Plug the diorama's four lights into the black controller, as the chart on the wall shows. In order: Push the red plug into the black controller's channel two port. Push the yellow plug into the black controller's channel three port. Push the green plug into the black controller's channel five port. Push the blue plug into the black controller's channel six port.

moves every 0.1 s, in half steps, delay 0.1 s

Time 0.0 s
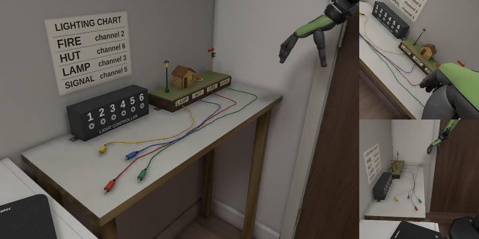C526 R594557468500600500410500544096t515488623i521606624m504606625r487607622e658451442

hold
Rm500498500
Ri498500500m500481499r500489501
Ri496500500m500456485r500458494
Ri495500500m502445462r502437467
Rm502459456r503450448
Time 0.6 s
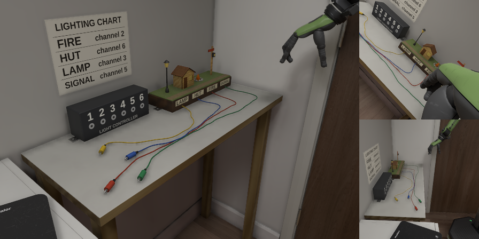C526 R594557468500600500410500544085t515488623i518605624m504572617r487577620e658451442

Ri498500500m502483469r502478458
Rr501496479
Rm500499494r500499493
Rt500501500i500499500m500500496r500500495
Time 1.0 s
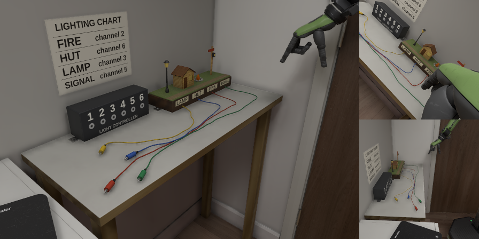C526 R594557468500600500410500544072t515488623i516605624m506544578r490540571e658451442

R496502495502502504500t500509501i500491501
R491504488503506512500t500513501i500489501r500501498
R481508479503512520500t500514499i500485495
R469512467505516524500t500512493i500486489
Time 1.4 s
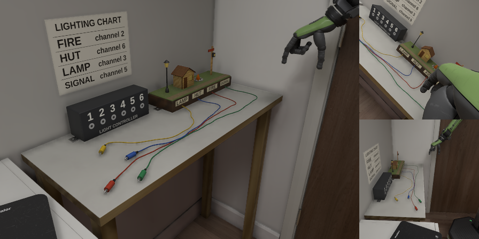C526 R592557467494600502412494547056t515498624i516595625m506544575r490540566e662455440

R457518453504518525500t500513486i500486483
R448522446501520526500t501511485i501489488
R440522443498520523500t501512489i501490494
R435522440495520521500t501512495i501490499
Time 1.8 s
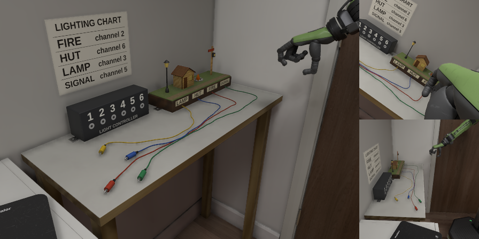C526 R582561457476597505422478559030t516515610i516576608m506544575r490540566e672477425

R434524438491520518500i501495500
R430524436491520516500t500502499i500496500
R428524437488518513500i500498500
R423524436486516512500t500499500
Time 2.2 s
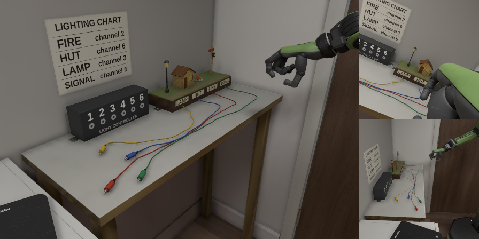C526 R567566443465594504435473571017t517524607i517569608m506544575r490540566e668501405

R423524436483516510500t501503500
R423524436481514509500t500502500i500497499m500500499r500500499
R423522436480512507500t500502500i500500499m500500499r501500500
R422522437479510505500t500501500m501500500r501500500
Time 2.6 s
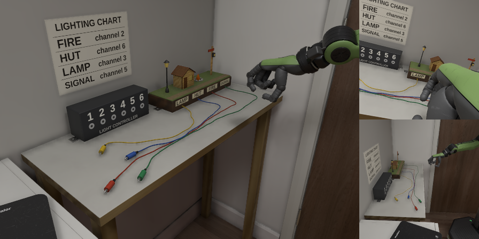C526 R550571429458591496445478581015t517525606i517567608m506544574r490540566e653518387

R433518446482508504500i500501500m500500501r500500501
R451512459485504504500r499500500
R471508476492502501500
hold
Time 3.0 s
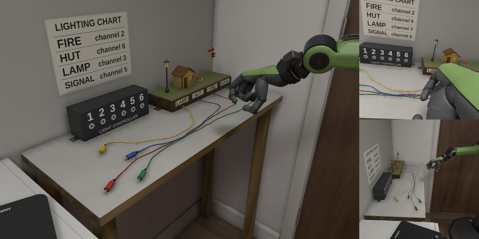C526 R537574419455589487450487586014t517526606i517568607m506544575r490540566e639525375

R500500497
hold
hold
B500500495
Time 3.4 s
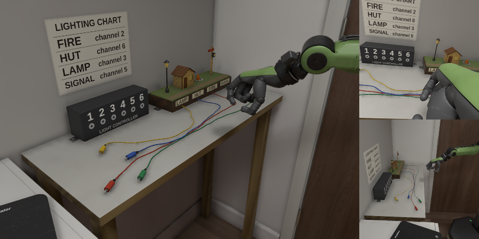C526 R536575418455589487450488586014t517526606i517568607m506544575r490540566e637526374

B500500483
B500500466
R502500501 B500500450
R503500502 B500500439
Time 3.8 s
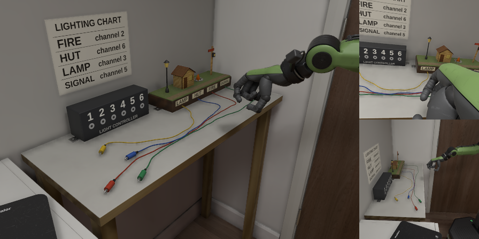C526 R543575424455589490456488589014t517526606i517568607m506544575r490540566e640526373

B500500433
B500500432
B500500434
B500500442
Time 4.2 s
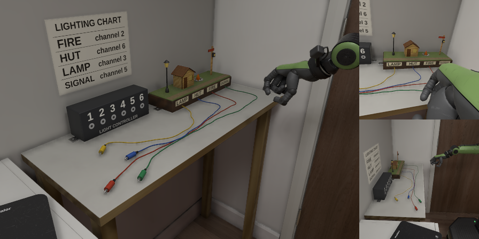C526 R565575437454589499474488596014t517526606i517568607m506544575r490540566e650525368

B500500454
B500500469
R498500499 B500500485
R496500499 B506500497
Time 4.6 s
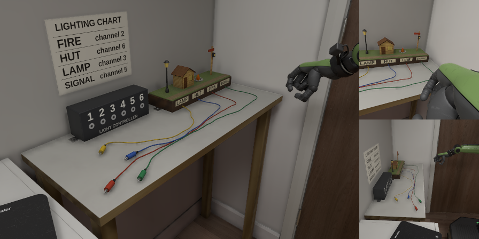C526 R580575442454589505487488598014t517526606i517568607m506544575r490540566e656525363

B518500502
B532500502
B545500502
B554500502
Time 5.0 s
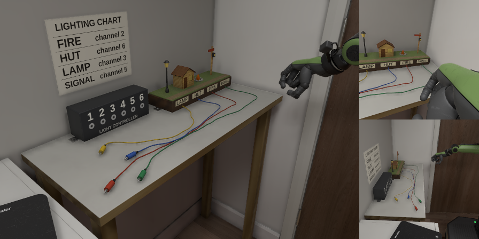C526 R574574449454588505486487598014t517526606i517568607m506544575r490540566e652526368

B559500502
B559500502
B556500502
B548500502
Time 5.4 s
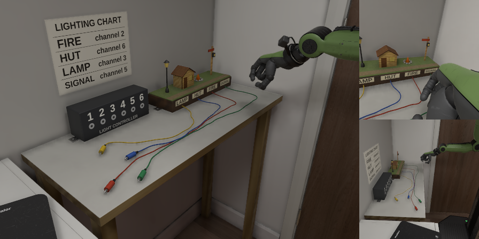C526 R556575468454589504486488598014t517526606i517568607m506544575r490540566e635526386

B537500501
B523500500
B509500501
B500500506
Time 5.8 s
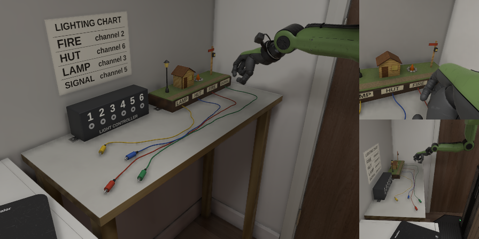C526 R546575479454589504485488598014t517526606i517568607m506544575r490540566e624526399

B498500515
B499500526
R495502503 B501500536
B501500546
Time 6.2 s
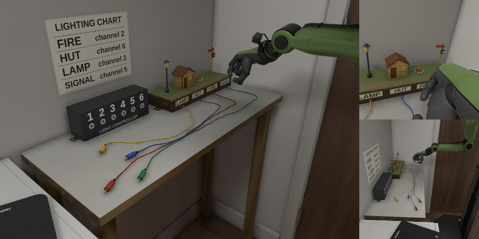C526 R541575475453588502480488597014t517526606i517568607m506544575r490540566e622526400

B500500554
B500500561
R502498496 B500500568
R498500499 B500500573
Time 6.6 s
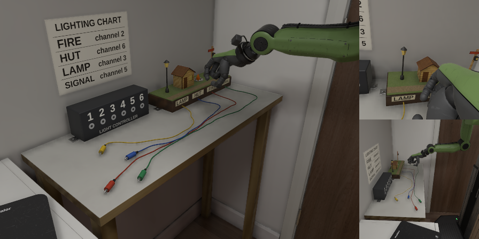C526 R521575466454589494464488592014t517526606i517568607m506544575r490540566e614526405

B500500577
B500500579
B500500581
B500500581
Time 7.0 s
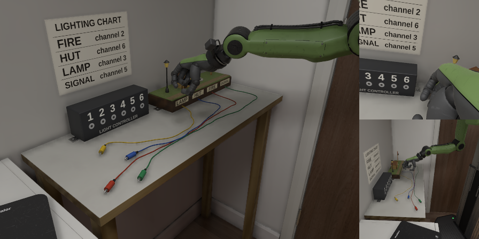C526 R497575448457589483444488582014t517526606i517568607m506544575r490540566e602526410

B500500579
B500500576
B500500572
B500500566
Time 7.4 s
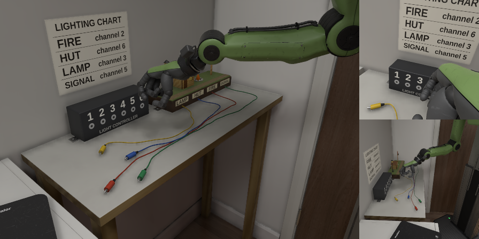C526 R478575424462589474426488566014t517526606i517568607m506544575r490540566e589526413

B500500560
B500500553
B500500543
B500500534
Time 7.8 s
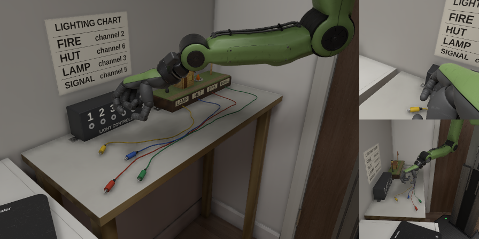C526 R468575405467589467416488552014t517526606i517568607m506544575r490540566e579526412

B500500524
R503500501 B500500514
R503500503
R501498502
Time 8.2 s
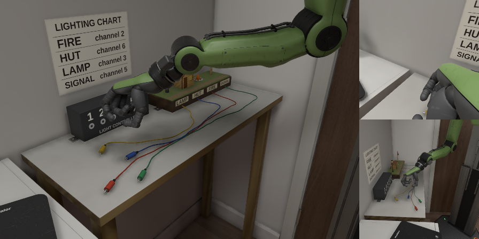C526 R465575397469589465413488547014t517526606i517568607m506544575r490540566e574526412

hold
hold
hold
R503520492498500496500
R508542484497500493500
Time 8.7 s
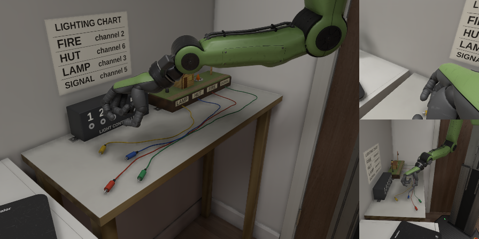C526 R465575398469589466413488547014t517526606i517568607m506544575r490540566e575526412

R511564474495500489500
R513574469495500487500
R511562474495500489500
R510544483496500491500
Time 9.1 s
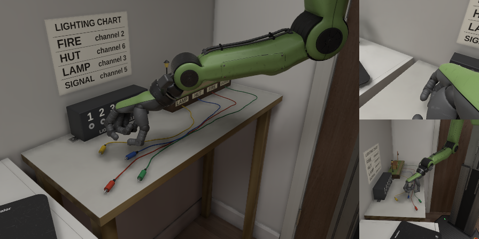C526 R467587393475590463412495548014t517526606i517568607m506544575r490540566e572527406

R505522491
R501506497
hold
hold
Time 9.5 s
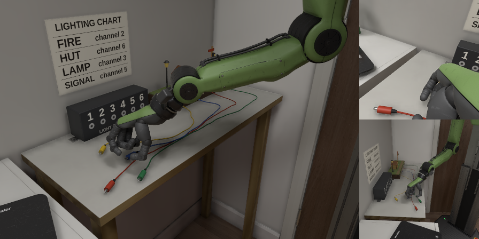C526 R469593390479590462412500548014t517526606i517568607m506544575r490540566e571527404

R492508486
R482516471497498499500
R474522459497496499500
R475524454497494499500
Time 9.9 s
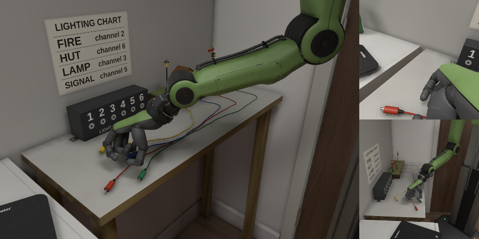C526 R466595386480590460412501547014t517526606i517568607m506544575r490540566e568527402

R478526457497496499500
R484526466497496499500
R489526479
R493524488
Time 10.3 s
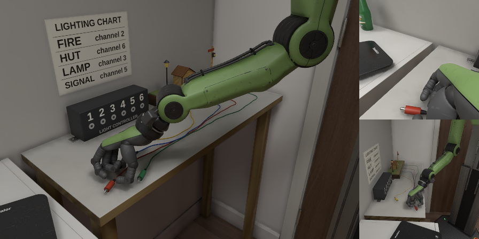C526 R462601378482589458410502544014t517526606i517568607m506544575r490540566e560527396

R498520494
R498512496
R504510498500500500500
hold
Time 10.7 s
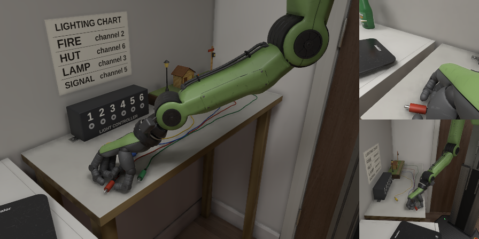C526 R461604377481589458410502544014t517526606i518567607m506544575r490540566e557527395

R502510499i500501502
hold
Ri499501502
Rt500505501i500496501
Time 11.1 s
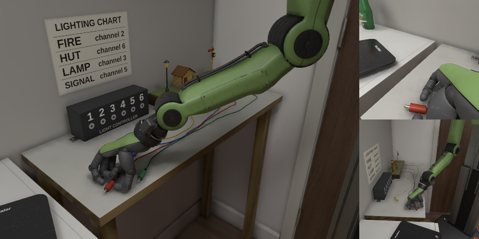C526 R461604377481589458410501544014t518526606i518567607m506544575r490540566e557527395

R501508497
R503508497i500496500
Ri500495501
Rt499502500
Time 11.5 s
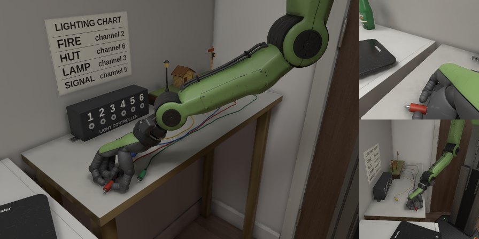C526 R461603376481589458410501544008t518530606i518563607m506544575r490540566e557527395

R504506498i500496501
Rt500503500i501495500
Rt500503500i501495500
Ri501495500
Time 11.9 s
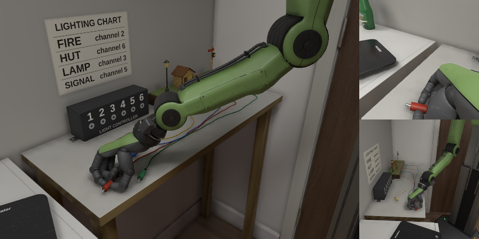C526 R461603376481589458410501543003t518533607i519558608m506543574r490540566e557527395

Rt500502498i500498498m500500499
Rt501508495i501492495m500500497r500500497
R503498501t501514492i502487491
R502482504500500500500t502515492i503486492m500500497r500500497
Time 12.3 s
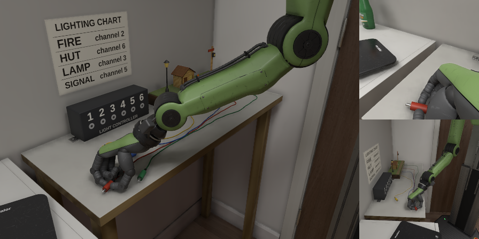C526 R461604376481589458410502543001t518534605i519557606m506544573r490540564e557527394

R499468513496506500500t501514493i502487493m500500497r500500497
R498468527487518495500t501510495i500491496m500500497
R494474539481530490500t501507497i501494498m500500497r500500497
R494480548476538488500m500500497r500501497
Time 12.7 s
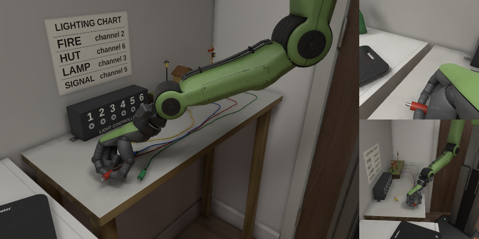C526 R461598380479587454415507551001t518534606i519556607m506544569r490540561e560527396

R493484552475542486500m500500497
R494488554475546486500m500500497r500501497
R494490554476546488500
R495492552476546488500i501493496m500501498r500501498
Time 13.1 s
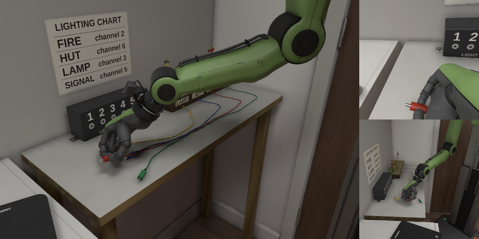C526 R459594391471580447436526573001t518534606i519557608m506544565r490542557e559527403

R494492550478548488500
R494492550480548489500
R494492548480548489500
R496494547482548488500
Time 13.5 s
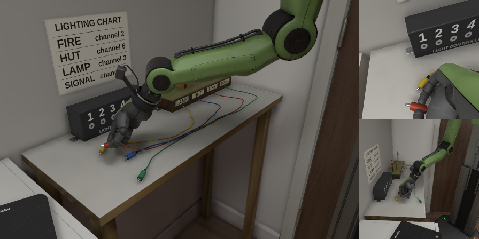C526 R458593401459574446467543584001t518534606i519556607m506545564r490542556e558526408

R497494545483550490500
R497496545484550492500m500500499r500501500
R497498545485550491500t501509496i501492496
R498502542487550490500t501507497i501494497
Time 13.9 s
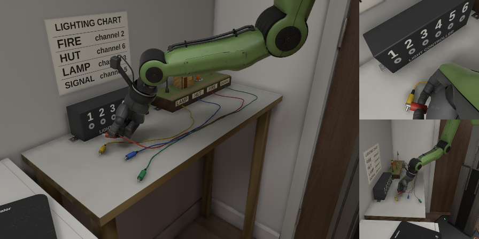C526 R456591411446571455503555583001t518534606i519556607m506545563r490543556e554525412

R499506539487550490500t501509495i501492496
R501508539487552490500t501507496i501494497
R502510536490550491500
R500510532493546492500
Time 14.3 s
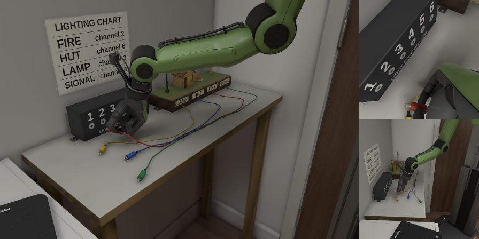C526 R456593420436571471537561570001t518534606i519556607m506545563r490543556e549524414

R500508526493540494500
R501506519496530495500
R503504512498518496500
hold
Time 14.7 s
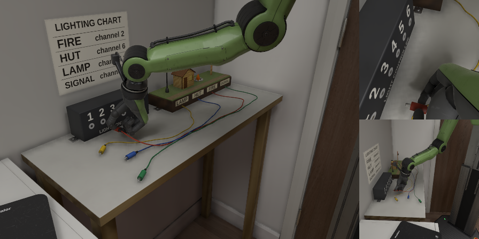C526 R456595426433573485556562555001t518534606i519556607m506545563r490543556e544523414

hold
hold
R489502511502502504500
R480504521502504506500
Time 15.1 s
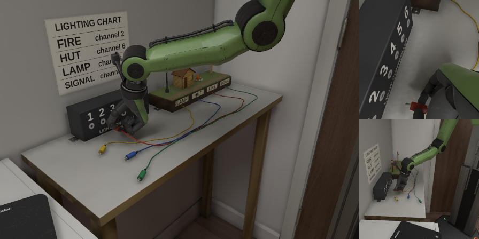C526 R456595426433573486557562554001t518534606i519556607m506545563r490543556e543523415

R477502522
R479498517502502499500
hold
hold
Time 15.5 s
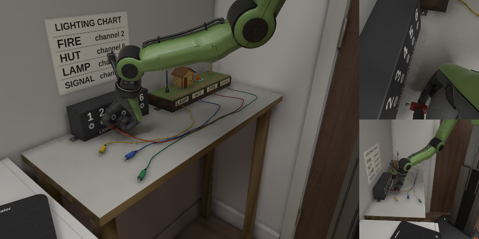C526 R451595431432572488557563554001t518534606i519556607m506545563r490543556e539521416

R500500500
hold
hold
R495500504502498499500
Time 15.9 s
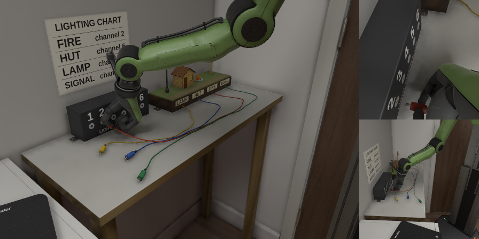C526 R451595431432572488557562554001t518534606i519556607m506545563r490543556e538521416

R490500508501498497500
R489500509501500497500
R490500508
R492500507
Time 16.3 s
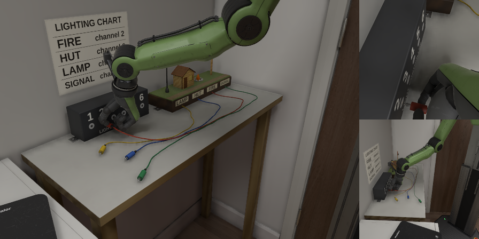C526 R449595432433573488557561555001t518534606i519556607m506545563r490543556e536520416

R492500507502500499500
R492500507
R490498508
Rt502509496i502492496
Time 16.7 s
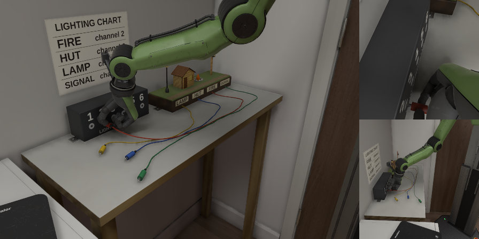C526 R448595434433574489558561555001t517534606i519557607m506545563r490543556e533519416

R491500506500500500500t502510495i502490495
Rt503512494i502488494
Rt503514493i502487493
Rt504516491i502485491
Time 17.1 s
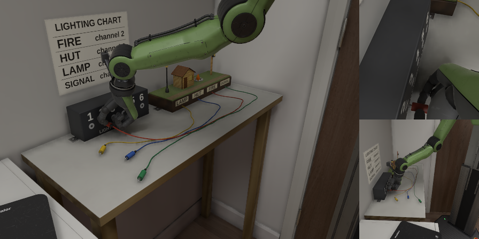C526 R448595434434574489558560555001t516535606i520556607m506545563r490543556e533519416

R489498505
R488498507
R487498510500500500500
R485498511
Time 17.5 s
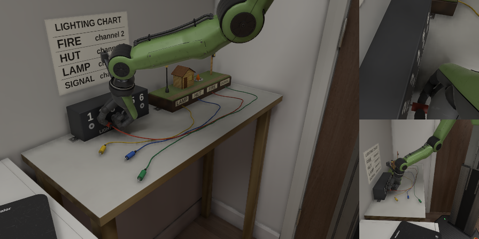C526 R448595434434574489558560555001t516535606i519556607m506545563r490543556e532519416

R484498509
hold
hold
R482498509
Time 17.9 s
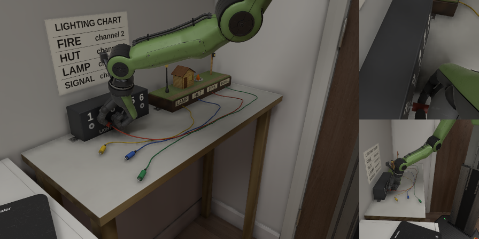C526 R447595435434574489558560555001t515535606i519556607m506545563r490543556e531518416

R479498513
R477498514500500500500
R476496514
R476496514
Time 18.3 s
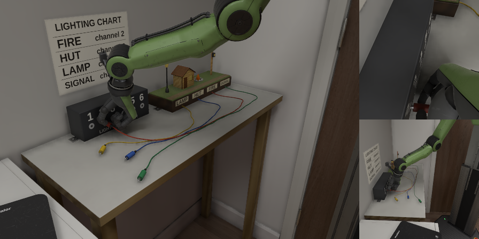C526 R447596435434575490559559555000t514535605i519556607m506545563r490543556e530518416

hold
hold
hold
R474496515
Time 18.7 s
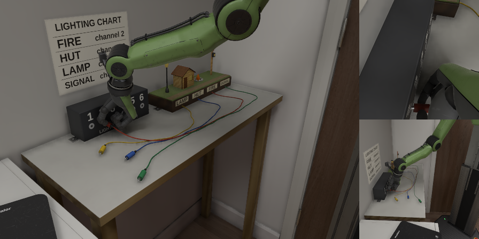C526 R447596436435575490559559555000t513535605i519556607m506545563r490543556e530517416

R470496517501498502500
hold
hold
R468494517
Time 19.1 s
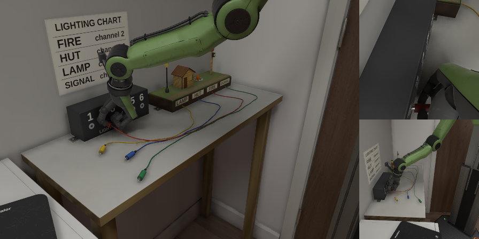C526 R447596436435575489559559556000t512536605i519556607m506545563r490543556e529517416

R467494520
Rt508514492
hold
hold
hold
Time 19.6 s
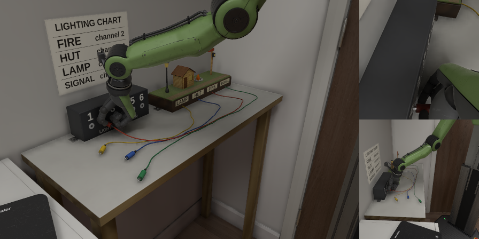C526 R446596436435575490559559556000t510536604i519556607m506545563r490543556e528517417

R467496520
R465496521
hold
hold
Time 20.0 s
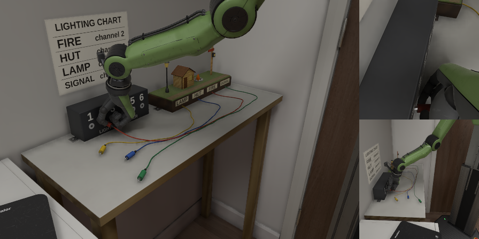C526 R446596436435575490559559555000t509537604i519556607m506545563r490543556e527516417

R464496523
R462496524501500502500
R462494524
hold
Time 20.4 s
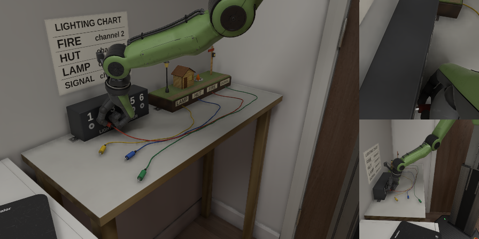C526 R445596437435576490559558555000t508537603i519556607m506545563r490543556e526516416

R464496523
hold
R467496520
R485496506500498504500
R501496491
R503496490
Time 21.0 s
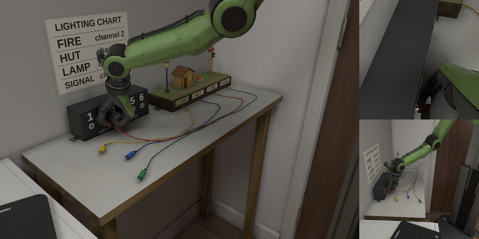C526 R446595437434575490559559555000t508537604i519556607m506545563r490543556e528517417

R499498492498500501500t510515492i503484490
R497498493
hold
hold
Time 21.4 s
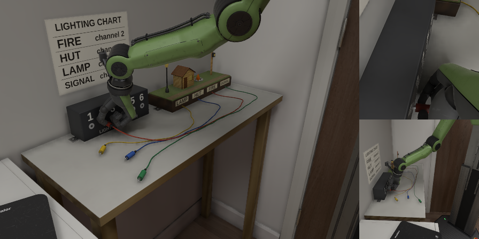C526 R446595436434574489558560555000t512536605i519556608m506545563r490543556e531518416

R497500499
hold
R497498499501500491500
R497496497499500483500
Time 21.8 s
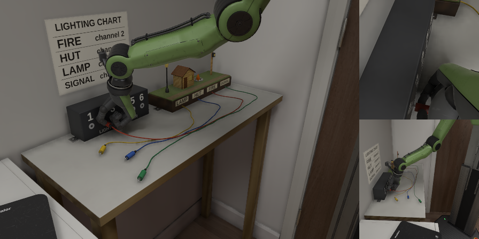C526 R446595435434574489558560555000t513536605i519556608m506545563r490543556e531518416

R497496497499500487500
R497498499
hold
hold
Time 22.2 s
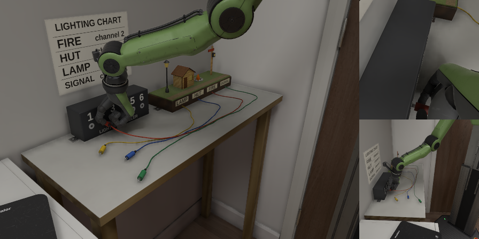C526 R446595435440579489563556554000t514536605i519556608m506545563r490543556e527516416

R498500501501494497500
R499500503502488495500
R495500504
R490500508502496499500
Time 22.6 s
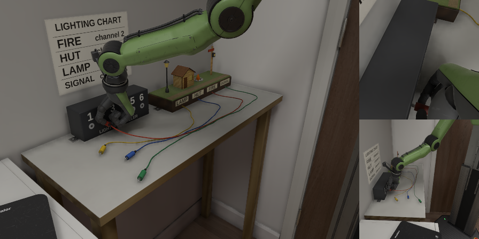C526 R447595435442580487561554557000t514536605i519556608m506545563r490543556e526516416

R487500510
R482498514
R478498515
R476498516
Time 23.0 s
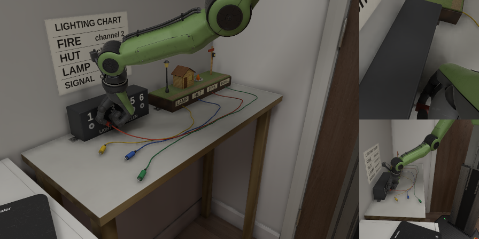C526 R446595436443581486561553559000t512536605i519556608m506545563r490543556e525515416

hold
hold
hold
R476496510
R475494508
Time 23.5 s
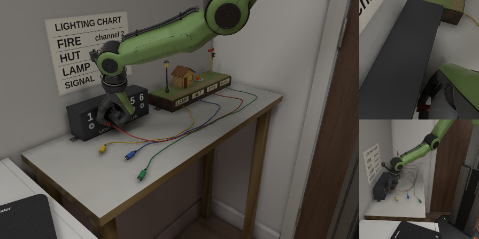C526 R446595436443581487561553559000t510536604i519556607m506545563r490543556e524514416

R473494509
R471494510
hold
hold
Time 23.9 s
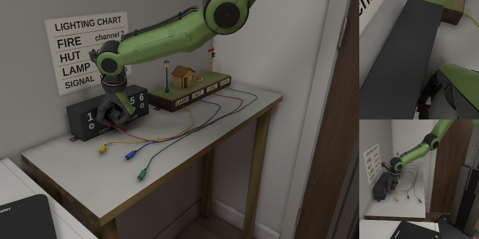C526 R446595436443581487561553559000t510537604i519556608m506545563r490543556e523514416

R471492510
R471492508
R467490505
R467490503499498503500
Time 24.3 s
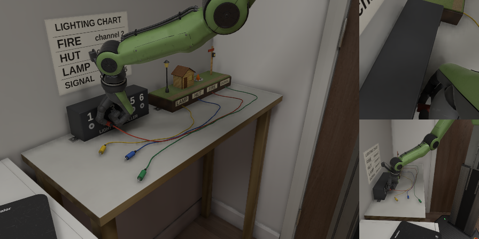C526 R446595436443581487562553558000t510537604i519557608m506545563r490543556e523514416

hold
hold
hold
R471492508
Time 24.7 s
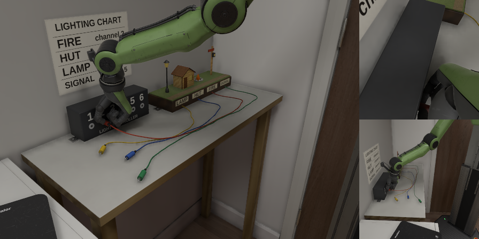C526 R445595436443581486561553558000t512537604i518558608m506545563r490543556e522514416

R469492508
R469490508
hold
hold
R479494506
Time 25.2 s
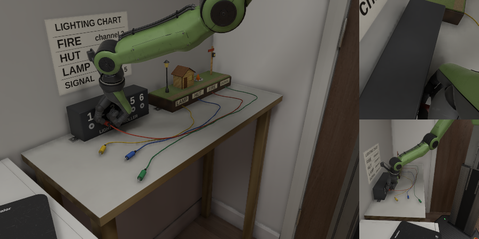C526 R445595436443581486562553558000t512537604i518558608m506545563r490543556e522513416

R490496502
R499498498501500502500
R505500496
R507500495
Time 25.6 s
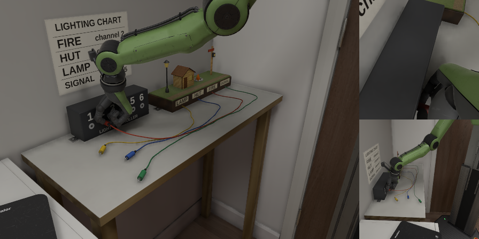C526 R445595436442580487561554558000t513537605i518557608m506545563r490543556e525515416

hold
hold
Rt504513494i503487493
Rt501504498i501495498
Rt500499500i500501500
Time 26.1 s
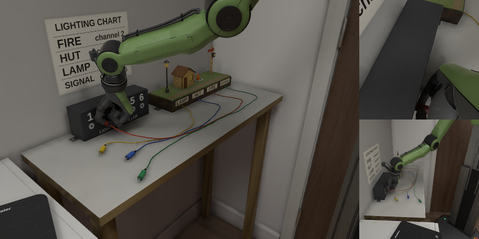C526 R446595436442580486561554559000t514536605i518557608m506545563r490543556e526515416

Rt500498500i500502499
Rt501497501i500503499
R503502497t500496501i499503500
Rt501491500i499509499m500499505r500498504
Rt502494500i499508500m500498507r500499505
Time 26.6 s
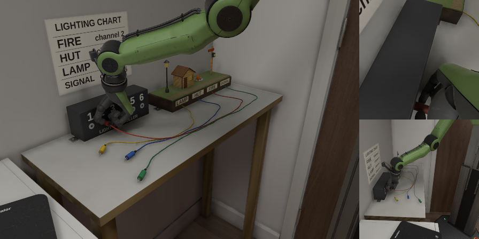C526 R446595435442580486561554559005t514532606i518561608m506545563r490543556e526515416

Ri499505500m500498508r500499505
Rt502500500i500501500m500500506r500499505
Rt501500500m500501504r500499504
Rr500499504
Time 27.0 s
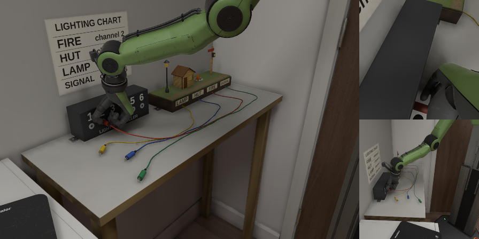C526 R446595435442580486561554558014t516526606i517568608m506543571r490541562e526516416

R503498501m500500502
R507492501m500500501
R513484501502500499500
R523476499504500498500
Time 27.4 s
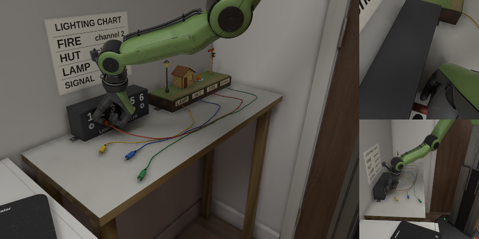C526 R447594435442581487561553559014t517526606i517568608m506543574r490540566e527516416

R533470495503498497500
R534466488504488498500
R532466483505472502500
R524478479507458501500
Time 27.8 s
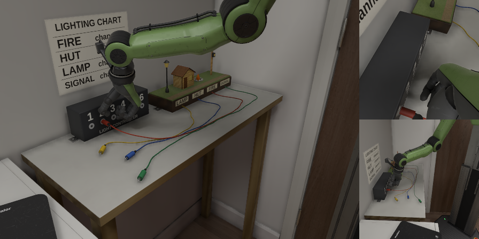C526 R453588434444582487559551562014t517526606i517568608m506543574r490540566e536520418

R515488479508452503500
R507494480509448505500
R505498481510448504500
R502500480510448504500
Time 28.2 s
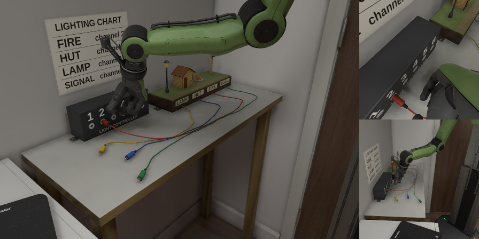C526 R457584430449582473533548581014t517526606i517568608m506543574r490540566e546522420

R504500479512448504500
R504498477513448505500
R504500477515450505500
R502502478515450505500
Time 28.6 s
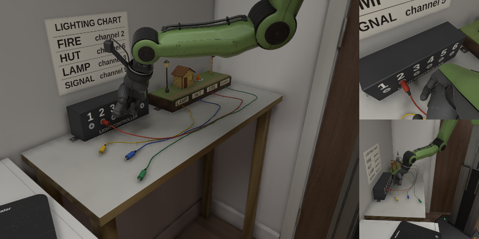C526 R458584425459583462498540591014t517526606i517568608m506543574r490540566e552523421

R502504478518450506500
R498504479518450508500
R496506480520452507500
R495512483522452506500
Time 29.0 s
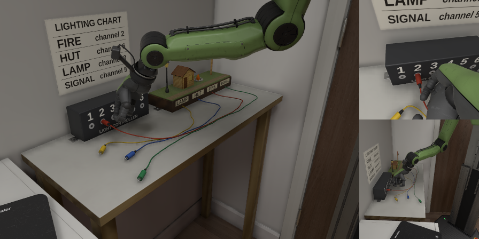C526 R459585421471587460462528588014t517526606i517568608m506543574r490540566e556524420

R496518484522452506500
R495524487524452505500
R494526490526454506500
R494526492526456506500
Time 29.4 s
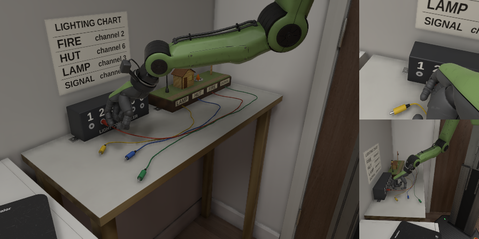C526 R458589417480592466432512572014t517526606i517568608m506543574r490540566e557524419

R494526492526458506500
R494520492522466506500
R496514495517476504500
R499508498510488503500
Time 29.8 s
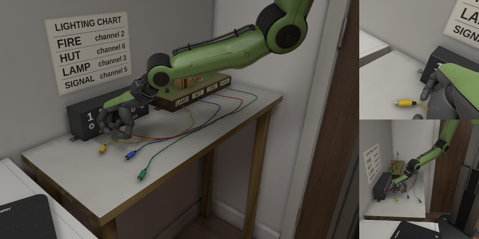C526 R457594416484596479413496549014t517526606i517568608m506543574r490540566e556525416

R500502500503496501500
hold
hold
R486508497
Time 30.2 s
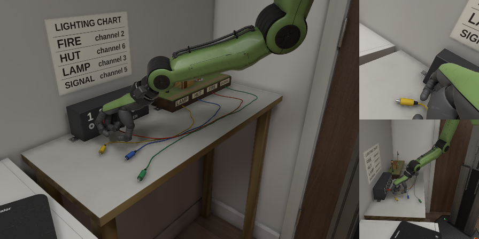C526 R457595416484597482410494544014t517526606i517568608m506543574r490540566e556525416

R474516494
R468522491
R473524492499500498500
R480522493
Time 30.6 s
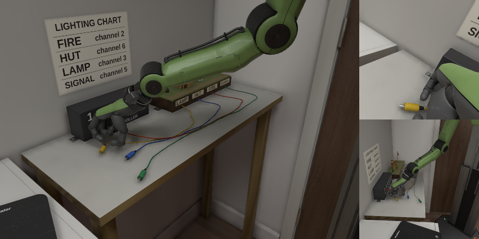C526 R451599415485597481410494544014t517526606i517568608m506543574r490540566e550524414

R488518498
R496516500
R500512500
hold
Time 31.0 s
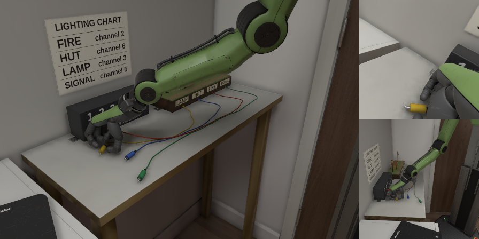C526 R449603414485597481410495544014t517526606i517568608m506543574r490540566e544523412

hold
R500502500500500500500t501504500i501496500
R499504498t501505500i501495500
Ri500495500
Ri500495500
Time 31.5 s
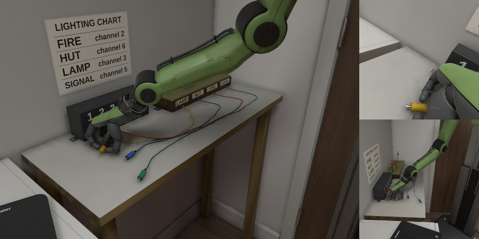C526 R449603414485597481410495544009t518530606i518564608m506543574r490540566e543523412

Ri500495500
R500500500t500501501i501495500
Rt500503501i501495500
Rt500504500i500497500
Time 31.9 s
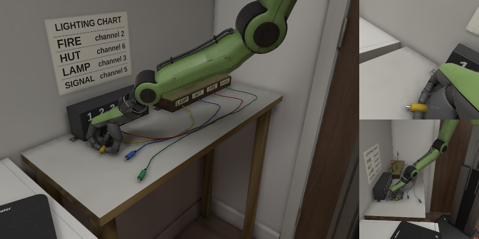C526 R449603414485597481410495544004t518532606i518559608m506543574r490540566e543523412

Rt500505498i500495497m500500499r500500499
Rt501511494i502490493m500500497r500500497
Rt502515491i504485490
Ri503486492m500500497r500500497
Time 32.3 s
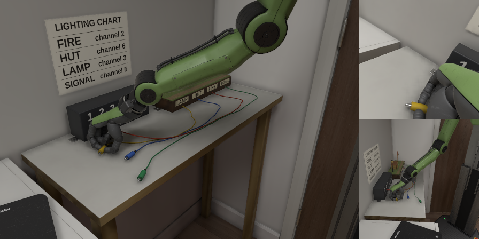C526 R449604414485597481410495544001t518534606i519557607m506543572r490541564e543523412

R501494502t500511495i502489495m500500497r500500497
R502482504t499506497i501493497m500500497
R504472498497506499500i501493497m500500497r500500497
R508466488490514496500m500500497r500501497
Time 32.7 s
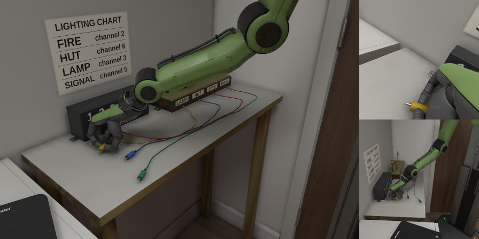C526 R449601414485597481410495544001t518534606i519557607m506543569r490541561e545524412

R513468484481524490500m500500497
R517470484476534488500m500500497r500501497
R520474492474540489500
R521476498476542488500t500508496m500501498r500501498
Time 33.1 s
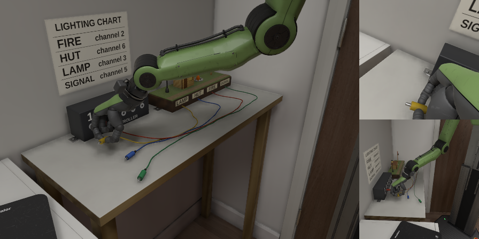C526 R453594411486594469421509561001t518534606i519557608m506544565r490542557e549524413

R521478504478542488500t500507497
R523482508479544487500
R522488511482544488500t500507496m500501499r500501500
R520492511484544487500
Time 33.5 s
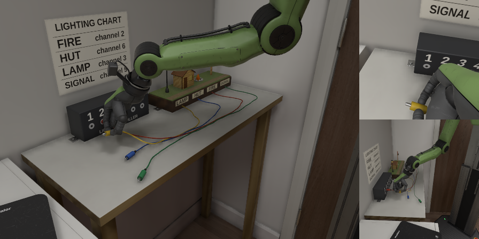C526 R457590412483590459446526580001t518534606i519557608m506545563r490543556e552525414

R519498516485546489500
R516500519487546488500
R517504521488546487500
R518506523490548487500
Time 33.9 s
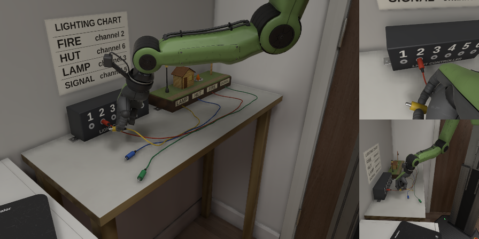C526 R461589415476587457478539590002t518534606i519557608m506545563r490543556e552524415

R518506523493548488500
R517506521493548488500
R519508520495548487500
R519508520497548488500
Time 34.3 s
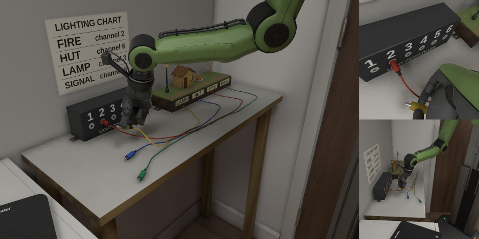C526 R465591420469587462515544588002t518534606i519557608m506545563r490543556e550524416

R518508518497548488500
R519510514499548487500
R518510512500546489500
R516508513503542490500
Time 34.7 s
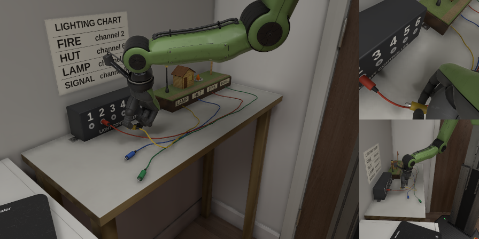C526 R469593424465589472549543576002t518534606i519557608m506545563r490543556e546523416

R515508509503536490500
R511506506501526493500
R506504504502516495500
hold
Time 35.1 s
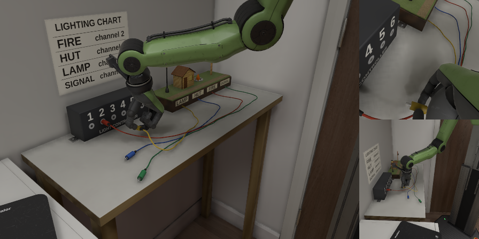C526 R471595426464592482568539562002t518534606i519557608m506545563r490543556e543523415

hold
hold
R484500513502504504500
R466502529505510507500
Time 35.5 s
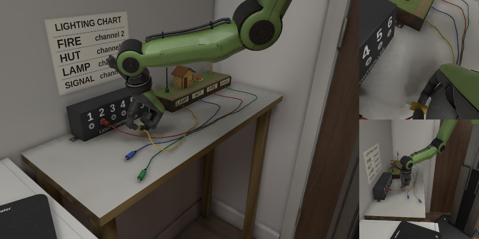C526 R471595427465592483569538561002t518534606i519557608m506545563r490543556e542522415

R450502542505510507500
R447502545503506503500
R457500537503502501500t500508495
R471498525t500510494i502491495
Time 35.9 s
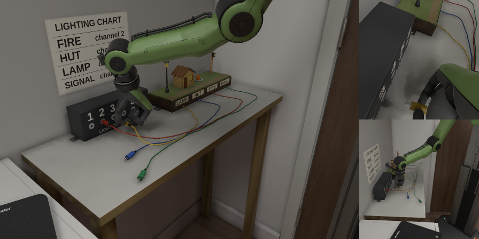C526 R461595435460591488572539558002t518534606i519557608m506545563r490543556e532518417

R488496513t500509495i502492496
Rt500507496i501493497
hold
R500500500
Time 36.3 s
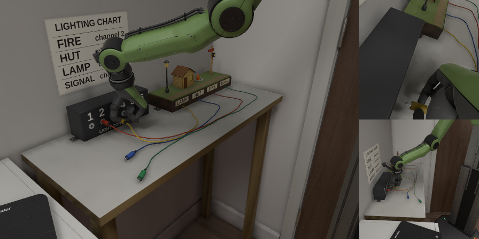C526 R458595438460591488571539558001t518534606i519557608m506545563r490543556e527516418

hold
R498500501499500498500
R494500502498498496500
R490500506498498494500
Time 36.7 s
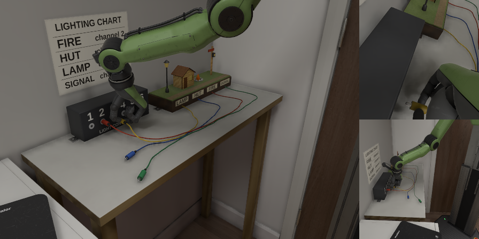C526 R458595438461591488572538558002t518534606i518557608m506545563r490543556e527516418

R489500509
R489498509499500498500
R492500507
R492498507
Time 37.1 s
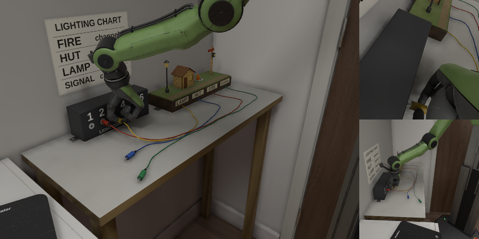C526 R456595440464592487572537559002t518534606i518557608m506545563r490543556e522513418

R492500507
R490500508
Rt501508495i502491495
R493498505t501510494i502490494
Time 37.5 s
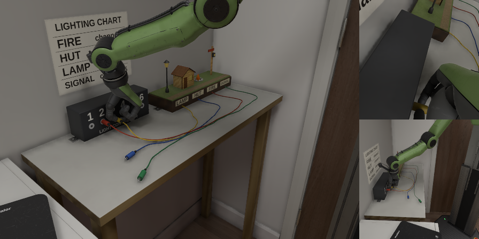C526 R455595441464592487572537559001t517535606i518557608m506545563r490543556e519511418

Rt502512493i502488493
Rt503513493i503487493
Rt503515491i503485491
R489498505
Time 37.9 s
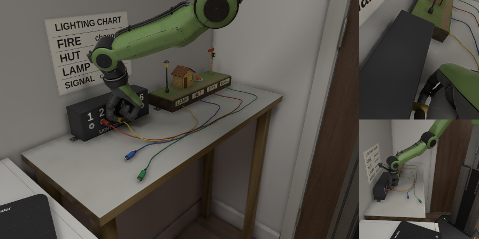C526 R455595441464592487572537559001t517535606i518557607m506545563r490543556e519511418

R487498505
R485496506
R481496508
R483496507
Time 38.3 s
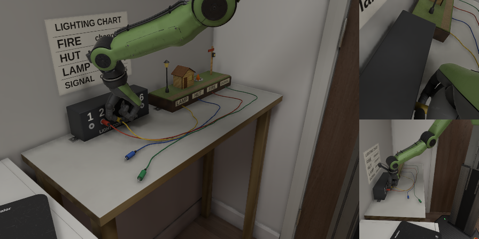C526 R454595441464592487572537558001t517535605i518557607m506545563r490543556e518510418

hold
hold
R481494508499498503500
R478494509
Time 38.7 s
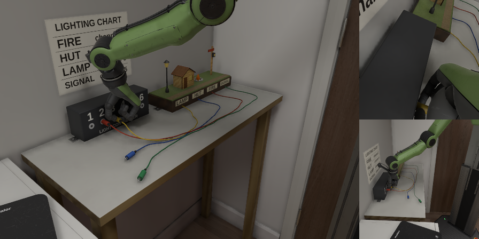C526 R454595441464592487572537558001t517536605i518557607m506545563r490543556e517510418

R474492511
R470492512
R472492511500500504500
hold
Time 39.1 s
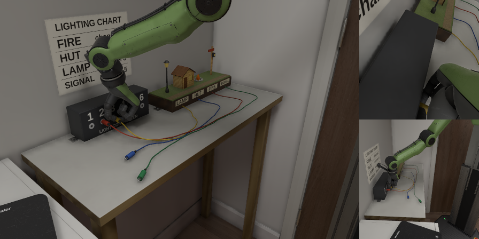C526 R453595441464592486572537558000t516537604i518558608m506545563r490543556e515508417

hold
R470492512
R467490514
hold
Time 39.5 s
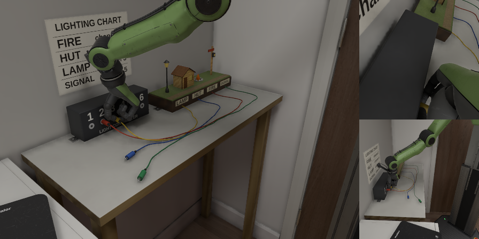C526 R453595442463592486572538558000t516537604i518559608m506545563r490543556e514508417

R471492510499498503500
Rt504512494i504482489
hold
hold
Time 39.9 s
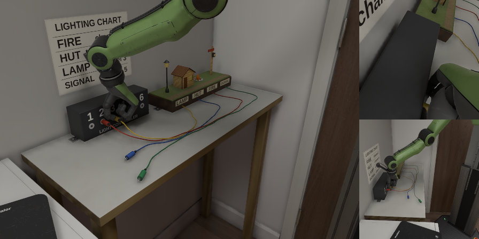C526 R452595442464592486572538558000t516538604i518559608m506545563r490543556e513506417

R471492510
R470492512
hold
hold
R480492508
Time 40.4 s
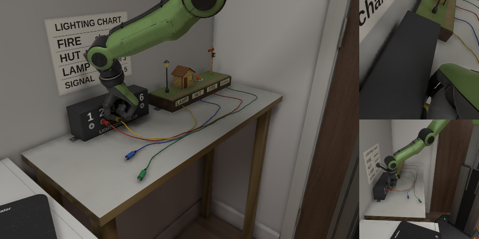C526 R452595442464592486573538558000t515538603i518559608m506545563r490543556e512506417

R491494504501498502500
R500496500503498501500
R506498498
R506498498
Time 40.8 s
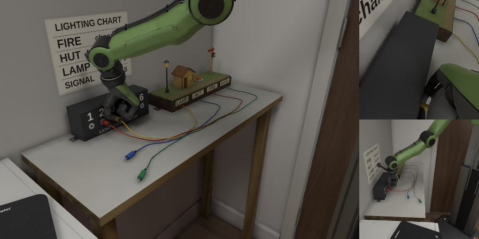C526 R453595442463592487572537559000t518537605i518558608m506545563r490543556e517509418

hold
R503498497499500498500t500510494i502488493
Rt501511493i503487493
Rt501513492i503486492
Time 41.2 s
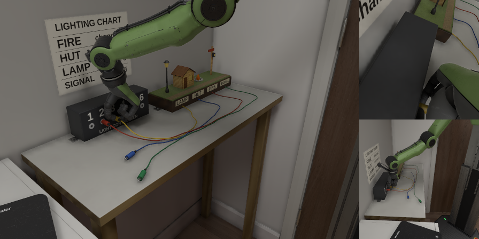C526 R453595442463592487572537559001t518536605i518558608m506545563r490543556e518510418

R501500497t500511495i502488494
R502500499t500504498i501496498
R501500502t500499500i500501500
Rt500497501i500502500
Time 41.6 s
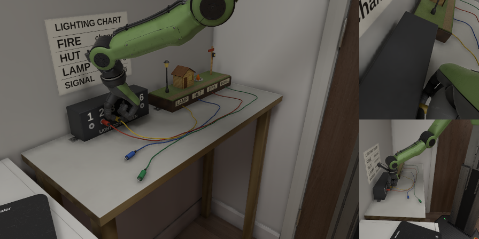C526 R453595442463592487572537559001t518535605i518558608m506545563r490543556e518510418

R502498499t500496501i500503499
R506494498502500499500t500495501i499503499
R511488495t500493501i499508499m500499505r500498504
R519478494503500497500i499506500m500498507r500497506
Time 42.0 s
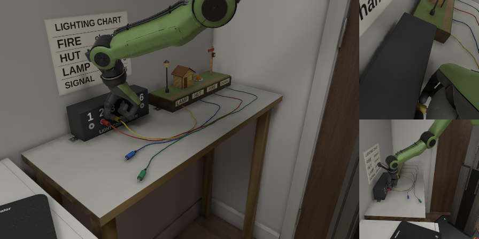C526 R454594441464592487572537559008t518530606i518562607m506545563r490543556e519511418

R527470491503500497500m500498507r500497507
R530466483503492501500m500500506r500499506
R531470476502482504500m500500505
R532482472500468506500
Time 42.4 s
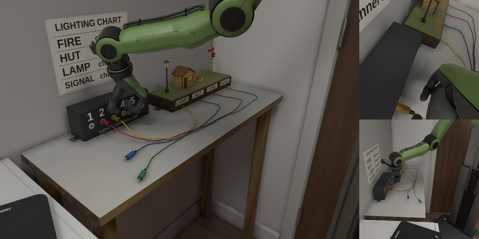C526 R460588439465593488570535563014t518526607i517567607m506543572r490540564e528516419

R528498467497454510500r500500501
R522508465498448512500
R517510463499448513500
R515512463499450513500
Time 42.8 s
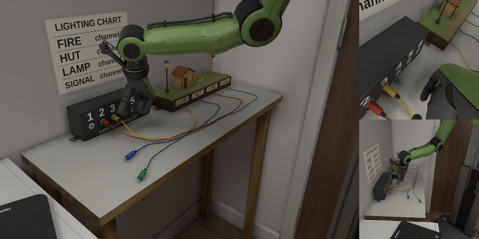C526 R465587432464590475543539581014t518526607i517567607m506543574r490540566e543521420

R515512463501450513500
R517512463502448514500
R518512460503448514500
R518510458504450516500
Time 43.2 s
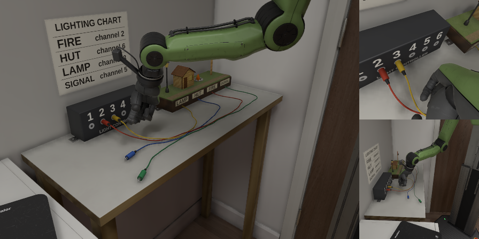C526 R469590424468587463505541591014t518526607i517567607m506543574r490540566e556524420

R518510458506450515500
R518510458509450516500
R519510456509452516500
R520510453509452516500
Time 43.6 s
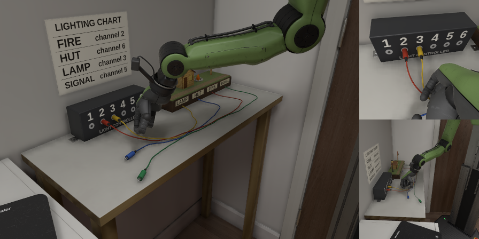C526 R473591415474586456466535587014t518526607i517567607m506543574r490540566e566525418

R522508452511452517500
R522508452514452518500
R523510450516454519500
R524510447518454518500
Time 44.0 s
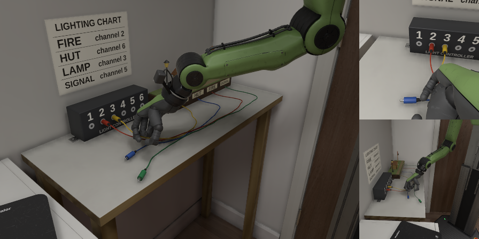C526 R478593404479587456433520572014t518526607i517567607m506543574r490540566e575525415

R524508447518458518500
R519504458516466517500
R514504471512478513500
R506502482507488506500
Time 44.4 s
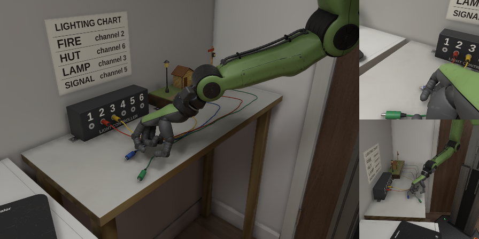C526 R482595395479590461414502551014t518526607i517567607m506543574r490540566e582525409

hold
hold
hold
hold
R493508488
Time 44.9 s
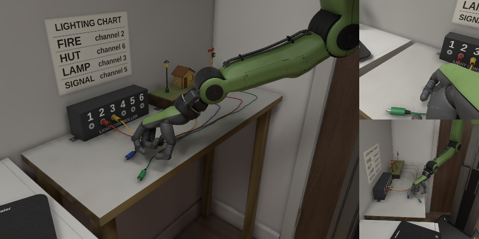C526 R483595394479590462413500549014t518526607i517567607m506543574r490540566e583525407

R486516476497498499500
R483520470
R484522472497498499500
R487524479
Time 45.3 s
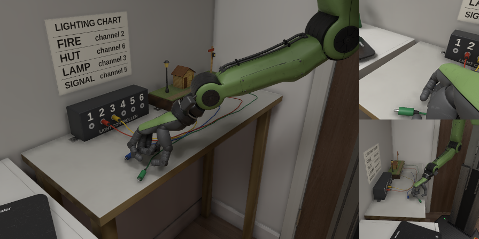C526 R480598390480590461412501548014t518526607i517567607m506543574r490540566e579526404

R492522486
R497518493
R498514496500500500500
hold
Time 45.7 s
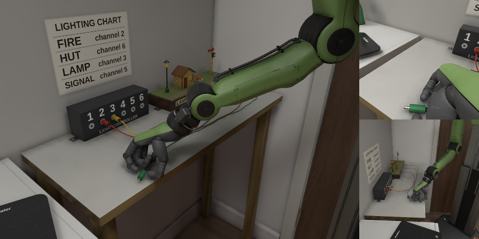C526 R478603386480589460412502547014t518526607i517567607m506543574r490540566e575527401

Rt499500500
Ri500501501
hold
Rt500505500i500497501
R499502498i500495501
R499504498
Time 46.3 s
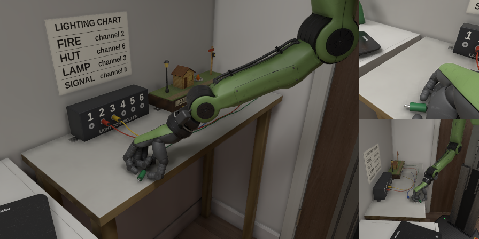C526 R478603386480589460412502547013t517527607i517567608m506543574r490540566e575527401

Rt500502500i501495500
Rt500502500i501495500
Ri501495500
R501502497t500503500i500495500
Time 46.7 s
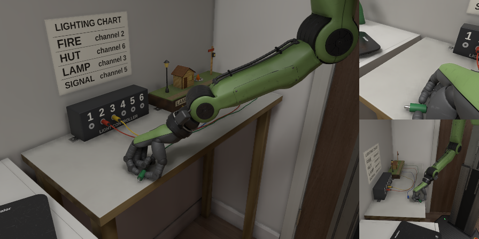C526 R478603386480589460412502547005t518531607i518561608m506543574r490540566e575527401

Rt500503500i500495500
Rt500502498i500497498
Rt501508495i502492495m500500498r500500498
Rt502514491i503487491m500500497r500500497
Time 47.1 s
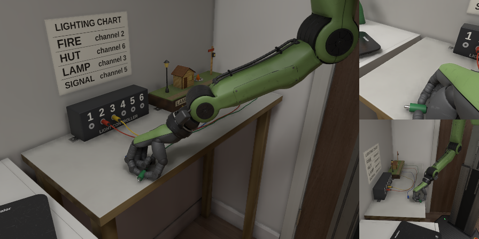C526 R478603386480589460412502547002t518533607i518557608m506543574r490540566e575527401

Rt501511494i502490494m500500497
Rt500506497i501495498m500500497r500500497
Rt500505497m500500497r500500497
R499500498m500500497
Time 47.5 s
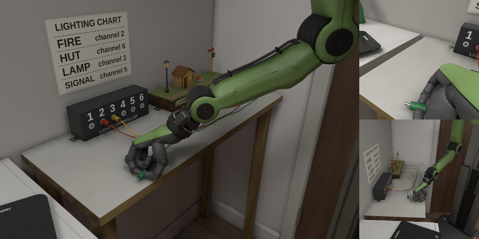C526 R478604386481589460412502547001t519534606i519556606m507543570r490540562e575527401

Rm500500497r500501497
hold
R499500498500500500500m500500497r500501497
hold
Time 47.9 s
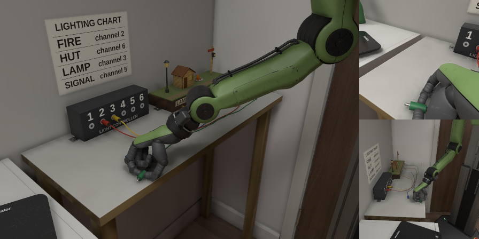C526 R478604386481589460412502547001t519534606i519557607m507543567r490541559e575527401

R500492500
R503480501m500501498r500501499
R502472514497506497500
R500474532491518493500
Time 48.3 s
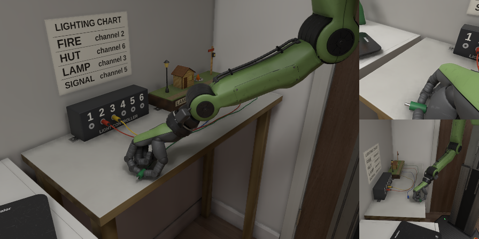C526 R478602386480589460412502547001t519534606i519557607m507544564r490542557e576527401

R497476551483530490500
R495480562479540487500
R493484568479544487500
R492486566479546487500
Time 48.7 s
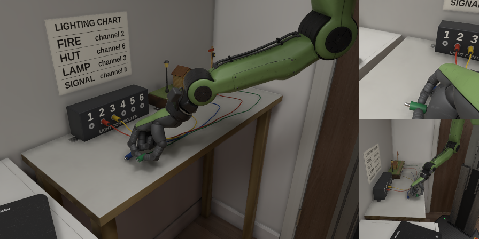C526 R478596395478586454424514563001t519534606i519557607m507544563r490542556e577526408

R494488565482548488500
R496492564482548488500
R495494562485548489500
R496494560487548488500
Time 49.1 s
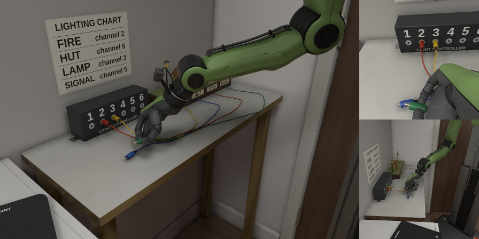C526 R476594409469582452452530582001t519534606i519557607m507544563r490542556e575525416

R498494559489550489500
R497496557490550491500
R497496557492550490500t499505497m500501500r500501499
R499496555492552490500
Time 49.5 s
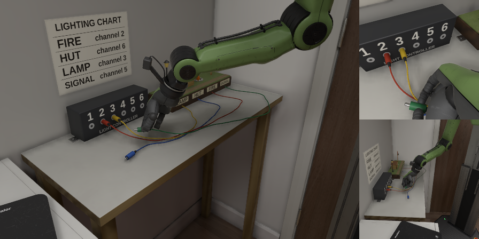C526 R475593422458580457487541590001t519534606i519557607m507544563r490542556e571523422

R500496554494552492500
R500496552495550493500
R501500549497550493500
R502502547498552494500
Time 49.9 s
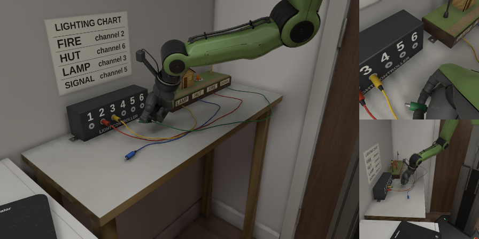C526 R475592434449581471524545586002t518534606i519557607m507545563r490543555e565523425

R503506544498550494500
R501510540500546494500
R500510532500540496500
R503508523501530497500
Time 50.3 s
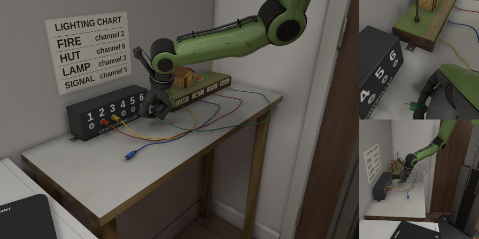C526 R475594444445583490555545571002t518534606i519557607m507545563r490543555e558522427

R503504514501516497500
hold
R501500502500502500500
hold
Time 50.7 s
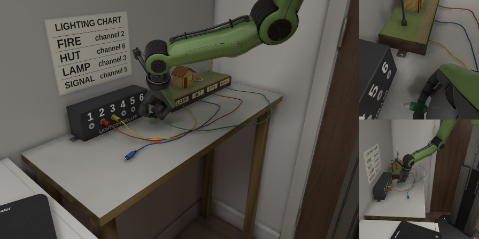C526 R476595447446584498565544562002t518534606i519557607m507545563r490543555e555521427

hold
R498498501
R489500511501504502500
R478502520502510504500
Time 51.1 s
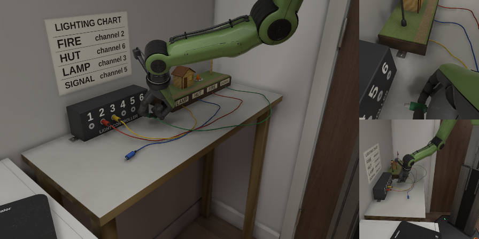C526 R475595448446584498566544561002t518534606i519557607m507545563r490543555e554521427

R472502522
R477500518502502499500
R487498512
hold
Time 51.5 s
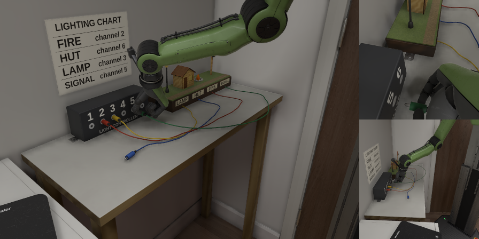C526 R470595452445583501568544559002t518534606i519557607m507545563r490543555e549520427

hold
hold
R495500504499500498500
R490500508501500497500
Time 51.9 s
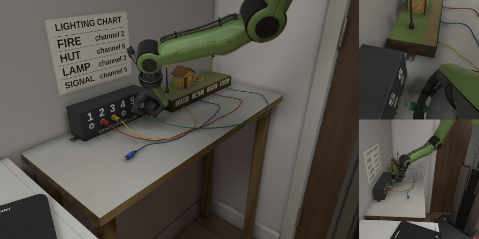C526 R470595453445584501568544559002t518534606i519557607m507545563r490543555e548520427

R489500509501500497500
R490500508
R490500506
R492500507
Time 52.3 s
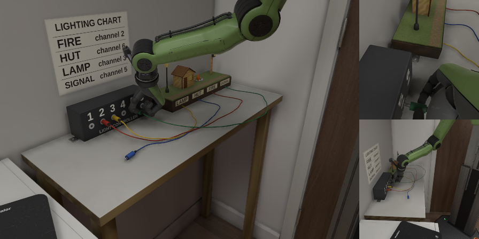C526 R468595454446584502568542559002t518534606i519557607m507545563r490543555e545519427

R492498507
R490498508
Rt502507496i501493496
Rt502508495i501491495
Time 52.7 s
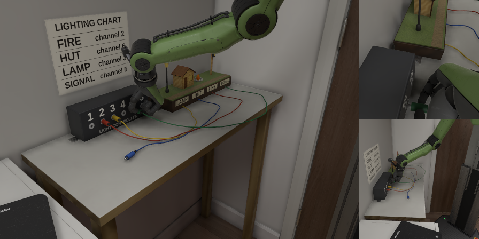C526 R467595456447585502569542559001t516534606i519557607m507545563r490543555e543519427

Rt503510494i502490494
Rt503511494i502488494
Rt503514492i502486492
R485496506
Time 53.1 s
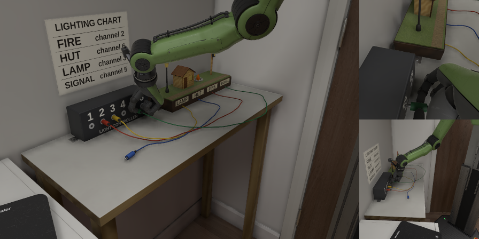C526 R467595456447585502569542559001t517535606i522557607m507545563r490543555e543519427

R479494506t503516491i500484491
R475492508
R470492512
R467492515
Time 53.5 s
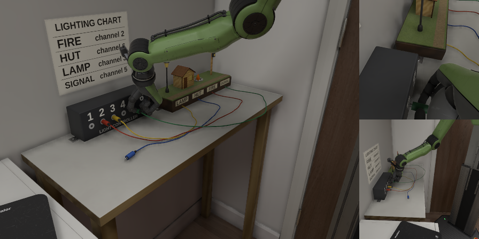C526 R466595456447585502569542559001t516535605i519557607m507545563r490543555e541518427

R466492516
R468494511
hold
hold
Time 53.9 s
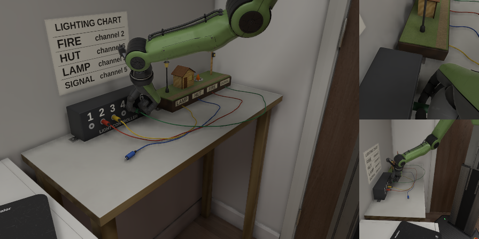C526 R465595457448585502570541559000t515536605i518557607m507545563r490543555e539517427

R480494504
R489496500
R498498496
R504500494
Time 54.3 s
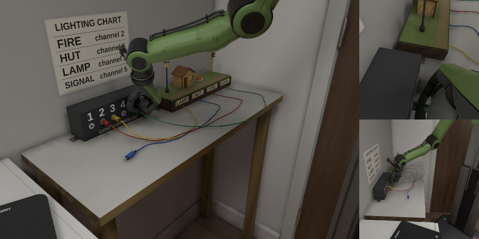C526 R465595457447584502569542559001t516536606i518557607m507545563r490543555e540518427

R504500494
R503500497
R503500497
hold
Rt501512493i503488493
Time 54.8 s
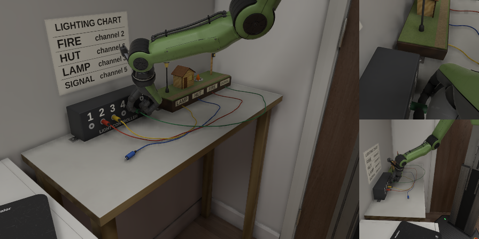C526 R466595456446584502568542560001t518535606i519556607m507545563r490543555e542518427

R501500497t500504498i501496498
R500502500t500499500i500501500
R500500500t500498500i500502500
R502498499t500497500i499503500
R508490499502500499500t500496500i499504500
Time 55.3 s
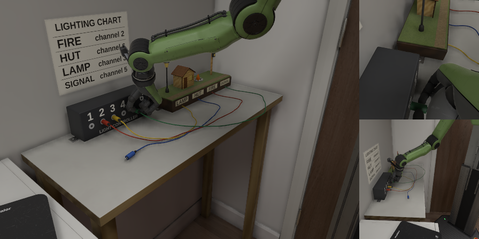C526 R466595456446584502568542559004t518533606i518559608m507545563r490543555e541518427

R516480496t500492501i499509499m500499505r500498504
R529466491503500497500t500495501i499508500m500500506r500497506
R539456484505498496500t499497500i499505500m500500506r500498508
R535464475504478498500m500500505
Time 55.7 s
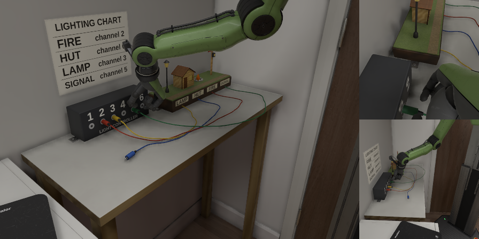C526 R470590455448585504569540560015t518526607i517567607m507545568r490541560e546519429

R524480464503456501500m500499505r500500504
R515494462502446504500r500500503
R507502460502442504500
R501506461504442505500
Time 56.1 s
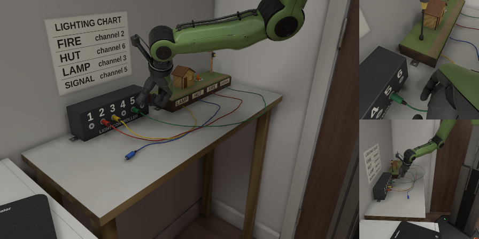C526 R475586447448585489546539580015t517526606i517568607m507544573r490541566e559520431

R500508459504444505500
R499510460505444507500
R498512458507444508500
R498514458509444507500
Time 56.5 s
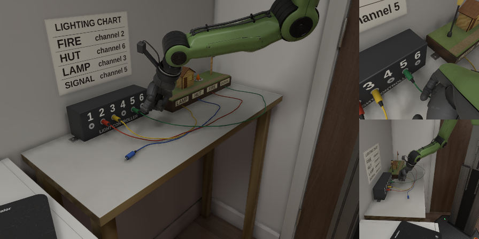C526 R475588438453583471507537593015t517526606i517568607m507544574r490541566e567520431

R495514457512444508500
R495514457515444509500
R496514454515446511500
R498514453517446510500
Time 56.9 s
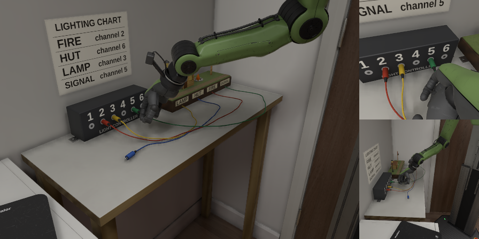C526 R474590429463584461466527590015t517526606i517568607m507544574r490541566e572521428

R497514451520448511500
R497514450521448513500
R497516451523452514500
R499512460520462511500
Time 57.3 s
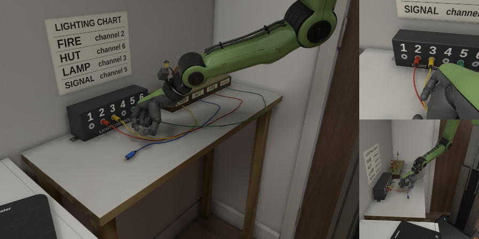C526 R474594418471587461432510573015t517526606i517568607m507544574r490541566e574523423

R499508472514474507500
R500504485507488506500
R500500496501496502500
R502500499500500500500
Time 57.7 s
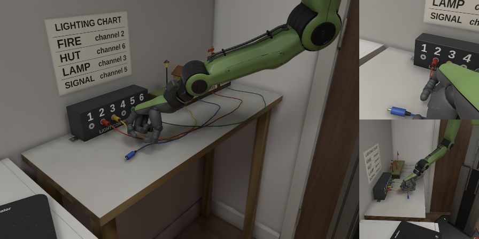C526 R474595413472589464421500561015t517526606i517568607m507544574r490541566e575524420

hold
R498502496
R491508489
R483514479499498498500
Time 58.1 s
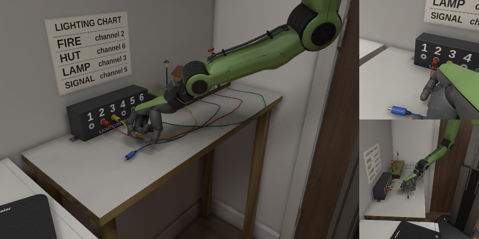C526 R474596413472589464421500561015t517526606i517568607m507544574r490541566e575524419

R479520474
R479524474499498498500
R485524478
R490522487500498500500
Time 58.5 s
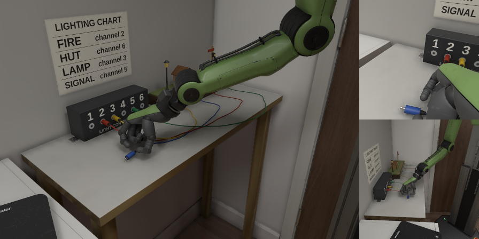C526 R470600408474589463420502560015t517526606i517568607m507544574r490541566e569525414

R498518494
R499512498
R500506500
hold
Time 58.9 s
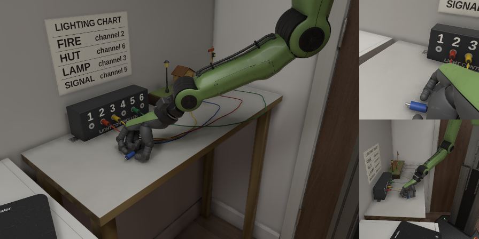C526 R469603406474589462419502559015t517526606i517568607m507544574r490541566e566526412

hold
R500502500t501505500i501496500
R499504498
Ri500496500
Ri500496501
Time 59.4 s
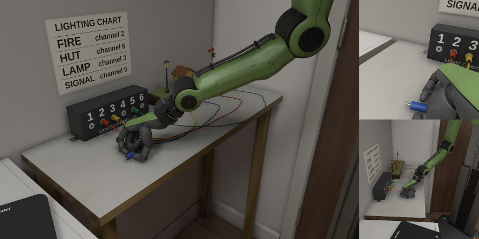C526 R469604406474589462419502559009t518530606i518565607m507544574r490541566e566526412

R500502500i500496501
Rt500502500i501496501
R502502499t500503500i501495500
Rt500503500i501495500
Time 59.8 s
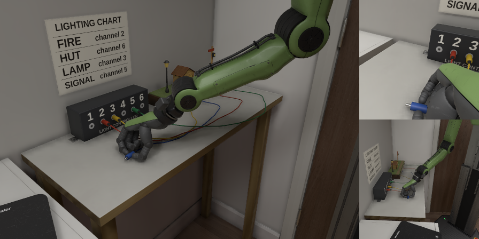C526 R468603406474589462419501559005t518532606i518560608m507544574r490541566e566526412

Rt500503500i500495500
Rt500502499i500498499
R502500499t501508495i501492495m500500498r500500497
R502488499t502514491i503487491m500500497
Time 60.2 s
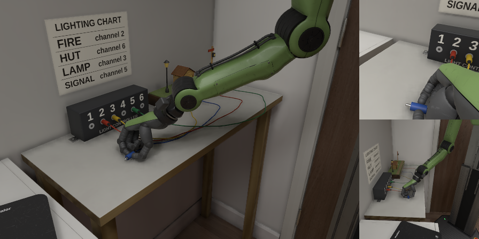C526 R469603406474589462419502559002t518534607i519557608m507544574r490541566e566526412

R502474504500502500500t501511494i502490494m500500497r500500497
R506468521494512496500t500505497i501495497m500500497r500500497
R513472538486526493500t500505498m500500497
R519478551481536490500m500500497r500500497
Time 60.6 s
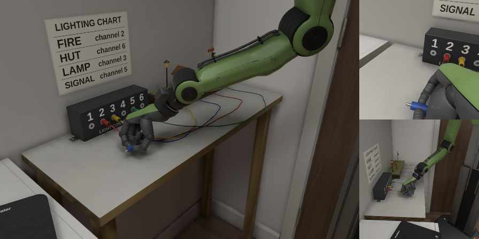C526 R470598409474588461423505564001t518535605i519557607m507544570r490541562e569526414

R522484558480544489500m500500497r500501497
R522488560479546487500
R522490558482548488500m500500497r500501497
R523492556485548489500
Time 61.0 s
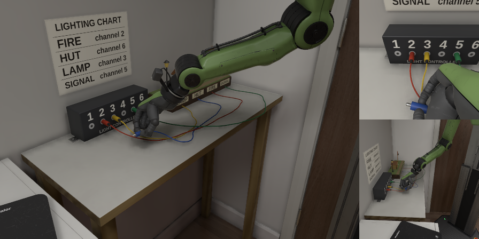C526 R474595421468585458449522583001t518534606i519557607m507544566r490542558e572523422

R525494555485550489500
R524496553487552490500m500501498r500501499
R523496551490550491500
R523496551493550492500
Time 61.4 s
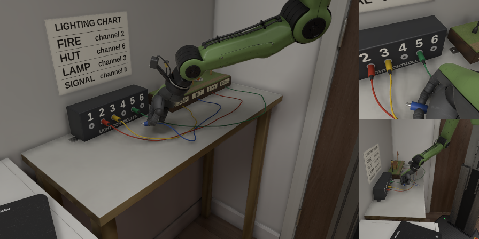C526 R479594433459583463484534593001t518534606i519557607m507545563r490543556e573521428

R523496547493552492500
R521496546495552493500
R516498545496552495500t500506497i501494497
R511500543498552494500t500505497i501495497
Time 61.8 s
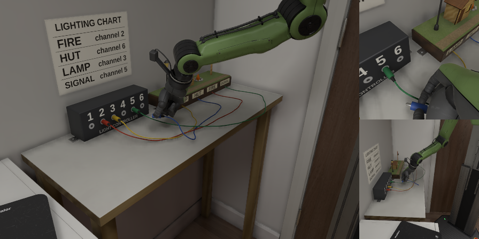C526 R484593444451584476522538590001t518534606i519557607m507545563r490543556e572520432

R503502540498552496500
R493504535498550496500
R487506531499544498500
R486506523499534498500t500506497i501494497
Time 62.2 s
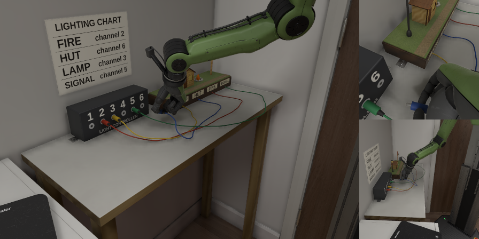C526 R483594452448585494554539574001t518535605i519557607m507545563r490543556e566520432

R487504516499524498500t501505498i501495498
R492502507
R499500503500502500500t500506497i501493497
hold
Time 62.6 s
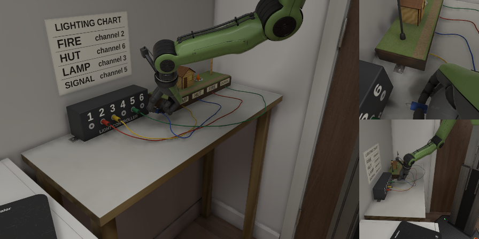C526 R481595455448585501565539566001t518535606i519557607m507545563r490543556e559520431

hold
R498500501500502500500
R489502509500506500500
R477502518501508502500
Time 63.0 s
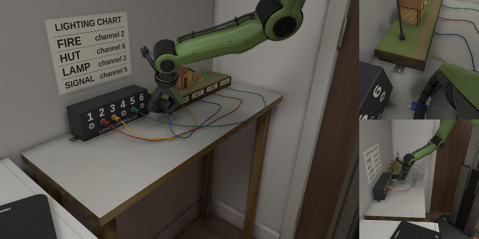C526 R481595456448585502566539565001t517535606i519557607m507545563r490543556e559520431

R475500519
R481500516502502499500
R489498511
hold
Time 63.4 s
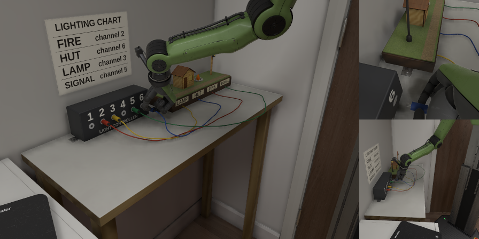C526 R476595460448585504568538563001t517535606i519557607m507545563r490543556e553519431

hold
hold
R495500504501500502500
R490500508500502504500
R489500509t501507497
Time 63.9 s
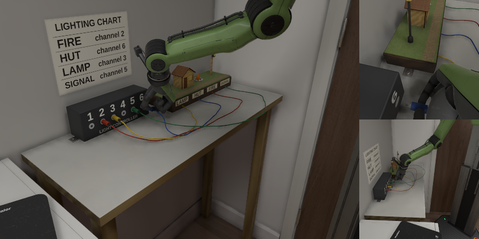C526 R476595460447585505567538563001t517535606i519557607m507545563r490543556e552519431

R490500508501500502500
R490498508
R492498506
R492500506
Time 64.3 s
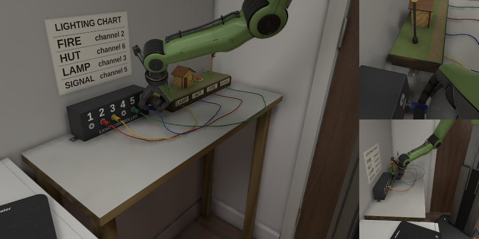C526 R474595462446584505567539563001t517535606i519557607m507545563r490543556e550519432

R490500508t501508496i501492496
Rt502510495i502490495
R493498505500500500500t503511495i502489495
Rt503513493i502487493
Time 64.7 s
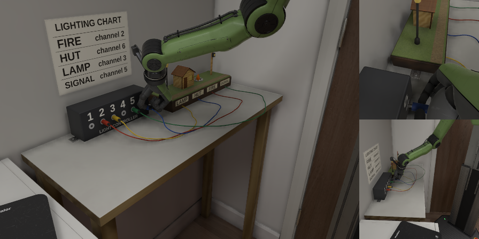C526 R473595463446584506567539563001t516535605i519557607m507545563r490543556e549518432

R493500503t504515492i503486492
Rt504516491i503484491
R488498503
R486498503i503485491
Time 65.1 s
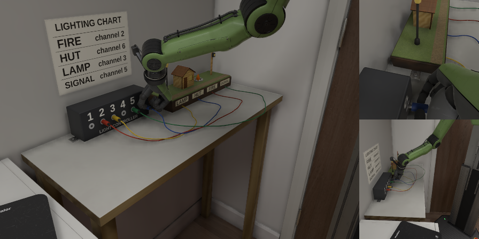C526 R473595463446584506567539563001t516535606i519557607m507545563r490543556e548518432

R485498506
R481498508
hold
hold
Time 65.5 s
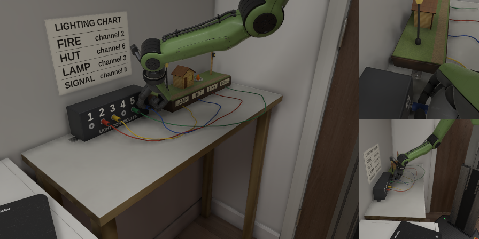C526 R472595464447584506568539563001t516535606i519557607m507545563r490543556e547518432

R478496509
R472494511
R467494514
R462494513
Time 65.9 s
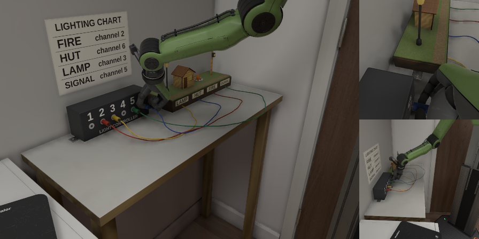C526 R472595464447585506568538562001t515535605i518557607m507545563r490543556e546518432

R464494513
R469492508
hold
hold
R478494505
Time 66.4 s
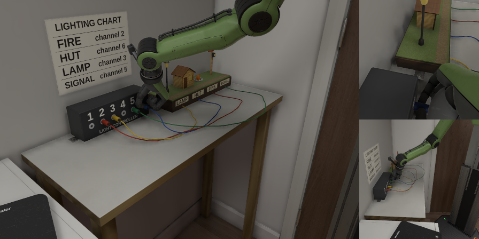C526 R471595465447585506568538562000t515537605i518558608m507545563r490543556e545517431

R489496500
R498500496
R504502494
R504502494
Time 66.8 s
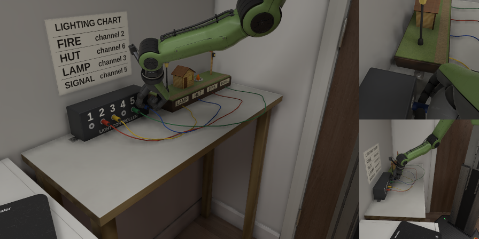C526 R471595464446584506568539563000t517536606i518558608m507545563r490543556e547518432

R502500495
hold
hold
R501500497t501508496i502492496
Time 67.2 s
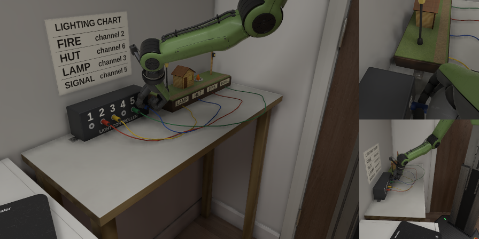C526 R472595464446584506567539563001t518536606i518557608m507545563r490543556e548518432

R500502500t499500500i500499500
R500500500t500498500i500501500
R500498500t500497500i499503500
R506492498502500499500t500497500i499504500
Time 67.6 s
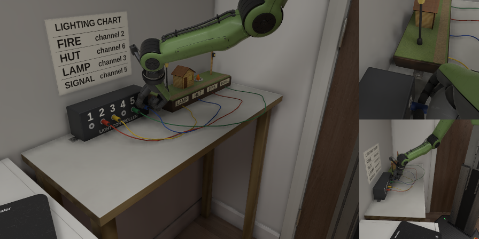C526 R472595464446584506567539563003t518534606i519559608m507545563r490543556e547518432

R516482496t500493501i499509499m500499503r500499502
R527468491505500496500t499487500i498516499m500499507r500499505
R533458486505500496500t498489501i498513500m500498507r500499505
R528448467502500499500t499492501m499500506r500499506
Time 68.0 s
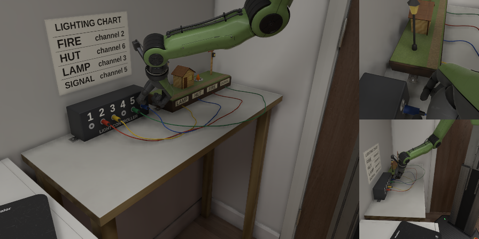C526 R476590463448585507568536564019t517523607i517571607m507544568r490542559e552518433

R515444446498498505500t500497500m499500505r500499505
R493448429493498509500
R478456425490498513500m500500502r500499502
R477468438489498511500
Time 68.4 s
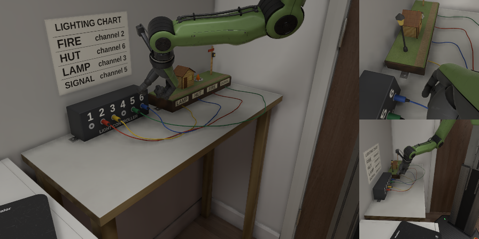C526 R477578451444582505565541563026t517518607i516576608m506543574r490541565e560519433

R483480457492498507500
R491488478
R496496491
hold
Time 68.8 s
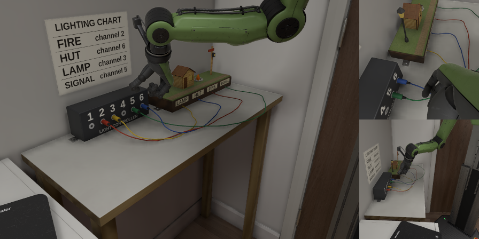C526 R474574443440580501563547562026t517518607i516576608m506543574r490540566e560521430

hold
hold
hold
hold
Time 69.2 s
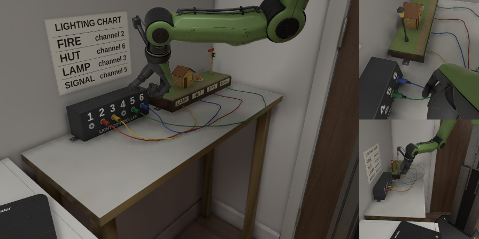C526 R474574443440580500563547562026t517518607i516576608m506543574r490540566e560521430

hold
hold
hold
hold
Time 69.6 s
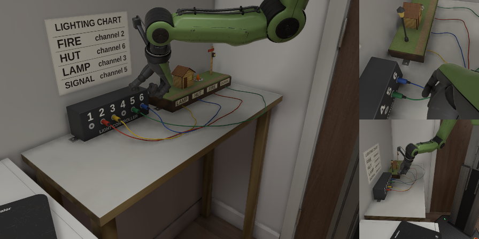C526 R474574443440580500563547562026t517518607i516576608m506543574r490540566e560521430

done
